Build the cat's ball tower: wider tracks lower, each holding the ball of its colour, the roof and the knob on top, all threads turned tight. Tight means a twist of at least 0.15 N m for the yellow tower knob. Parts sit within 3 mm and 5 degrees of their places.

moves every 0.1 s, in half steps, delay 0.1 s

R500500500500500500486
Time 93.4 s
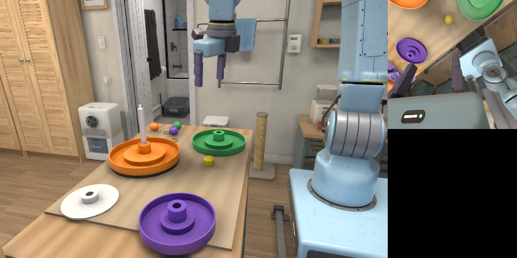C521 R514529406496599511567494574072e596462410

R487500510501500502500
R467502527503498505500
R452514533506498506500
R451528534507498508500
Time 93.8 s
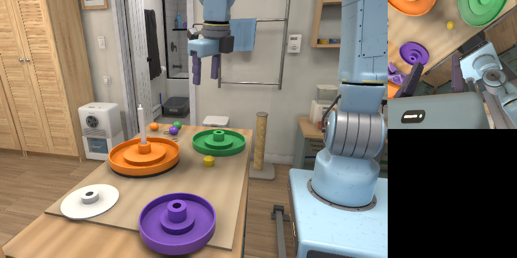C521 R509530410494599512567495574058e593462406

R449536535506498510500e437506396
R454536537505498509500e438512428
R461534533504500507500e449510470
R465532528504498507500e459508494
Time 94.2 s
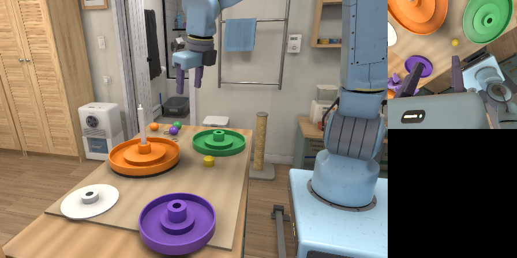C521 R498538418488598517566495575058e578463385

R467532527504498507500e461508505
R460536531504498507500e456510508
R456540536505498509500e451512511
R451544543508498509500e447516516
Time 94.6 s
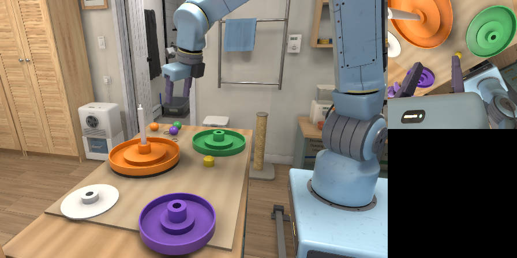C521 R490545424483597520566496575058e571465385

R449548552508498509500e443518525
R447552560507498512500e438522533
R450552568507498512500e443524541
R452550576507496512500e447526551
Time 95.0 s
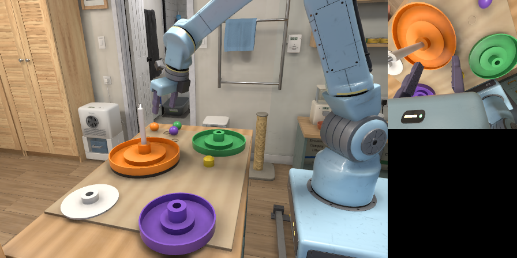C521 R479557436476594524565497576058e558469390

R457548584507496512500e453526558
R465544589510496513500e461526568
R473536591510498513500e474524577
R478532595507498512500e482524583
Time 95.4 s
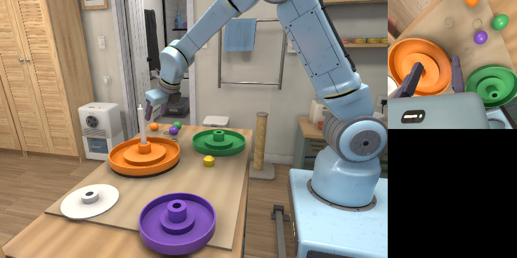C521 R469568457467589530563498577058e546476407

R483530599507496512500e490526588
R485530600507496512500e495528589
R487530594507496512500e497532588
R486532590509498511500e498536583
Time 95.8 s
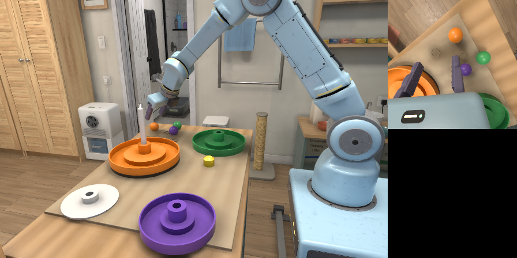C521 R466574476459585533562499579058e544481422

R489532570508498509500
R490528546504498507500
R494516520
R499506505501500502500
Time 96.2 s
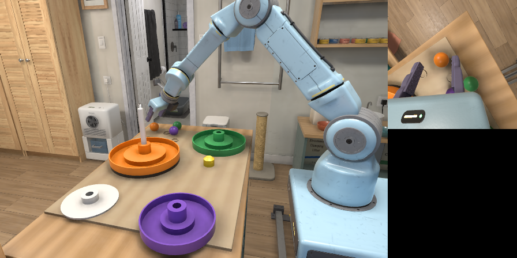C521 R464580489454581536561500579058e543488436

hold
hold
R499514494
R494528487e487510501
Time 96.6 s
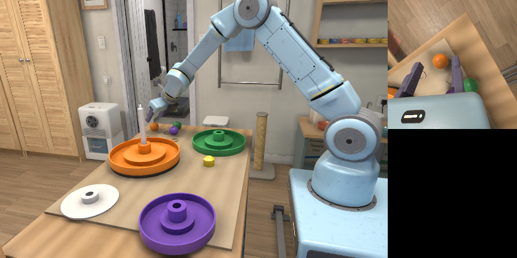C521 R463582488454581536561500579058e541489436

R491536489e480516502
R491540496e474522499
R488538500
R491528501500500500473
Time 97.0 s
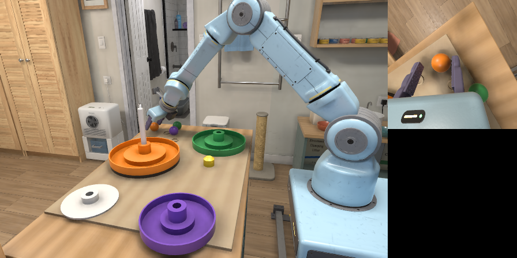C521 R461589487454581536561500579058e538492436

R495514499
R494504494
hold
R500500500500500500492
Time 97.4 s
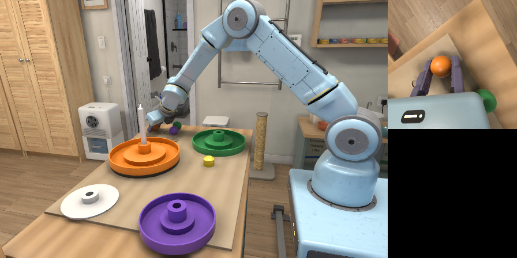C521 R460592486454581536561500579035e535495436

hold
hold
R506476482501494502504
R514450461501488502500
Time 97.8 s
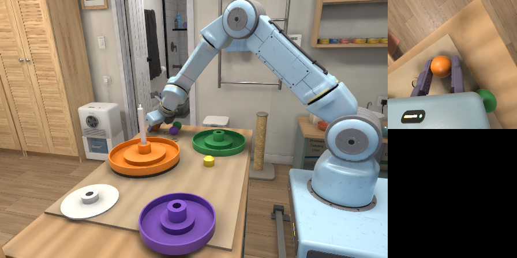C521 R460590485453581535560500580035e536493435

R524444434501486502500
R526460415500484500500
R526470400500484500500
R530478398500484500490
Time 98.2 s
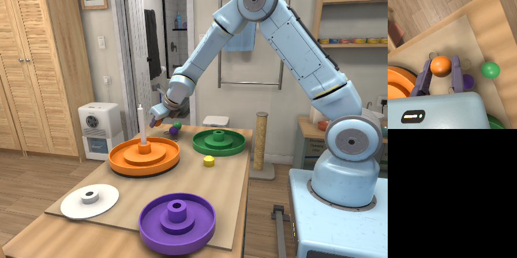C521 R465581471449580531551500586036e543484429

R529486396500482500500
R529490396501482502504
R530492395499484503500
R528494395500484500500
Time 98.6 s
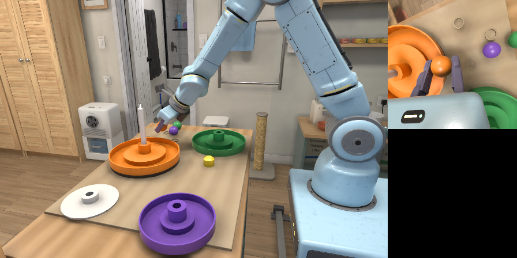C521 R472577448444579524539500592035e549476414

R527496397500484500500
R524500401500484500500e521484445
R518508421500488500500e510492459
R510514447500490500500
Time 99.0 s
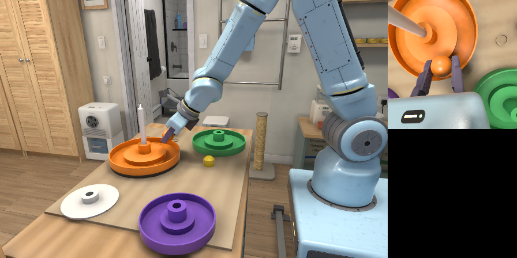C521 R478577426441579517528500596035e554471399

R504510472
hold
hold
R498500501
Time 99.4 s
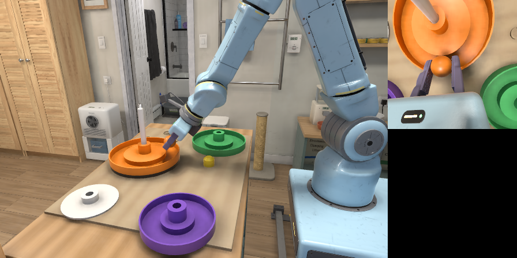C521 R479579421441579515525500597035e554471396

R499504498
R500516500
R502530499
R502536499
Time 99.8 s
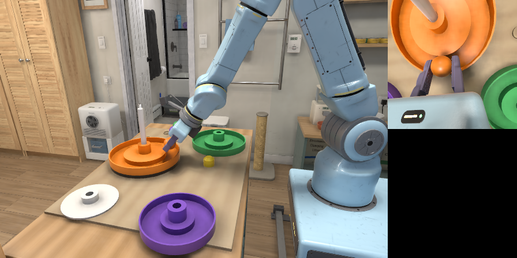C521 R479581421441579515525500597035e552472395

R502534499
R502522499
R500512500501500502510
R501504502501500502507
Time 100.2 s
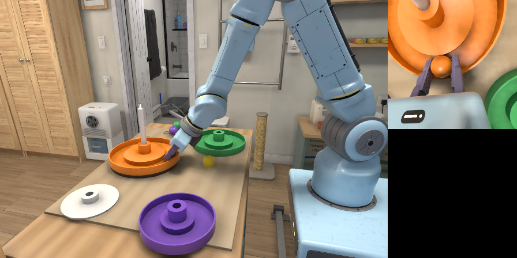C521 R480587420440579515525500597035e546475394

R500500504
hold
hold
hold
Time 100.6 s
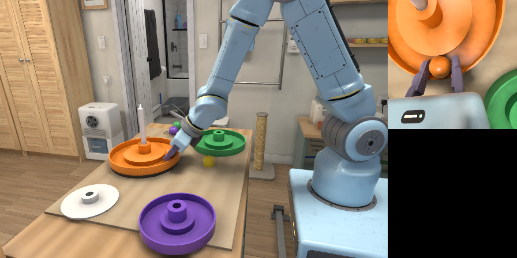C521 R480587421440579516525499597042e545475394

hold
hold
R501474502499510498500
R505448504499522498500
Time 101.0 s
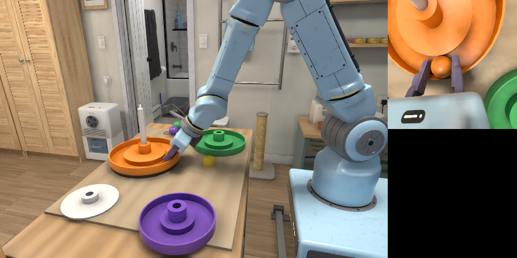C521 R480587421441579516526499597042e545475394

R510440508498528501500
R511444514499532498500
R515448521499538498516
R532466537499544498500
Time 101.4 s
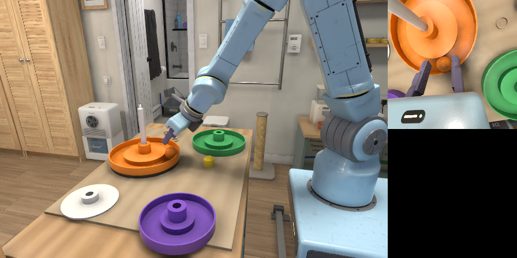C521 R482572424447579530550500586043e557470384

R546490554499548498500
R555516560499550498500
R560532557501552497500
R568534550501552497500
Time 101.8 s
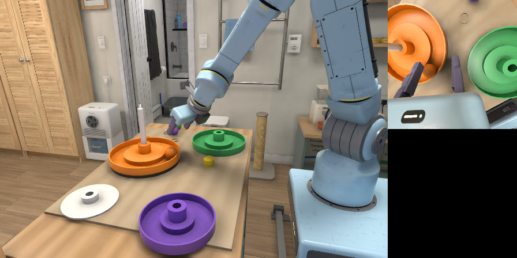C521 R494574437463580547579500561058e553473374

R576524541499552498500
R584508531499552498500
R587494520499550498500
R586488511499548498500
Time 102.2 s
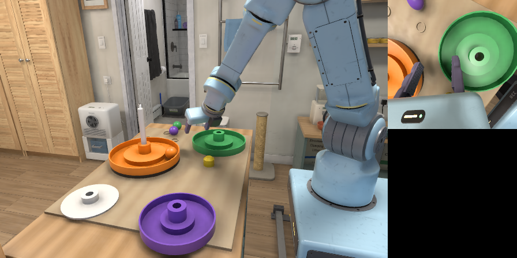C521 R509576443482581556595500531058e549477368

R582490509497546499500
R563500508499538498500
R539510507499526498500
R518510503499514498500
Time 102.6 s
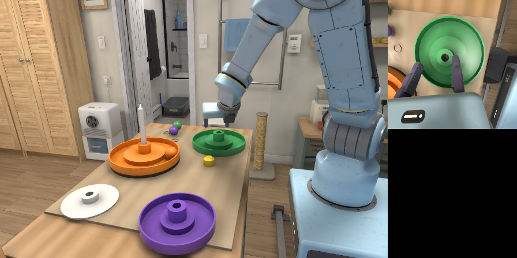C521 R525575446499582558600501500058e550479361

hold
hold
R498504501
R498522504
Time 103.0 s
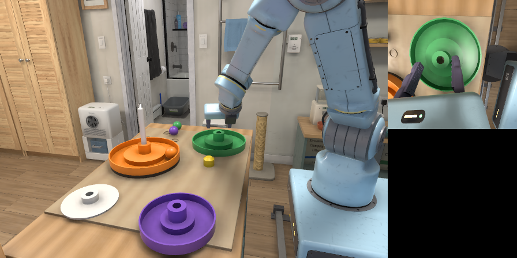C521 R526576446502582557600500496058e548480360

R494540506
R492546507503500501500
R492544507503500501474
R493526504
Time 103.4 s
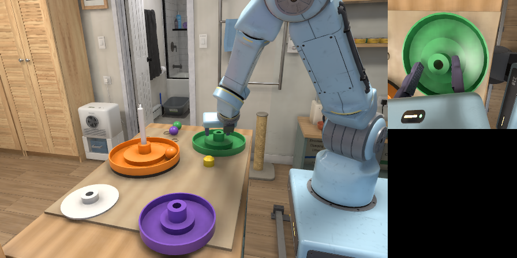C521 R525585447502581558600500496057e541483364

R492508502
hold
hold
hold
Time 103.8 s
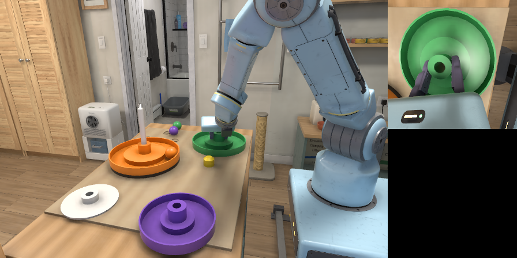C521 R524587448502581558600500496037e538485365

R486478508500490500500
R471456518500478500490
R458444523500472500500
R447438528500468500500
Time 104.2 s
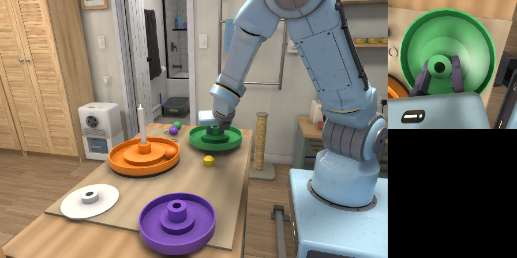C521 R519581450496581558600500507036e541482367

R440438532500466500500
R438440533500464500500
R436442529501464502500e535472554
R437442527499466503500e535476554
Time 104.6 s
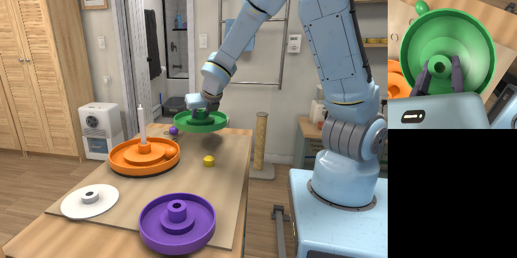C521 R506567457481582555594500533036e551474377

R434440519498466501500e538476559
R432438508500464500500e543476560
R438438493501464502500e544480553
R439436481501466502500e542484547
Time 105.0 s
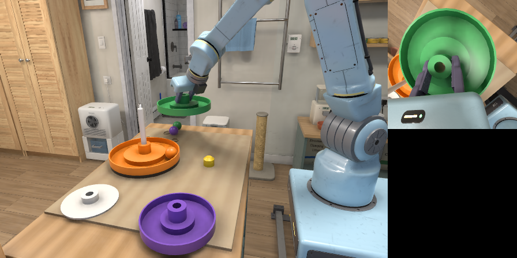C521 R490553459466582546580500560036e561468392

R443438467500466500500e539486537
R445442456500464500500e531490528
R449446447500464500500e526492519
R450452441498466501500e519496516
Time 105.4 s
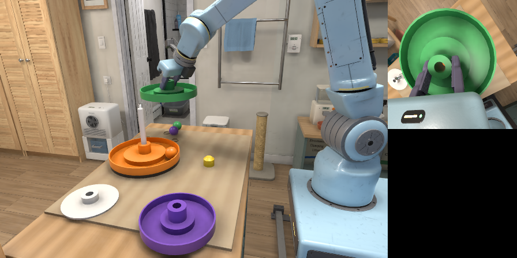C521 R479541451456582537564500577036e567466397

R458468446498472501500e510498513
R465482453500476500500e501500513
R466488455500478500500e500502519
R464498452500478500500e496504528
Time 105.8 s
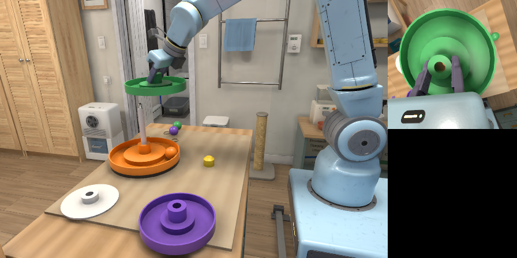C521 R470535440449582527547500588036e569465400

R461508447500474500500e489506532
R461514447500474500500e485508533
R468518454498478501500e484508528
R479516468498484501500e488508519
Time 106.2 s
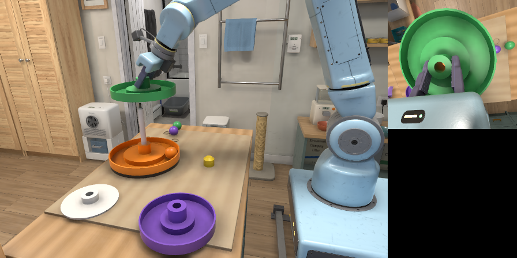C521 R462536429445582517530500595036e567467407

R491508485e494504509
R499502494
hold
hold
R500516500
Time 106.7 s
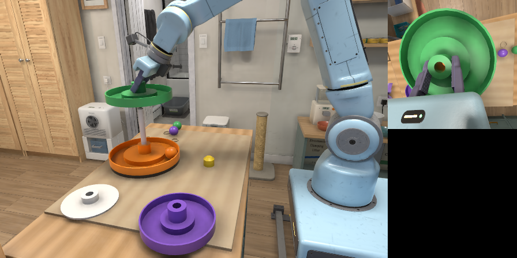C521 R460538426444582514525500597036e565468409

R500532500e492506514
R500536500e491508520
R500536500500498500500e489506516
R499544498e483508510
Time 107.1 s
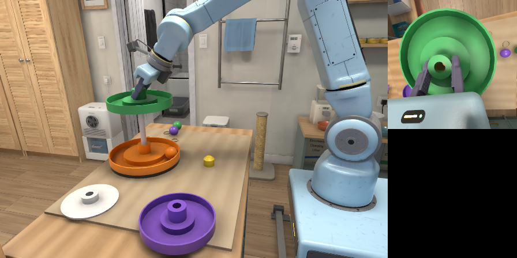C521 R460544426444582514525500597036e564469412

R500556500500500500500e477510505
R501562502
R501566502
R501570502
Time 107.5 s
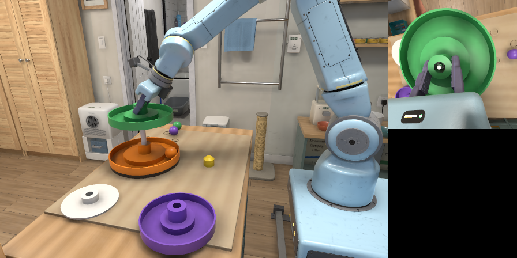C521 R460557425444581514525501597036e557472413

R501568502
R501554502
R500538500
R501522502
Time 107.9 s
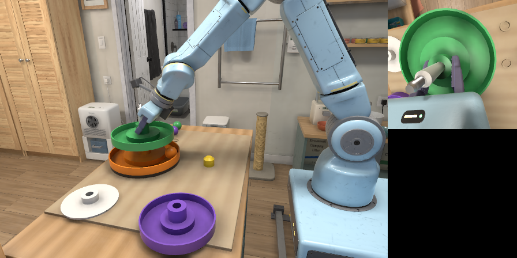C521 R460570425444582514524500597036e550475410

R501512502500500500510
R501504502500500500509
hold
hold
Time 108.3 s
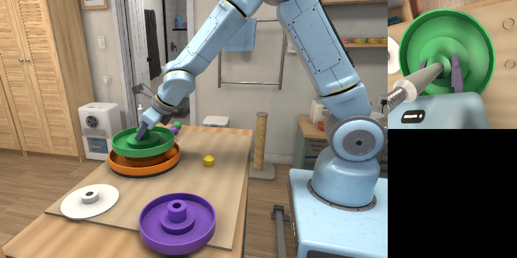C521 R460573426444582514525500597045e548475410

R500498500500500500511
R500498504
R501498509
hold
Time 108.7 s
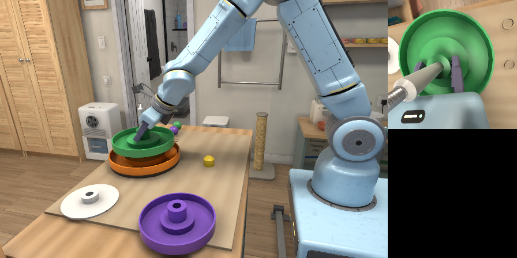C521 R460572427444582514525500597056e549475411

hold
hold
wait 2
R526486496
R552472497500504500503
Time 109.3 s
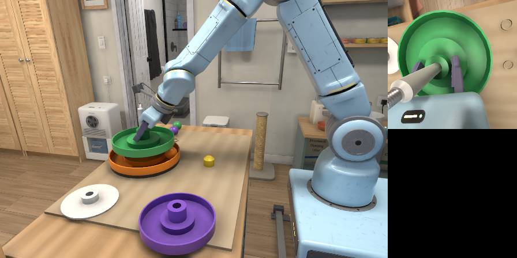C521 R461572427444582514524500597056e551474411

R571464513500518500500
R571466537498532497500
R560470564498542497500
R544480588500546496500
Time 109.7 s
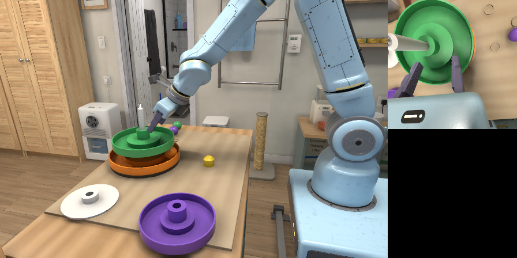C521 R475564432448582522540501592059e563468406

R528494597500546496500
R522506599498546497500
R521518597498546497500
R523526596498546497500
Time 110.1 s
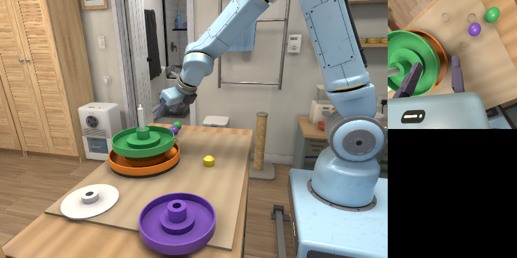C521 R481563451459584536566500575059e561469408

R523536592498546497500e448526518
R521544590496546498500e440532520
R517548583497546499500e441538526
R518550576497542499500e444540531
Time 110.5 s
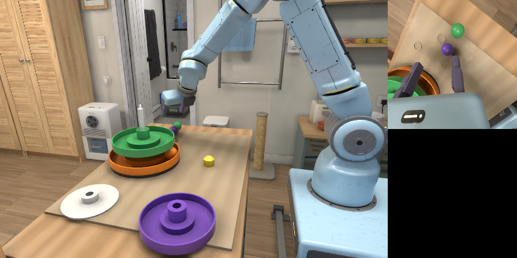C521 R486572473478586546590500543059e547477414

R514546557499534498500e452538524
R509536534499524498500e463530516
R504520514500512500500
R500506504500504500500
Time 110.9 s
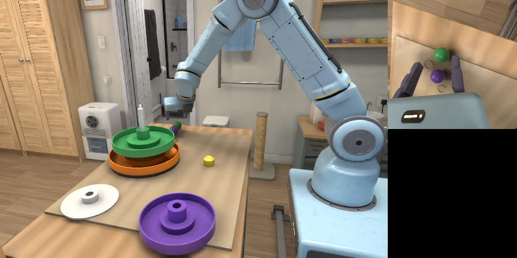C521 R489581484490587549598500521059e539483418

hold
hold
R491524501
R485546502
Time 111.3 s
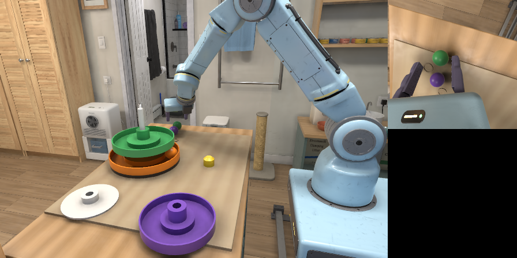C521 R489582485490587549598500520059e539483418

R484552505
R491542508500500500472
R493526504
R493508500
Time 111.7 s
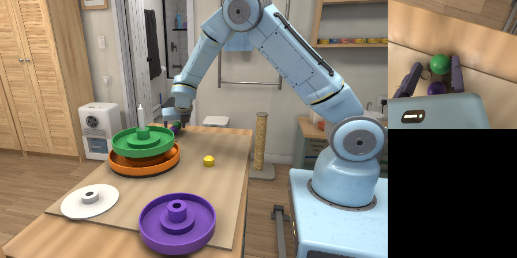C521 R486592486490587549598499520056e531490420

R497504499500500500500
hold
R503502501499500498493
hold
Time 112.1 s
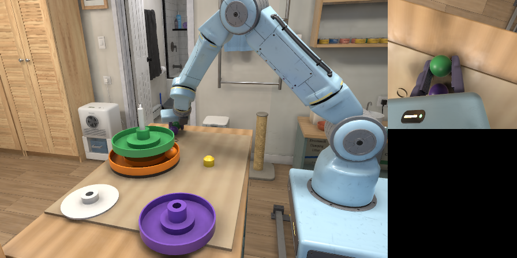C521 R485592485489587549598501520035e531490420

hold
hold
R501478497503490501500
R500452488503478501500
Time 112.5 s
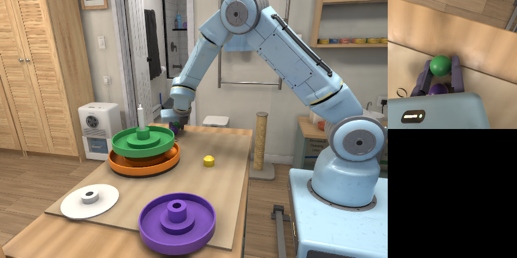C521 R485592485489587549598500521035e533489420

R499430475504470502500
R495426465504466502500
R493432450502466503500
R493442439502466503500
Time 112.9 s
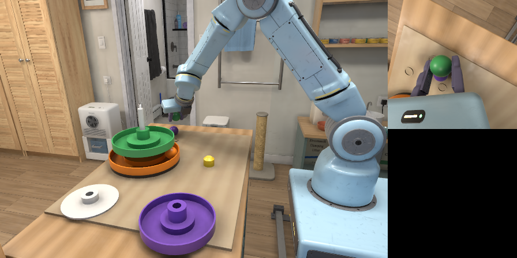C521 R484579480478585548591501541035e543480418

R492452428504464502500
R490462422504464502500
R488476418502464503500
R488484414502464503500
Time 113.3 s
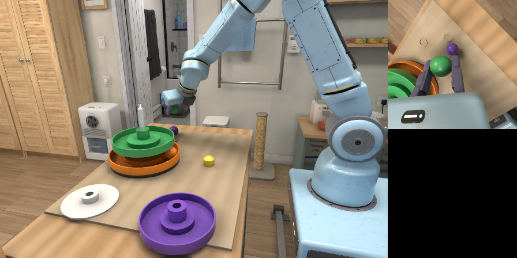C521 R482567463462583541575502566035e557471411

R488490414504466502500
R487494412504466502500
R488496411502464503500
R490498413502464503500
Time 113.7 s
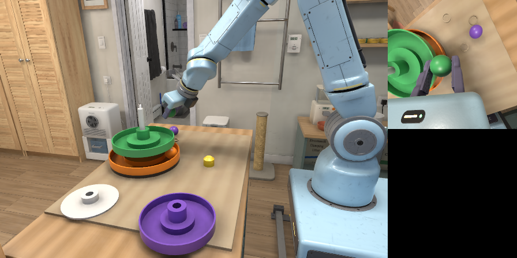C521 R480565444450581531554501584035e562468405

R488500414502466503500
R487506417504468502500
R487510436504472502500
R489514455501480502500
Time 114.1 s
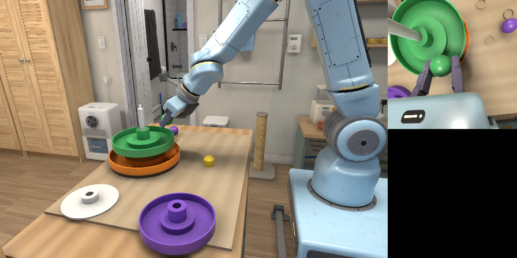C521 R478566425442579519531500595035e563467399

R495510480498490501500
hold
hold
hold
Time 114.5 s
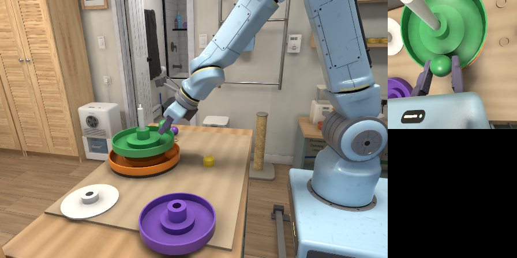C521 R477567421440579515525500597035e562468398

R500518500
R500536500
R497540499
R499532503
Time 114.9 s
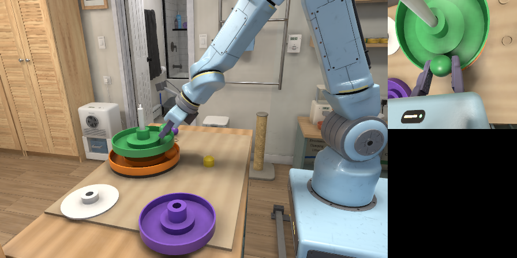C521 R477571421440579515525500597035e558469394

R501522502
R500512500500500500510e490506495
R501504502500500500507e497502502
R500502504e500500504
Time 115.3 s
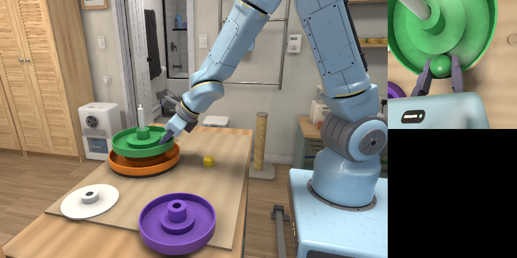C521 R477576421440579515525500597035e552472391

R501500502e499500503
Re501500502
hold
hold
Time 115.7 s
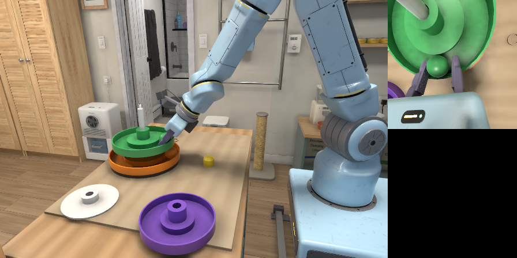C521 R477576422440579515525500597042e552472391

hold
hold
R500478500500498500500
R500456500500494500500
R502452499500494500500
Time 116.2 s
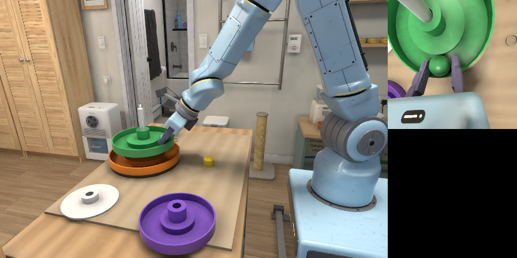C521 R477573421440579514523500597042e554471393

R499466498500496500500
R499480498500496500500
R499484498
R500486500502498499500
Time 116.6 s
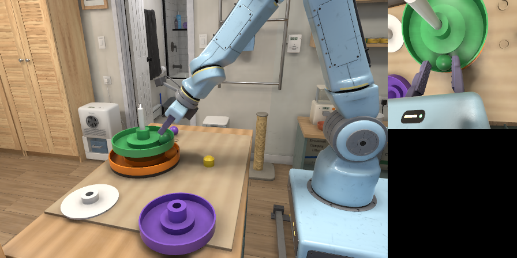C521 R477566421440579512520500598042e563467402

R501484497502496499500
R499482498e521498534
R500482500500498500500e519498531
R498484497500496500500e515498526
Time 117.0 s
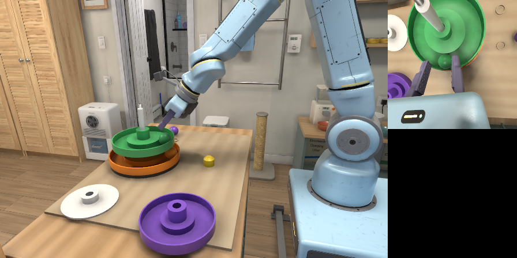C521 R477562421440579512518499598042e567467408

R498484497e515500521
R499484498500496500500
R501484497
R501482497500498500500
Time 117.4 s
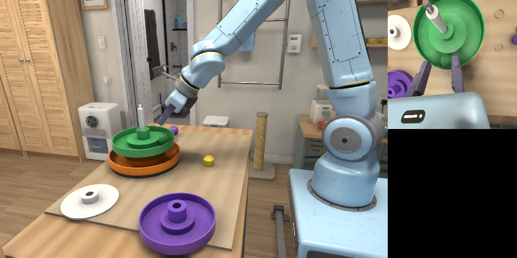C521 R477559421439579510516499599042e571467413

R499470494500494500500
R498456489500492500500
R499450487500490500500
R497452479500490500516
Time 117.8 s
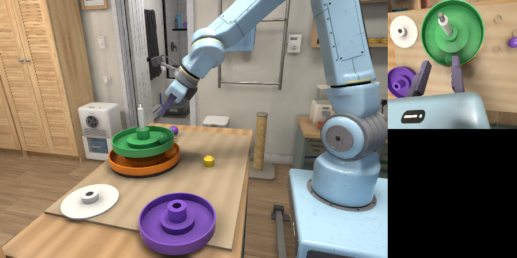C521 R476551419439579508511499599042e576466416

R491460454500486500500e514502520
R489478427500482500500
R488518423500482500500e474506504
R489554420500482500500e454510505
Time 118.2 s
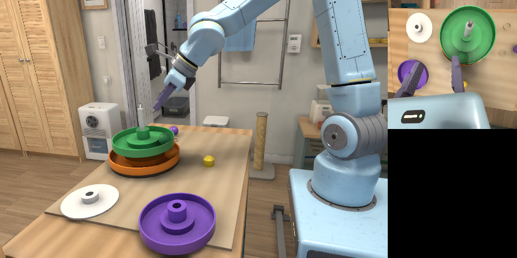C521 R475544407438579501500499600058e579466419

R495570421498482501500e444514501
R502566422498482501500e448514494
R510558419500482500500e453510480
R515552421500484500500
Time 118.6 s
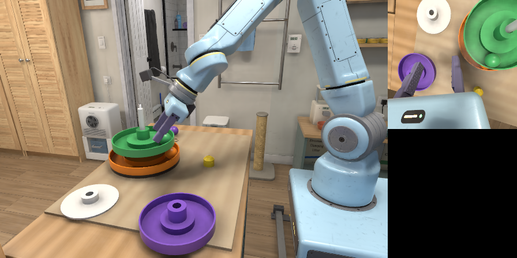C521 R475559390439579492486499599058e568469419

R525544417500484500500
R533538412500482500500
R536534413500482500500
R538534416500484500500
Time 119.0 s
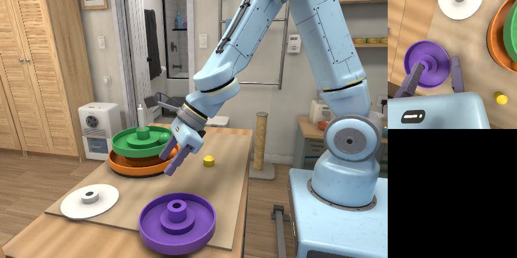C521 R481568371441579484473499596058e560470412

R528534434498486501500
R515532456497490499500
R505520478499494498500
hold
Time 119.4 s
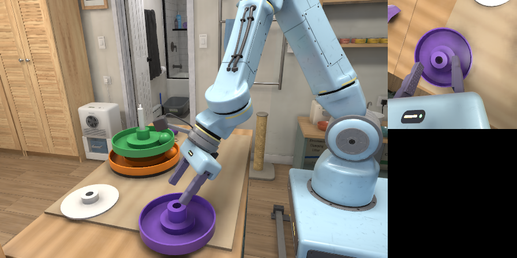C521 R486576358443579478464500593058e551475414

R503500501
hold
R500502500
R496512498
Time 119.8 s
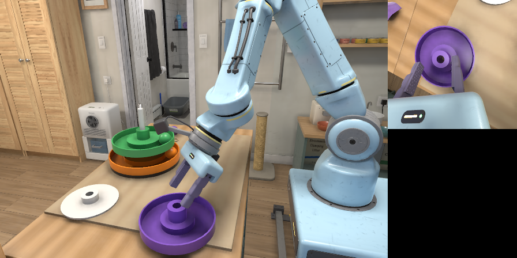C521 R487576358443579478464500593058e549475414

R495526496
R494536494
R496538493499500498500
R496534493
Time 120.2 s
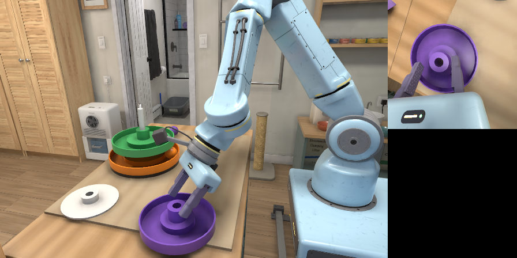C521 R485583357443579478464500593058e541481416

R496528493499500498474
R499518494
R501506495
hold
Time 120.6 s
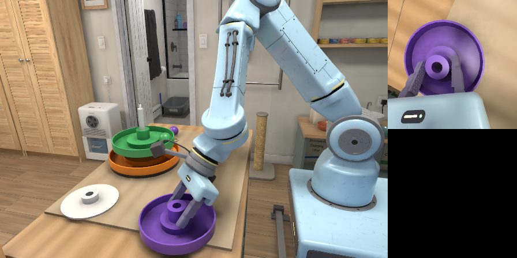C521 R485587355444580478464501593039e536485417

R501500497
hold
hold
hold
R500500500500500500490
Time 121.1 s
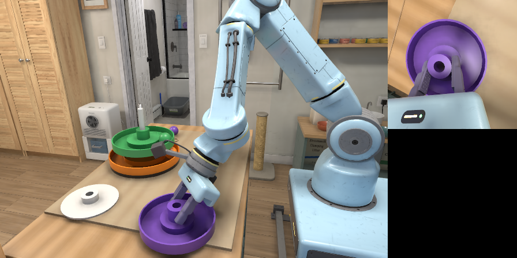C521 R485587355444580478464501593038e536485416

hold
hold
R495468508500506500500
R487436517500512500500
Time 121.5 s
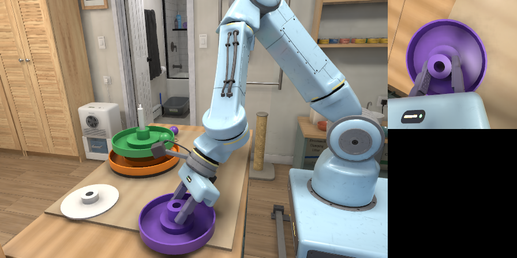C521 R485585356444580479466501594037e539482416

R482424527501516502500
R472424538500516500500e574454479
R464420545500516500500e560470503
R459418553500518500500e549482519
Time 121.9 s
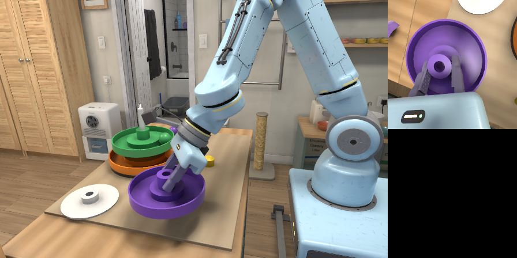C521 R479567363441580486477500597037e555472412

R455422560500520500500e538490524
R455422565500520500500e530494526
R458428570500520500500e522498529
R460432578500520500500e518500529
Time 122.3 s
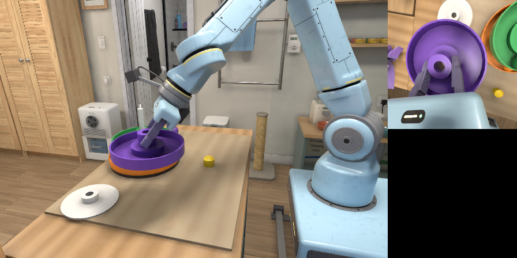C521 R470552375440580494490501600037e560471416

R465440584500520500500e515502528
R469448591501520502500e512506532
R476460599501520502500e513508537
R484470605500520500500e514508536
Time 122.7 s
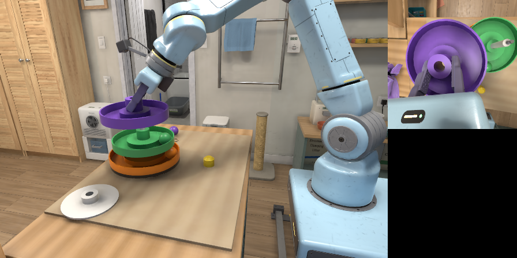C521 R462540395439579503505501600037e564471424

R491482608500520500500
R495492608501520502500
R499504592501516502500
R502512569500512500500
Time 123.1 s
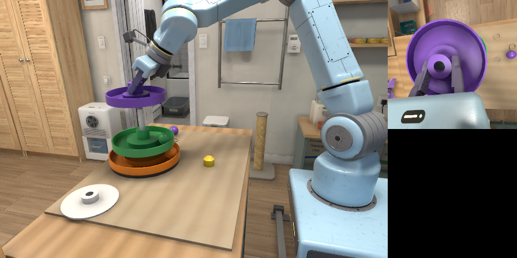C521 R460536418440579512520501598037e567473430

R503512543500508500500
hold
hold
R501500497
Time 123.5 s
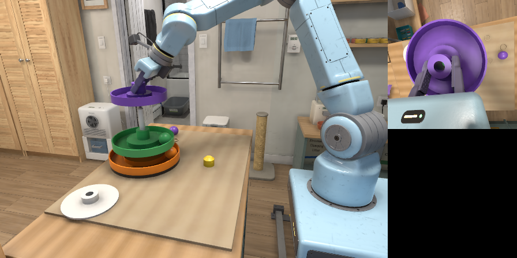C521 R460538426440579515525501597037e568474433

hold
R500508500
R500522500
R500530500
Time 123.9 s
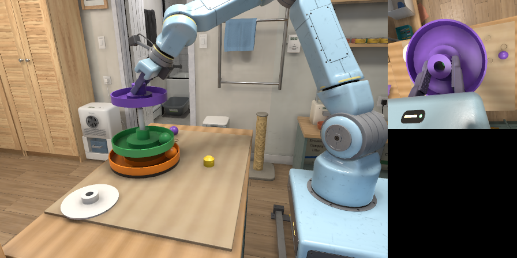C521 R460540426440579515525501597037e568474433

R500532500
R500534500
R499538498
R501550502
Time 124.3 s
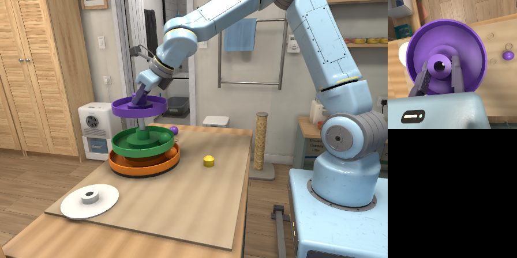C521 R460547426440579514525501597037e566475433

R500556500502500499500e476512507
R500550500
R501538502
R501524502
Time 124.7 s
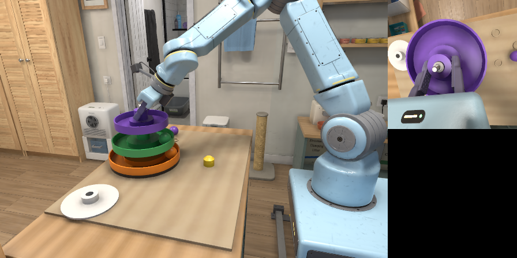C521 R460559425441579515524500597037e560477434

R501514502500500500510
R501506502500500500508
hold
R499502498
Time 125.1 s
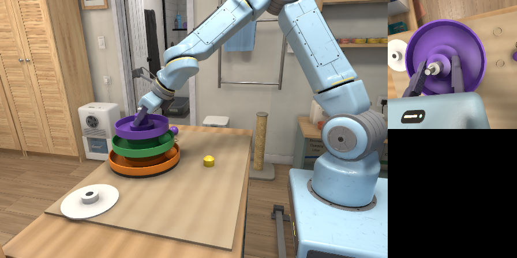C521 R460561426441579515525500597045e559478434

R499500498500500500511
R501500502
R501498506
R502498508
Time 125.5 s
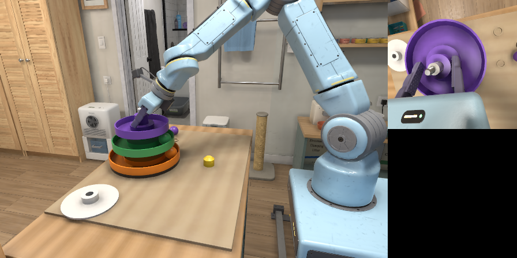C521 R460561426441579515524500597056e559478435

hold
hold
R504498500
R529484501
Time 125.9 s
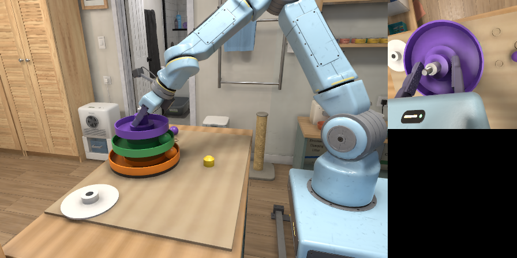C521 R461561427441579515524500597056e560478435

R555470509500502500500
R566462535500506500500
R559466567500512500500
R550476591501516502500
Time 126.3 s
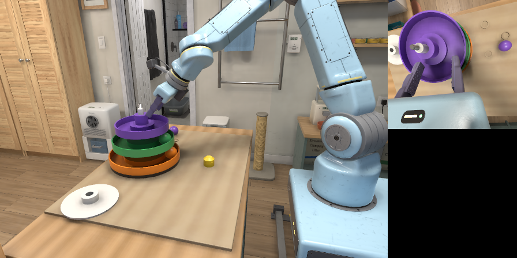C521 R473554435441579518529500596056e574471431

R544490600501516502500
R539510603500516500500e530508531
R535528600501516502500e515512533
R531548594501516502500e497512525
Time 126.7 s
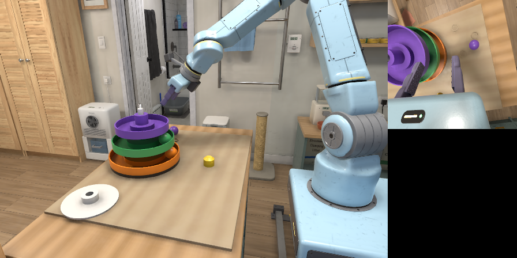C521 R481554454443578524539500592056e580471435

R526562582501514502500e477514521
R513566560503512501503e465518519
R503564540503512501503e460520522
R497562530501512502500e469530542
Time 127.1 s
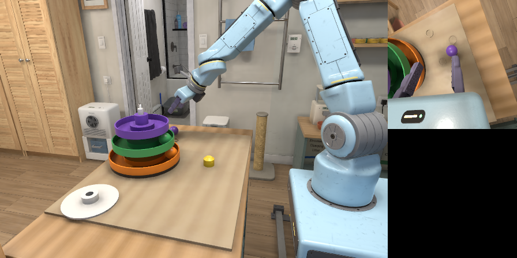C521 R485567470445577531548500587059e577475440

R494558525501510502500e479540555
R491550517501508502500e484540551
R494528506
R498508501
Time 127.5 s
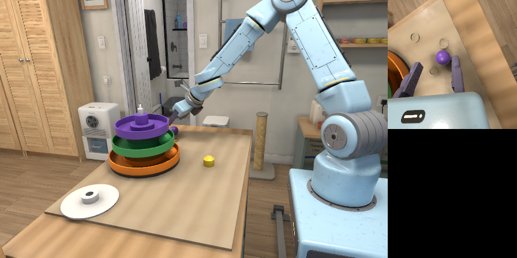C521 R484580475446577535555500584059e571483451

hold
hold
R496514500
R491528501
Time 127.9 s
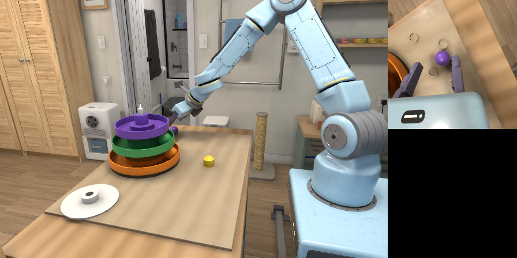C521 R484580475446577535554500584059e571484452

R488536503
R488536503
R488534503
R489528502500500500472
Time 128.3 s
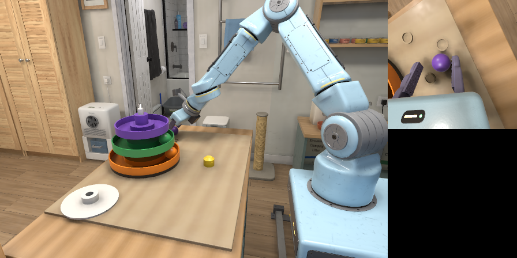C521 R481589475446577535554500584059e566491459

R493516497
R497504495
R499500494
R499500498
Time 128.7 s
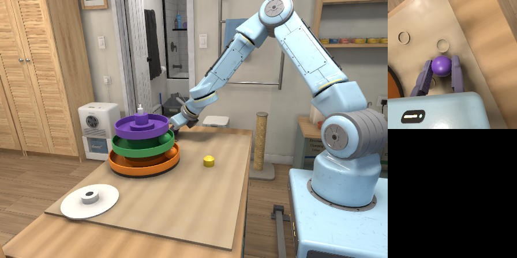C521 R480591475446577535555500584035e565492460

R500500500500500500493
R500500500
R499494498
R499468491500496500500
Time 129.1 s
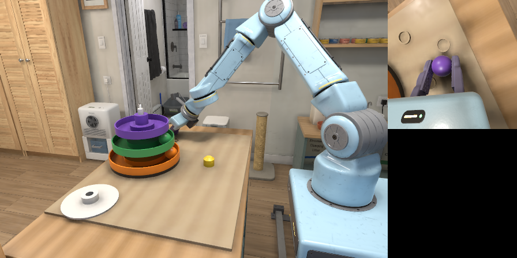C521 R480591474446577535555500584035e565492460

R499438482499492498500
R493424469499490498500e515442435
R483422461499488498500e514448433
R477420453499488498500e516460446
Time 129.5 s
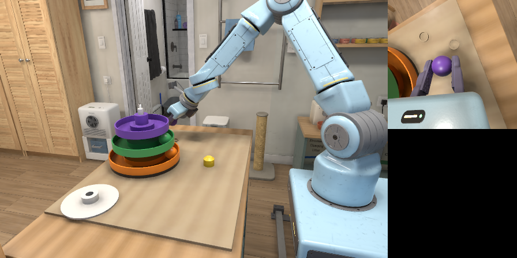C521 R478575468445577531548500588035e568481446

R470420443500488500500e517470462
R470426434499486498500e513474464
R469428425499486498500e512478465
R476438414499486498500
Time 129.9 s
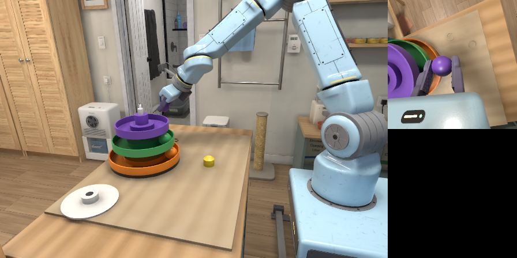C521 R472560456443578526540500592035e571476440

R487452405499486498500
R502472398499488498500
R512490392499486498500
R514508407499488498500
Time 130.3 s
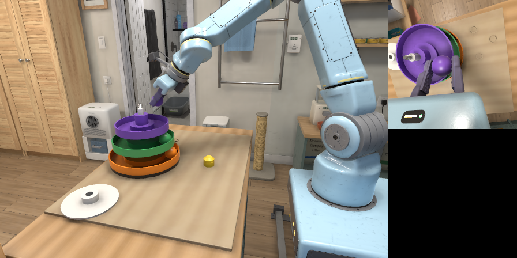C521 R471551435441578519531500595035e573471431

R507522435500492500500
R503522463500494500500
hold
R502502499
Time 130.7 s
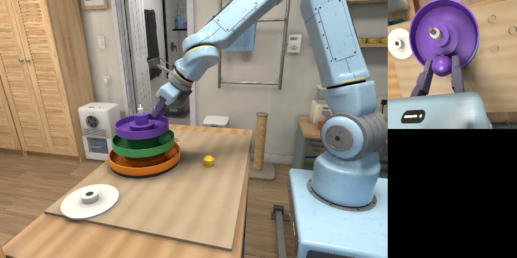C521 R473554422440579516525499597035e572469423

hold
hold
R500516500
R498532501
R497538499
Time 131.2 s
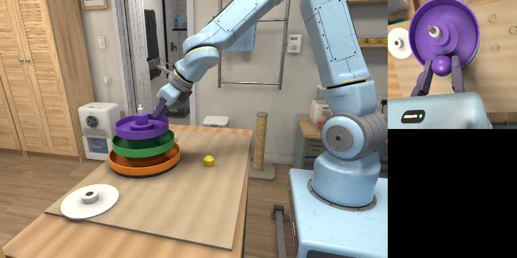C521 R473556422440579516525500597035e571469424

R500534500
R502524499
R500512500500500500510
R501502502500500500507
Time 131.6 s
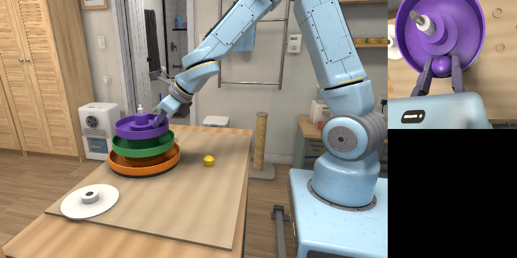C521 R473563422441579516525500597035e566471424

R501500506
hold
hold
hold
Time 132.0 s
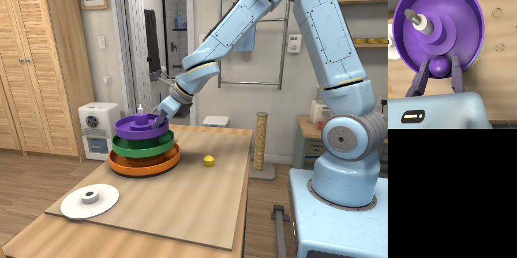C521 R473563423441579515525500597042e566471424

hold
hold
R501470497500496500500e520494502
R498438492501494502500e538488501
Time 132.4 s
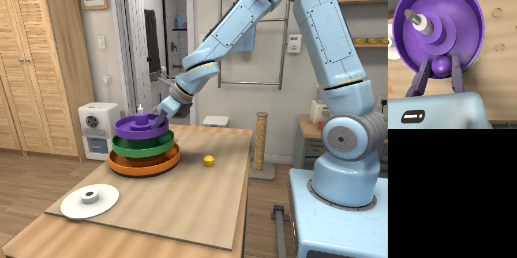C521 R473563422441579515524500597042e568470424

R494420478499490503500
R484424458499486503516
R475462436499486503500
R467508417499486503500
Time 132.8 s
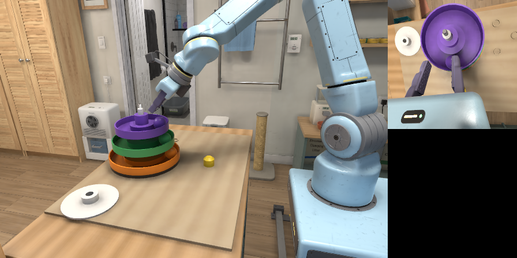C521 R471547416438577510516500599048e573469424

R461540416501486502500
R461552423500486504500
R451556431500486504500
R443556436499486503500e414540505
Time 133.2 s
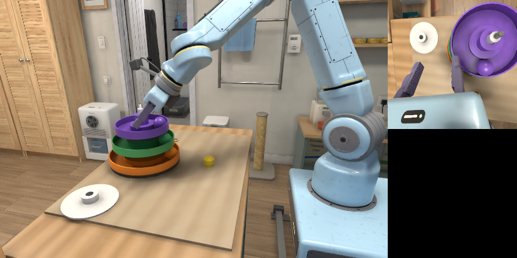C521 R464554400436576504507500600058e562471420

R435558443499486503500e409550513
R431558451499486503500
R427558453499486503500
R429558459498486504500
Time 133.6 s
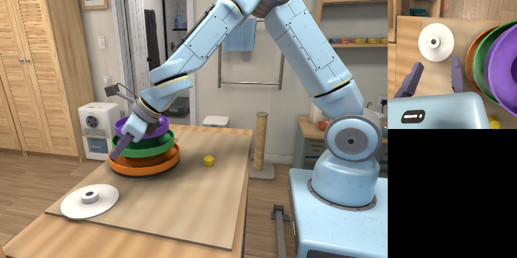C521 R448568386434575497495501600058e538485421

R446550472498488504500
R464540482499490503500
R481522492
R495508499
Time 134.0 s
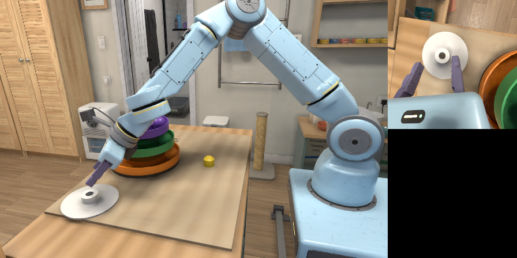C521 R438578380433574491488501599058e529493421

hold
hold
R495514499
R491528496
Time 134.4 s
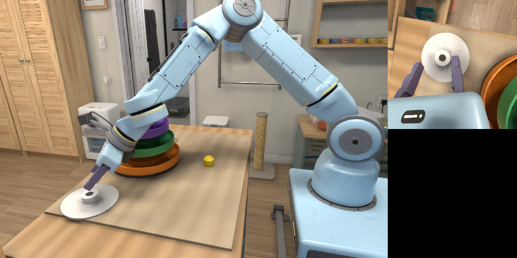C521 R437579380433574491487501599058e528494422

R490538495
R490538495
R490536495
R491530494500500500474e481528507
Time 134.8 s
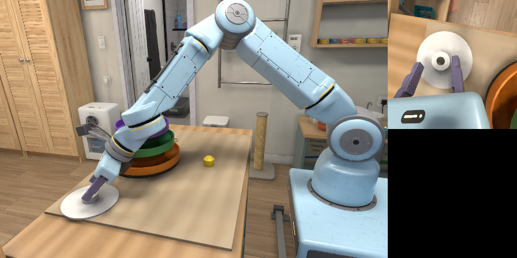C521 R435588378433574491487501599058e522501422

R496516493
R499506494
R502500496
R502500499
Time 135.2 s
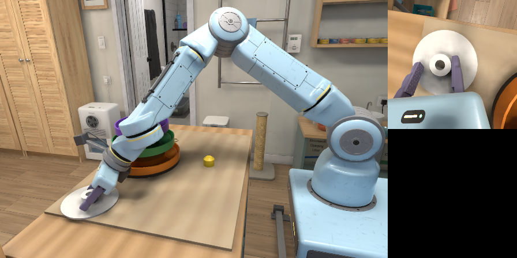C521 R434591377433574491487501599058e520503422

hold
hold
hold
hold
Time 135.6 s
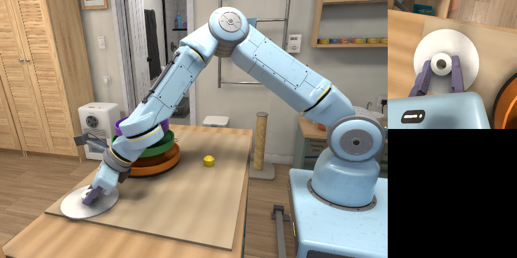C521 R434591377433574491487501599037e520503422

R502468503500504500500
R504434507500508500490
R509410515500510500500
R514404527500512500500e555442495
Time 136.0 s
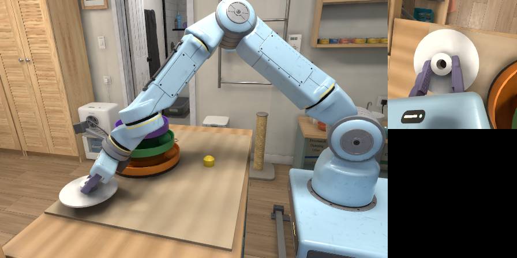C521 R435581378433574493491501600037e524498420

R520402537500514500500e561446505
R527408545500514500500e562450507
R531412551500514500500e567452511
R534418561500514500500e568456513
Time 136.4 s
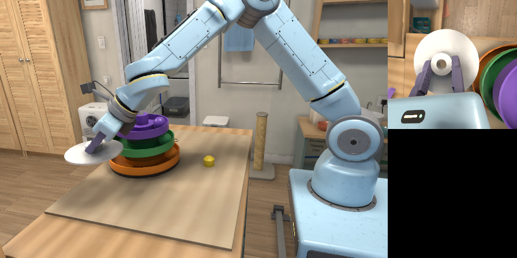C521 R441558388432574501503501600037e541483421

R538426566500514500500e569460514
R541432571500514500500e569466514
R542442577502514499500e568470513
R545454583502514499500e566474512
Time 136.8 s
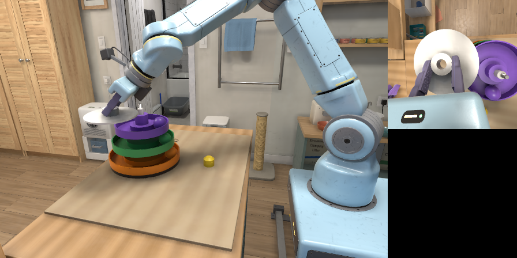C521 R448544402433574507512501599037e553476423

R547474586500514500500
R546494584500512500500
R538510571500510500500
R526518550500508500500
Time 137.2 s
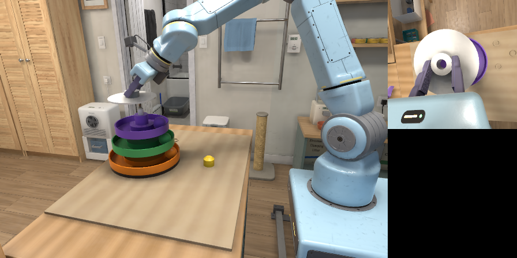C521 R458540421434574514522501598037e566472426

R513514525
R502506508500502500500
R500500500
hold
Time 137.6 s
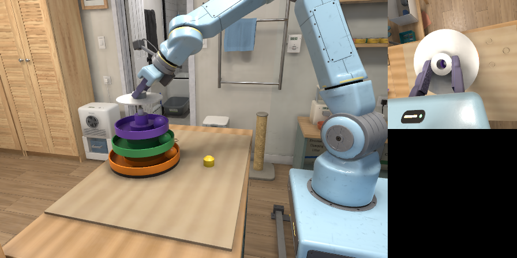C521 R460542425434574516524501597037e569471426

R500502500
R500514500
R500526500
R500532500
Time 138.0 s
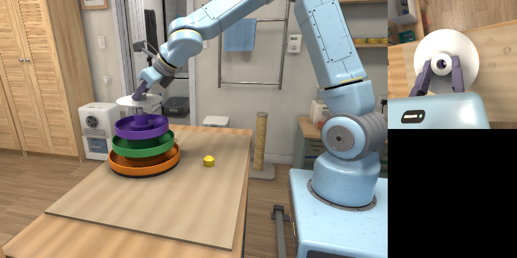C521 R460544426434574516525501597037e568471426

R500532500
R500532500
R500528500
R500520500
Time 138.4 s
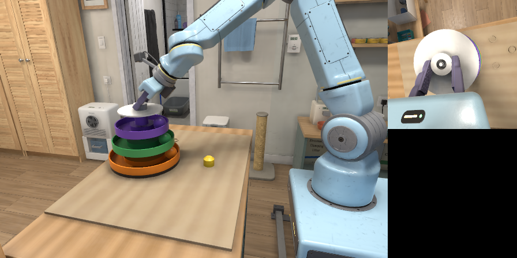C521 R460552425434574516524501597037e564472425

R501510502501500502510
R501504502501500502508
hold
R500500500
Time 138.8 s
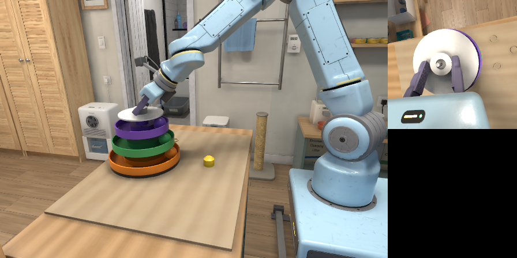C521 R460553426434573516524501597045e564472425

R500498500500500500511
R500498504
R502498508
hold
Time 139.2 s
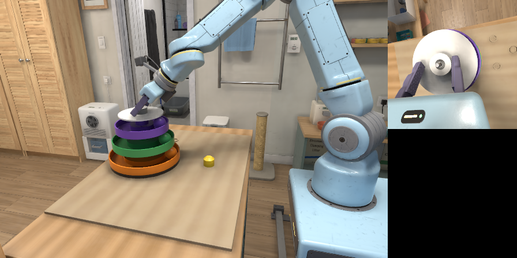C521 R461553426434573516524501597056e564472425

hold
hold
R529488494499500498500
R562478486500504496500
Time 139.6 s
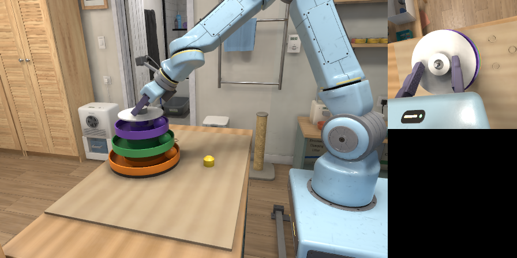C521 R461553426434573516524501597056e564472425

R588490480495514484500e560474471
R599516478490522468500
R604542482485528460500
R600558477482530459500
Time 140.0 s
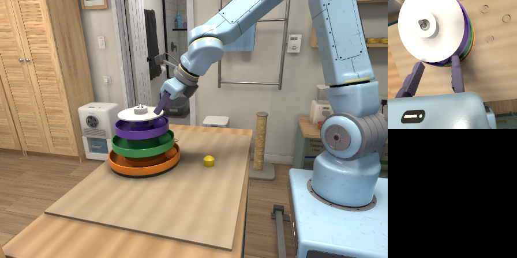C521 R481553423448583519536501593056e576467419

R593574479478532460500
R589582481476532461500
R583584483476530463500
R577582481477530465500
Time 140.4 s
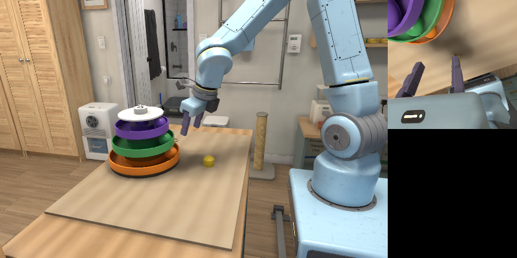C521 R501569419479597513557501582056e576467421

R561570484478524471500
R538552489483518480500
R520530495490510487500
R506510499
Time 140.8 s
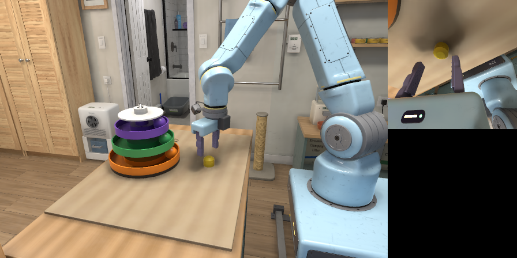C521 R513583416500600501570499572056e568473433

hold
R500500500
R497502499
R496516498
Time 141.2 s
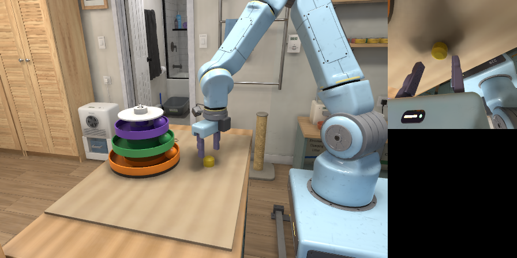C521 R513583416501600500570499572056e568474433

R495534496
R494542494498500501500
R494540494498500501470
R494524494
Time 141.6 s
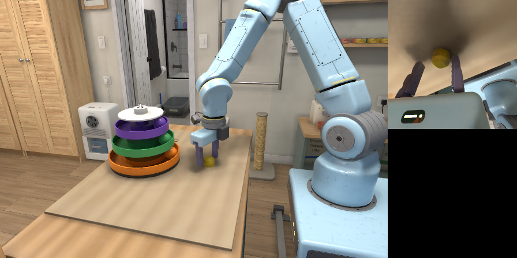C521 R512590415500600500570500571056e563476435

R494508494
R498500497501502502500
hold
hold
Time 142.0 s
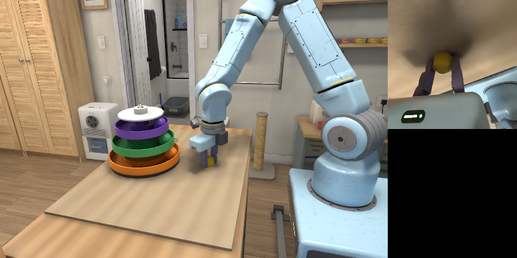C521 R511593414500600500571500571031e559478435

hold
hold
R484470505500500500490
R466440509
R453422512
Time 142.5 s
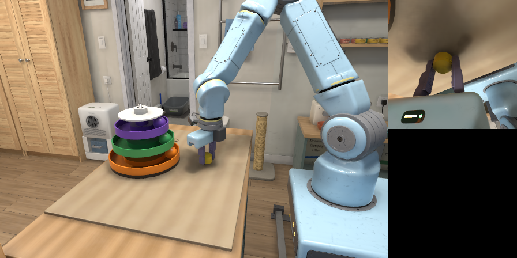C521 R509588415500600500570500571031e561477435

R446410511e522492498
R444404512e517494497
R444406512499500498500e506494491
R443406511e497496490
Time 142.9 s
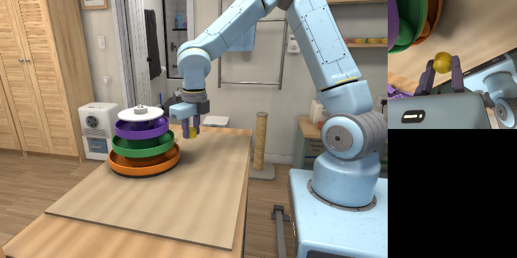C521 R495565418500600500570500571031e566475433

R442408512
R437414515500500500500
R426422517
R413442518
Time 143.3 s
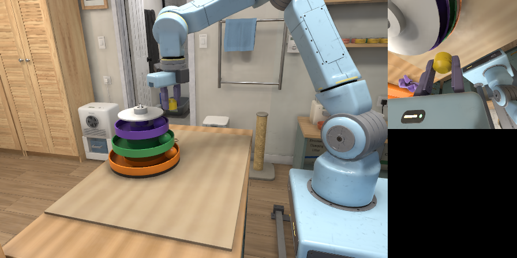C521 R483548420500600499570501571031e563475432

R406468519500500500500
R420500515
R445518510
R473516505
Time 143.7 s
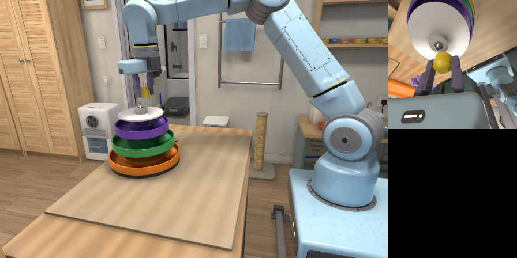C521 R465544423500600499570501571031e546485434

R491508501
hold
hold
R499506498
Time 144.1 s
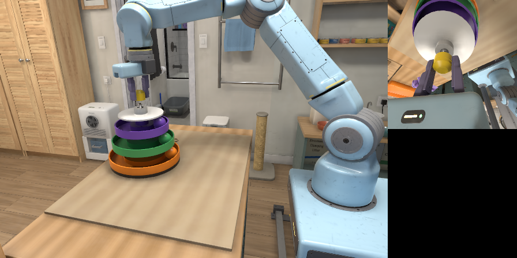C521 R463545423500600499570501571031e545486434

R498512497498500501500
R499514498
R502510499
R500506500
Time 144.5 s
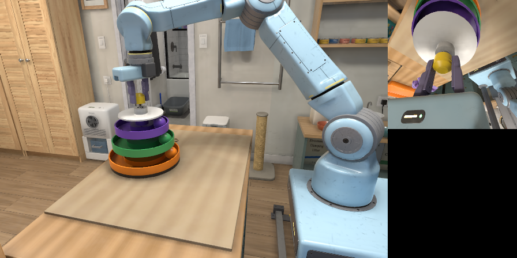C521 R463547423500600498570501571031e545486435

R497504502
R498504501
R500506500
R500508500
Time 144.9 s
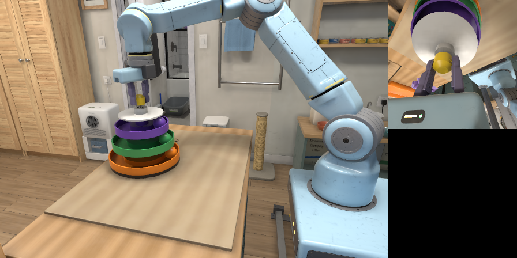C521 R463548423500600498570501571031e544486435

R500508500
hold
hold
hold
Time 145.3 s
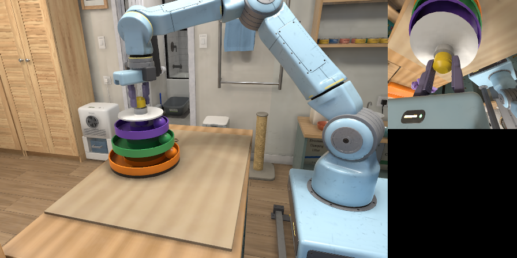C521 R463549423500600498570501571031e544487435

R501500497500524500500
R503500493500552500500
R504500491500574500500e504490488
R503500489500590500500
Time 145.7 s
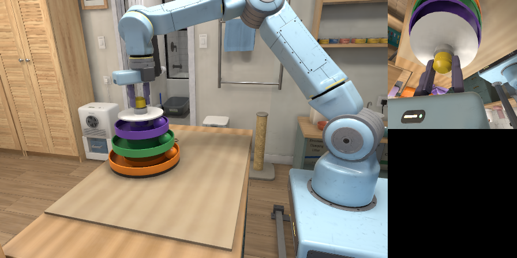C521 R464549422500600498586501551031e545486434

R502500487500598500500
R499500487500598500500
R497500488500600500500
R494500487500600500500
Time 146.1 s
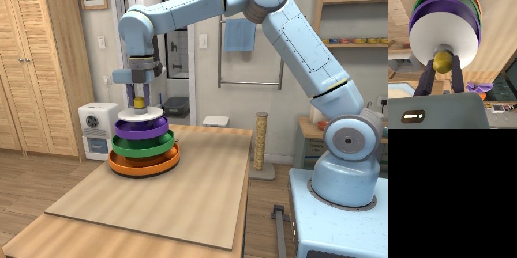C521 R464549419499600499598501479031e545483429

R493500488498602501500
R489500490497604499500e490500480
R489500493499604498500e489502481
R488500496499602498500e488500479
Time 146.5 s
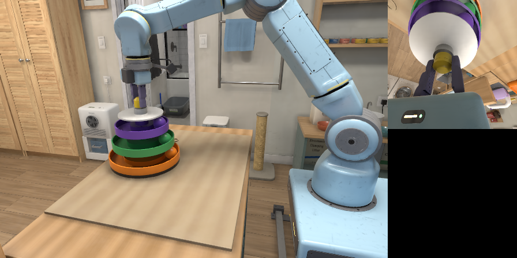C521 R462549417498600500554500416031e544482423

R486500497497602499500e487502478
R486500499497606499500e487504478
R487500501497608499500e487504482
R487500506497608499500e488504484
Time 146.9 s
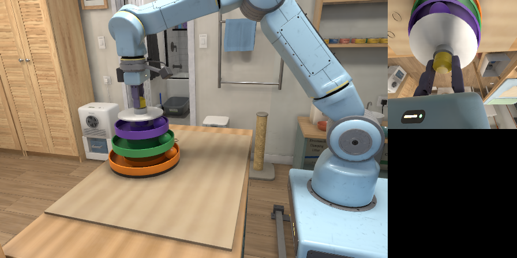C521 R459550417499600501468500405031e540482417

R488500507497608499500e488504484
R492500510497608499500e491504485
R493500511497608499500e492504486
R496500512498608501500e493502485
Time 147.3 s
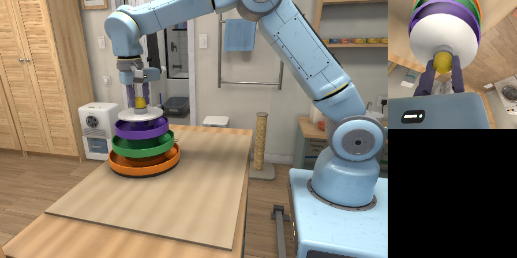C521 R457550419500600500413500450031e538483414

R498500513498608501500e495500484
R501500513498608501500e498498485
R504500511500608500500e501496486
R506500510499608498500
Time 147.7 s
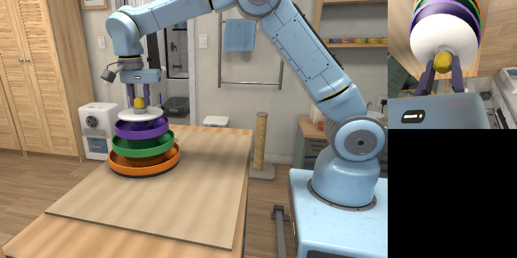C521 R457550422500600500405500530031e536483411

R510500508499608498500
R511500507499608498500
R512500504499610498500
R513500502499608498500
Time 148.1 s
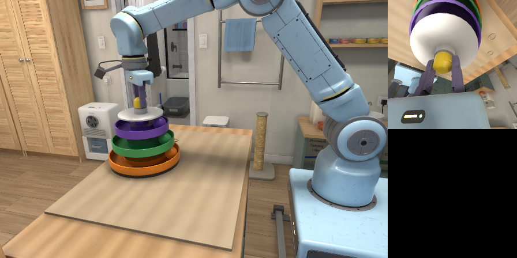C521 R459550424500600499458501591031e537482406

R513500499497608499500
R512500497497604499500
R509500495497576499500
R505500497497548499500
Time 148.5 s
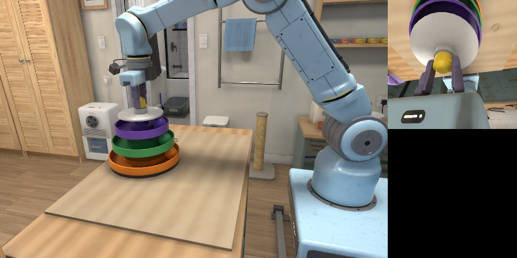C521 R462550424500600499533501594031e538480401

R502500496497534499500
R502500496497530499500
R502500496498530501500
R503500498498530501500e494504471
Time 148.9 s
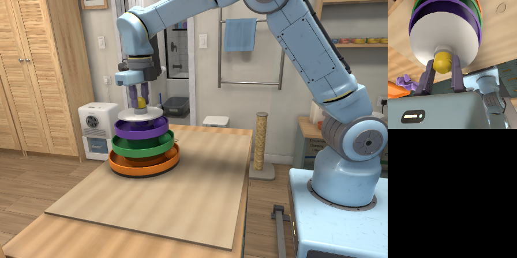C521 R463550423500600499557501582031e538480398

R503500498497530499500e484512447
R502502496500532500500e479518438
R502502496500534500500e476524433
R502502496500534500500e471530433
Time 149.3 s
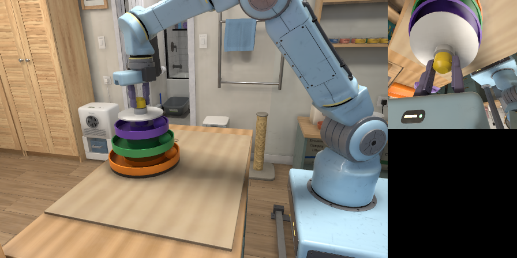C521 R464550423500600498575501566031e535482389

R501500497500524500500e481522453
R500500500500510500500
hold
hold
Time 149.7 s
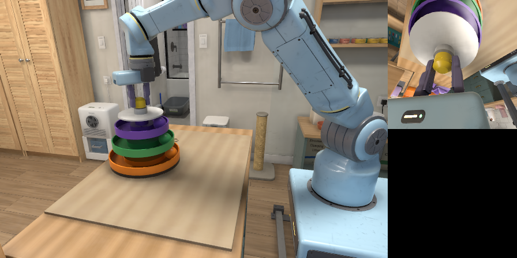C521 R464550422500600498584501554031e531487379

R500500500500500500510
hold
hold
hold
R500500500501498502500
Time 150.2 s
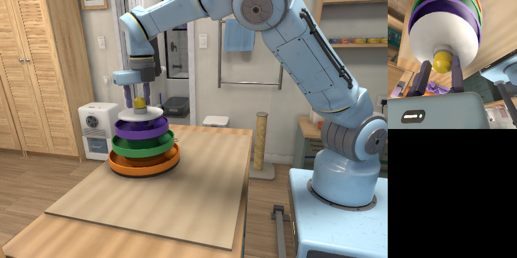C521 R464550422500600498584501554041e531487379

R502500503501492502500
R501500506500478500500e496504498
R497500511500452500500
R492500510500426500500
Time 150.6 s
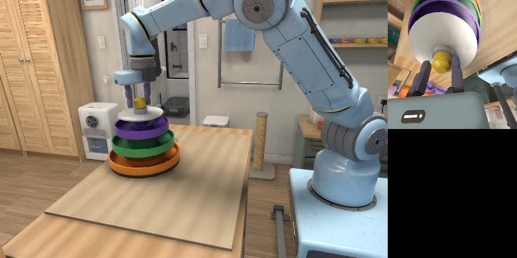C521 R464550423499600498579501561041e531487379

R488500512501402502500
R485500509501390502500
R481500504501384502500
R482500501500384500500
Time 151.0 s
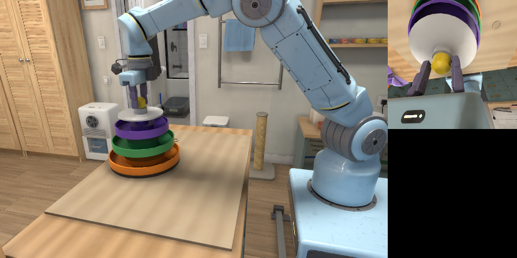C521 R461550425500600499511501599041e532485388

R482498497501384502500
R481498492501384502500
R486500488501384502500
R487500487502384499500
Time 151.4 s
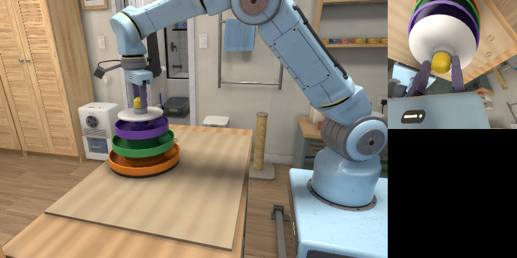C521 R457550424500600500430500571041e532484395

R491500485502384499500
R494500483500386500500
R499500479501384502500
R505500481501386502500
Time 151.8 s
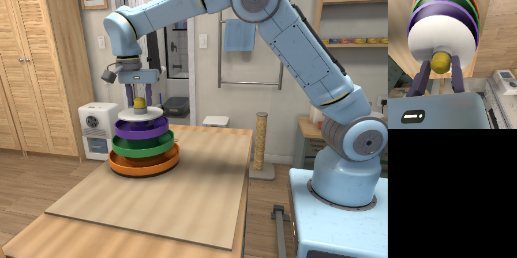C521 R455550421500600500400500501041e533484398

R509500483500388500500
R509500488500390500500
R512500488501390502500
R514500489501390502500
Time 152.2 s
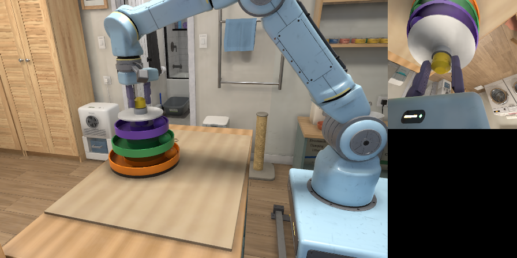C521 R457550417499600500443499418041e537481403

R516500492500392500500
R518500499500394500500
R517500501501396502500
R516500504501396502500
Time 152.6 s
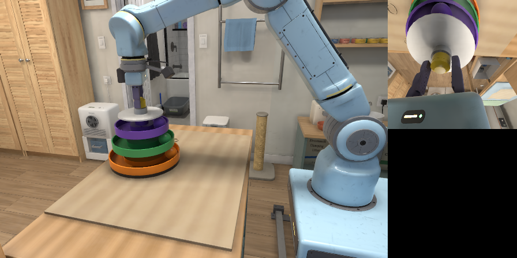C521 R460550416499600499511499401041e540479407

R516500507500396500500
R513500511501398502500
R512500512501400502500
R508500514502400499500
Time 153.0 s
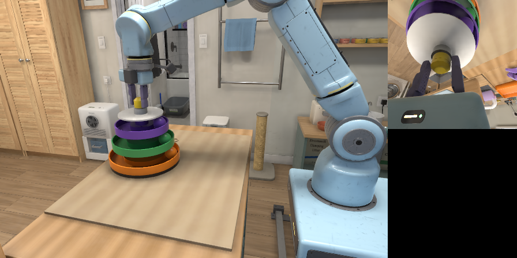C521 R464550417499600499579500439041e544478412

R505500516502398499500
R501500518500400500500
R499500517498400501500
R496500516500406500500
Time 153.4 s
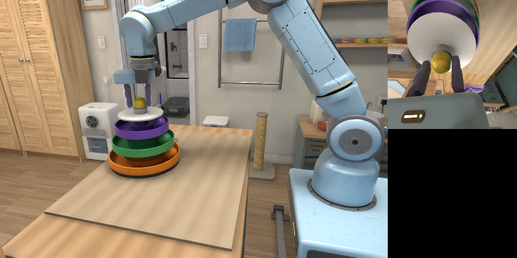C521 R465550421500600499599501510041e545479417

R496500512500416500500
R494500506500438500500e497512523
R492500502500464500485
R495500499500484500500
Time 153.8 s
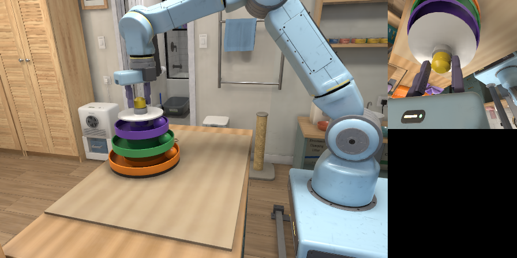C521 R464550423500600499575501566041e544481423

hold
hold
hold
hold
R500500500500500500490
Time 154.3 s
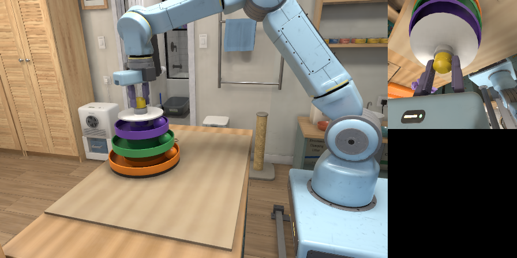C521 R463550423500600499570501571031e544482423

hold
hold
R501500497500518500500
R504500495500542500500
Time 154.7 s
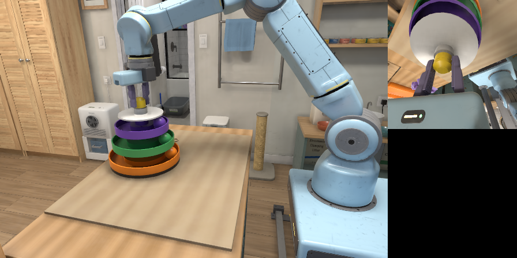C521 R463550423500600499570501571031e544482423

R504500491500566500500
R504500488500586500500
R503500486500598500500
R501500486500600500500
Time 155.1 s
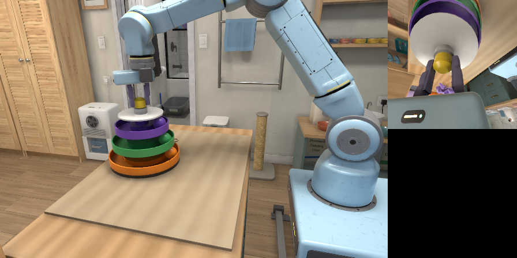C521 R464550421499600499598501522031e545479418

R498500485500602500500
R494500487498604501500
R492500486498602501500
R489500490499602498500
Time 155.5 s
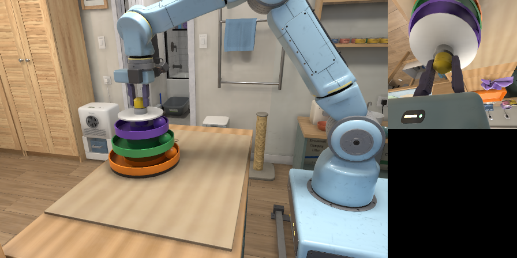C521 R463550418499600499585501447031e543479412

R488500491499604498500
R487500494499604498500
R485500495497608499500
R486500499497606499500
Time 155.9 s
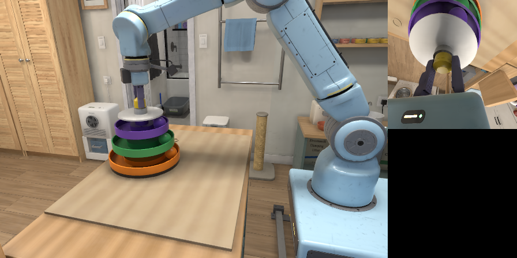C521 R461550417499600500530500405031e541479408

R485500502497608499500
R487500506497610499500
R488500507497608499500
R490500511497610499500
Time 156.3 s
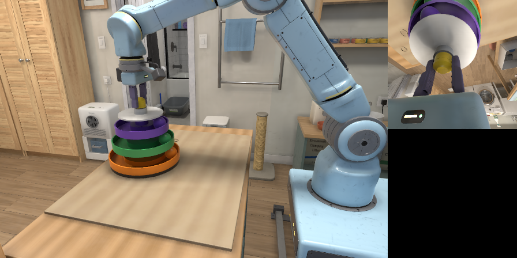C521 R458550417499600501451500413031e538481404

R491500512497610499500
R495500515498614501500
R498500515500614500500
R502500515500614500500
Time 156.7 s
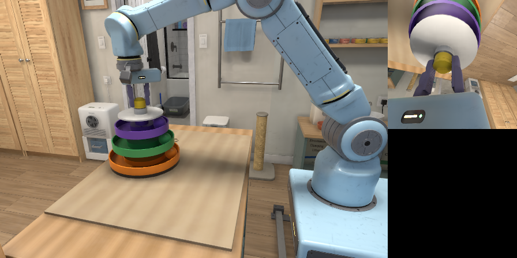C521 R456550420500600500402500480031e534483400

R504500514500612500500
R507500512497614499500
R511500510497614499500
R514500508499614498500
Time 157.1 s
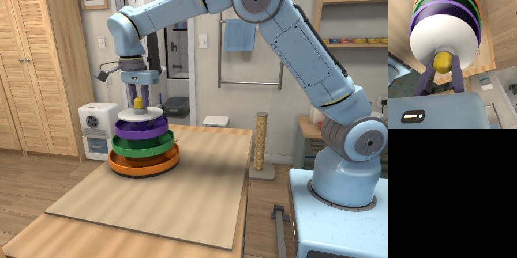C521 R458550423500600500429500570031e533484394

R515500505499612498500
R515500502499614498500
R515500498496614498500
R515500493496612498500
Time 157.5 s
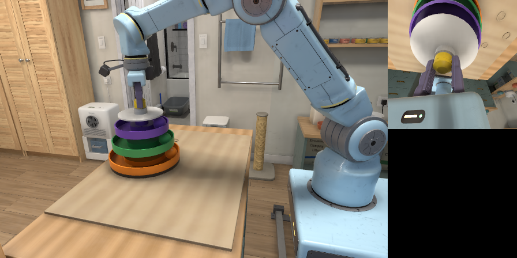C521 R460550424500600500497500600031e533485389

R514502492497612499500
R511502491497600499500
R506502491497574499500e483522456
R503500493497546499500e483522461
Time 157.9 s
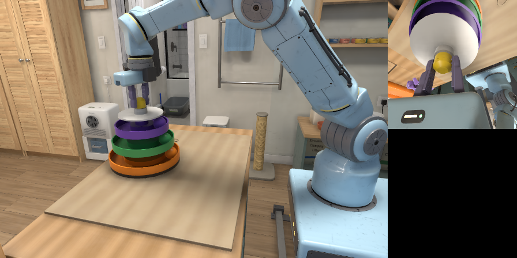C521 R463550423500600499576501565031e530488378

R502500496500520500500
hold
hold
R500500500500498500510
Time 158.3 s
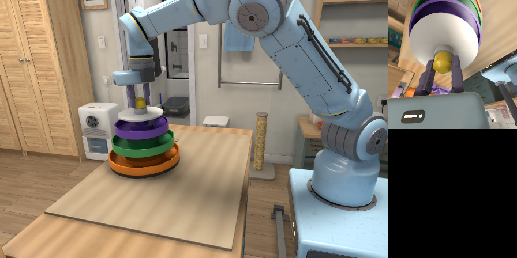C521 R464550422500600499585501553031e529489375

hold
hold
hold
R500500500500498500500
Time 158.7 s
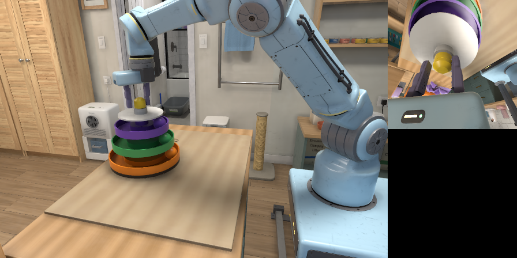C521 R464550422500600499584501554041e529489376

R501500502500492500500
R503500505500480500500e497504499
R499500510500456500500
R494502509500430500500e501494521
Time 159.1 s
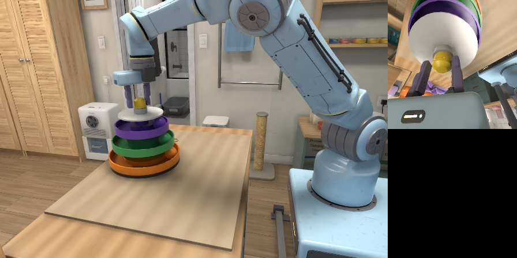C521 R464550423500600499580501560041e529489376

R488500512501408502500
R485500509501392502500
R483500506500384500500
R482500501500386500500
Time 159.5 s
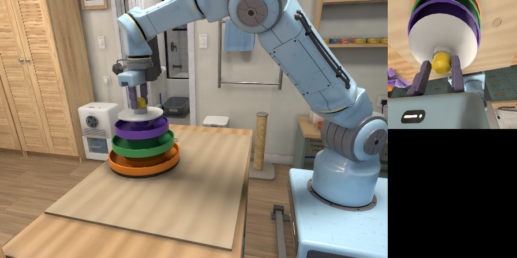C521 R462550425500600499526501597041e530487382

R480498498501384502500
R482498494501382502500
R485500490500386500500
R486500485500384500500
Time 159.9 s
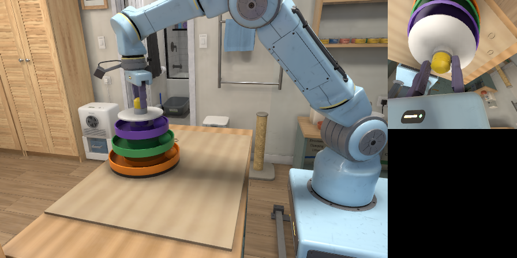C521 R457550424500600500433500574041e531486392

R490498483501384502500
R494500483501384502500
R499502482500384500500
R503500482500384500500
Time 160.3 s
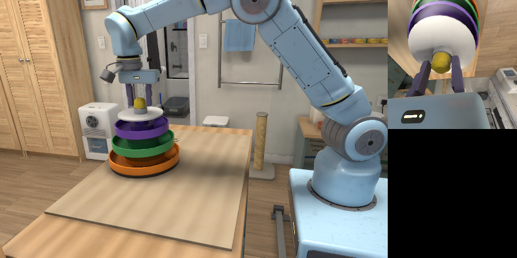C521 R455550421500600500400500495041e533484397

R508498481501384502500
R511500484501386502500
R513500487502386499500
R515500491502388499500
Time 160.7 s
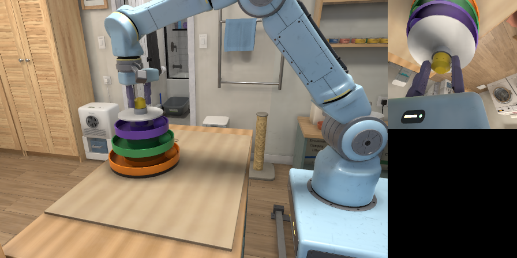C521 R457550417499600500440499420041e537481401

R515500493501392502500
R517500497501394502500
R519500500500394500500
R516500504500396500500
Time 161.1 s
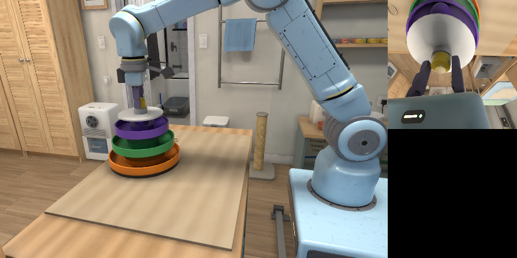C521 R460550416499600500509500400041e540479404

R514500508501398502500
R513500511501398502500
R512500512500398500500
R508500514500398500500
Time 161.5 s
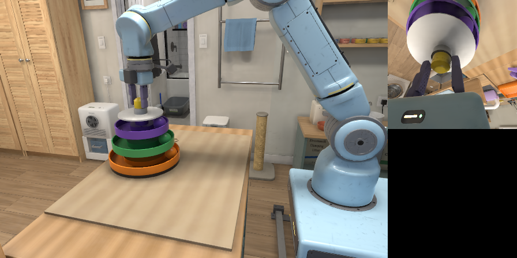C521 R464550417498600499577501436041e544478410

R505500516500400500500
R501500518500400500500
R499500517501400502500
R498500515501406502500
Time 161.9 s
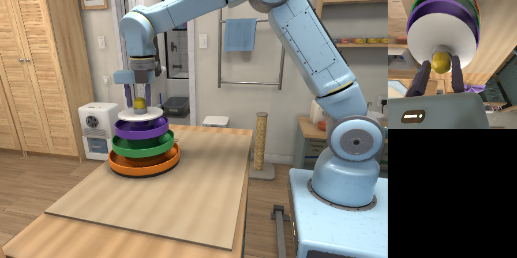C521 R465550421499600498598501518041e545479417

R497500514500414500500
R494502509500436500500
R491502501500462500485
R493500497500482500500
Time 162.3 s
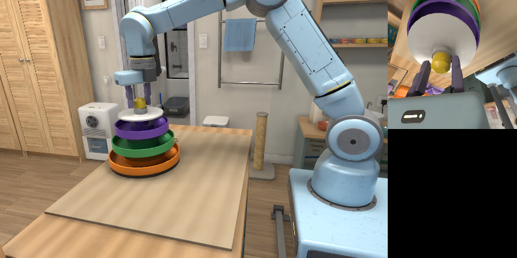C521 R464550423500600499576501565041e544480420

hold
hold
hold
R501500497500516500500
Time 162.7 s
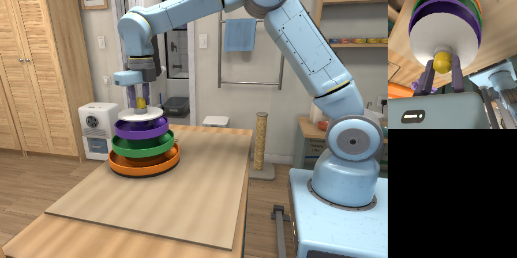C521 R463550423500600499570501571032e544481421

R504500495500540500490
R504500491500566500500
R504500488500588500500
R502500487499598498500
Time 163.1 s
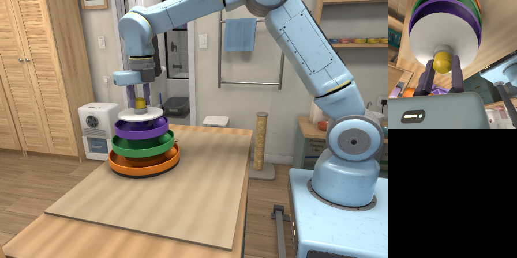C521 R464550422499600499588501548031e544480419

R501500486499602498500
R496500486500602500500
R494500487499604498500
R493500488499602498500
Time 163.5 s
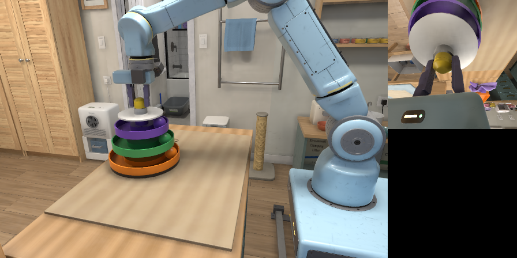C521 R464550419499600499596501474031e544478413

R489500490499602498500
R488500491497604499500
R487500494497604499500
R486500497497606499500
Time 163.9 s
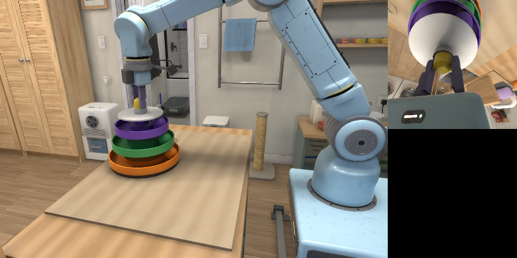C521 R462550417498600500541500409031e541479406

R486500499497608499500
R485500502497608499500
R487500506497610499500
R488500507497612499500
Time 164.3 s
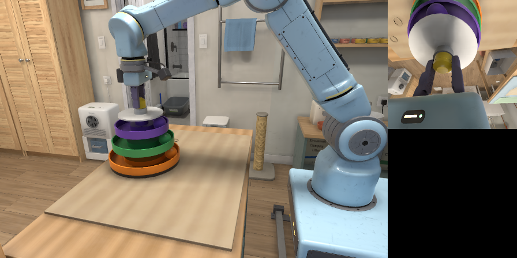C521 R458550417499600501460500408031e537481401

R490500511497612499500
R491500512497612499500
R495500515497614499500
R499500514498614501500
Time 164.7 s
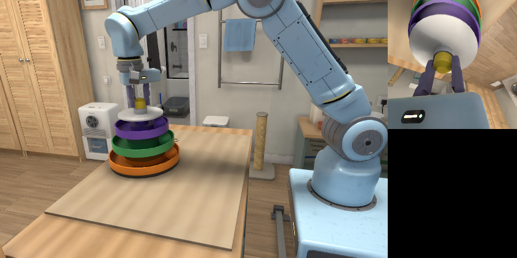C521 R457550419500600501408500460031e534483398

R502500515500614500500
R506500513500612500500
R507500512497612499500
R511500510497614499500
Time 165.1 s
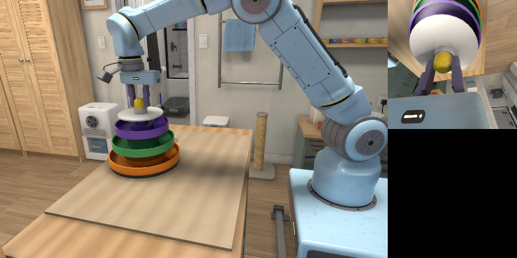C521 R457550422500600500410500543031e532484394

R511500507499612498500
R514500503499612498500
R514500501499614498500
R515500498497614499500
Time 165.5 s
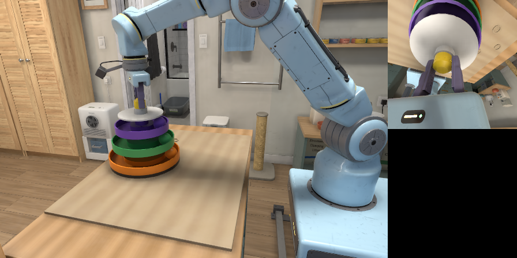C521 R460550424500600500485500599031e531486386

R513500494497604499500
R510500494497590499500
R508500493497576499500
R506500494497566499500
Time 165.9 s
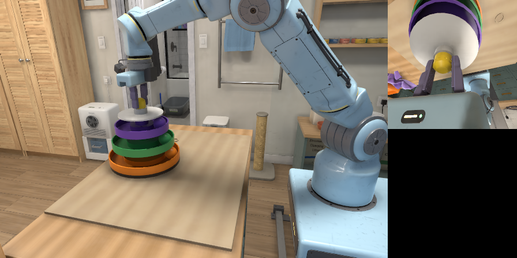C521 R462550424500600499550501587031e530487380

R506500494499554498500e488520468
R503500493500544500500e483526464
R501500497500530500500
hold
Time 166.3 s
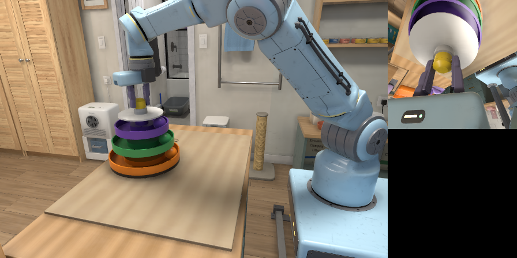C521 R464550422500600499581501559032e528491374

hold
R500502500500504500513
hold
hold
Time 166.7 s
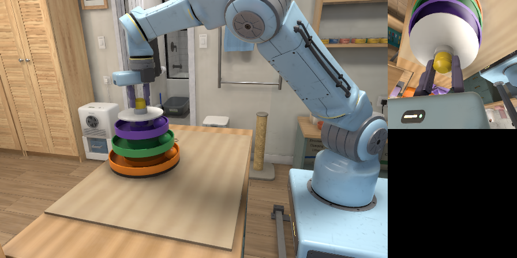C521 R464550422499600499584501555031e527492373

hold
hold
hold
R499500498
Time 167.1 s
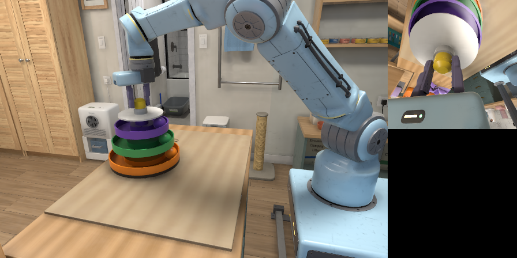C521 R464550422500600499584501554039e527492373

hold
R500494500e497504495
R503468501500498500500e498504492
R504444500502492503516e505498490
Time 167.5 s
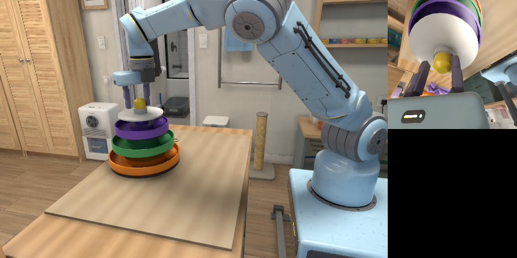C521 R464550422500600499584501554044e527492372

R507440500507472515500e531474489
R509448499512452523500
R513462499515444526500
R511474498517442527500
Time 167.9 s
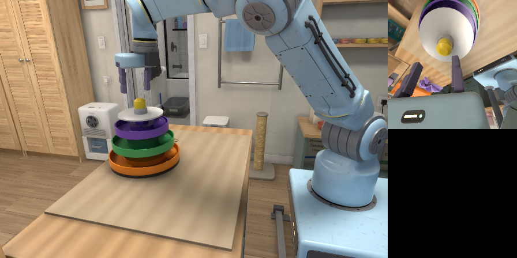C521 R466537422487599503567506574060e537484369

R510478497515440528500
R511476496515440528500
R510478494515442528500
R510480494515446528500
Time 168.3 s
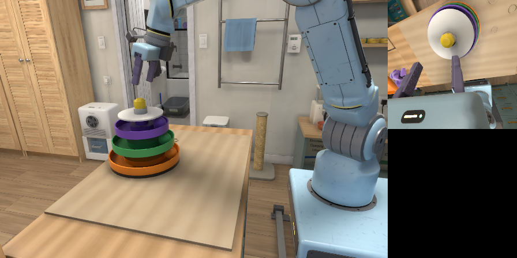C521 R468532422467594504531507595060e549476372

R509482495513456522500
R505486497509468515500
R502494499504484507500
hold
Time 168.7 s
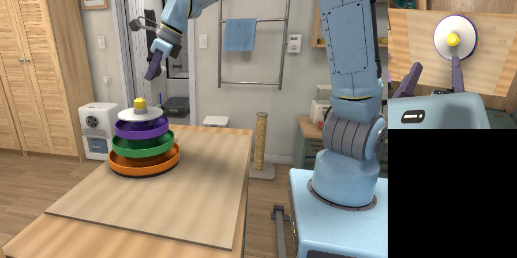C521 R469528420451587498497500600060e562468379

R500500500500500500500
hold
hold
hold
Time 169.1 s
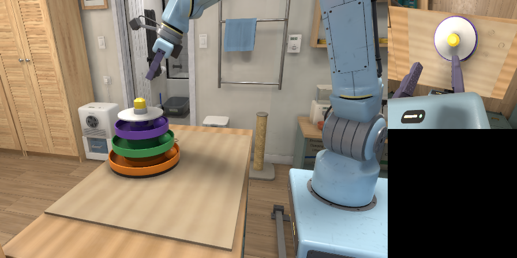C521 R469528421450587498495499600060e563468379

hold
hold
hold
hold
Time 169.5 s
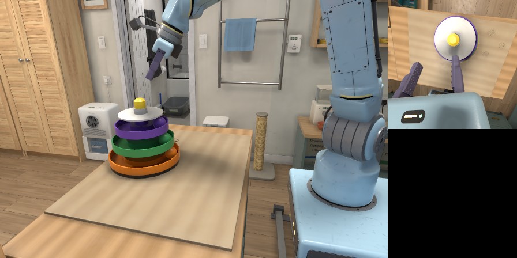C521 R469528421450587498495500600060e563468379

done
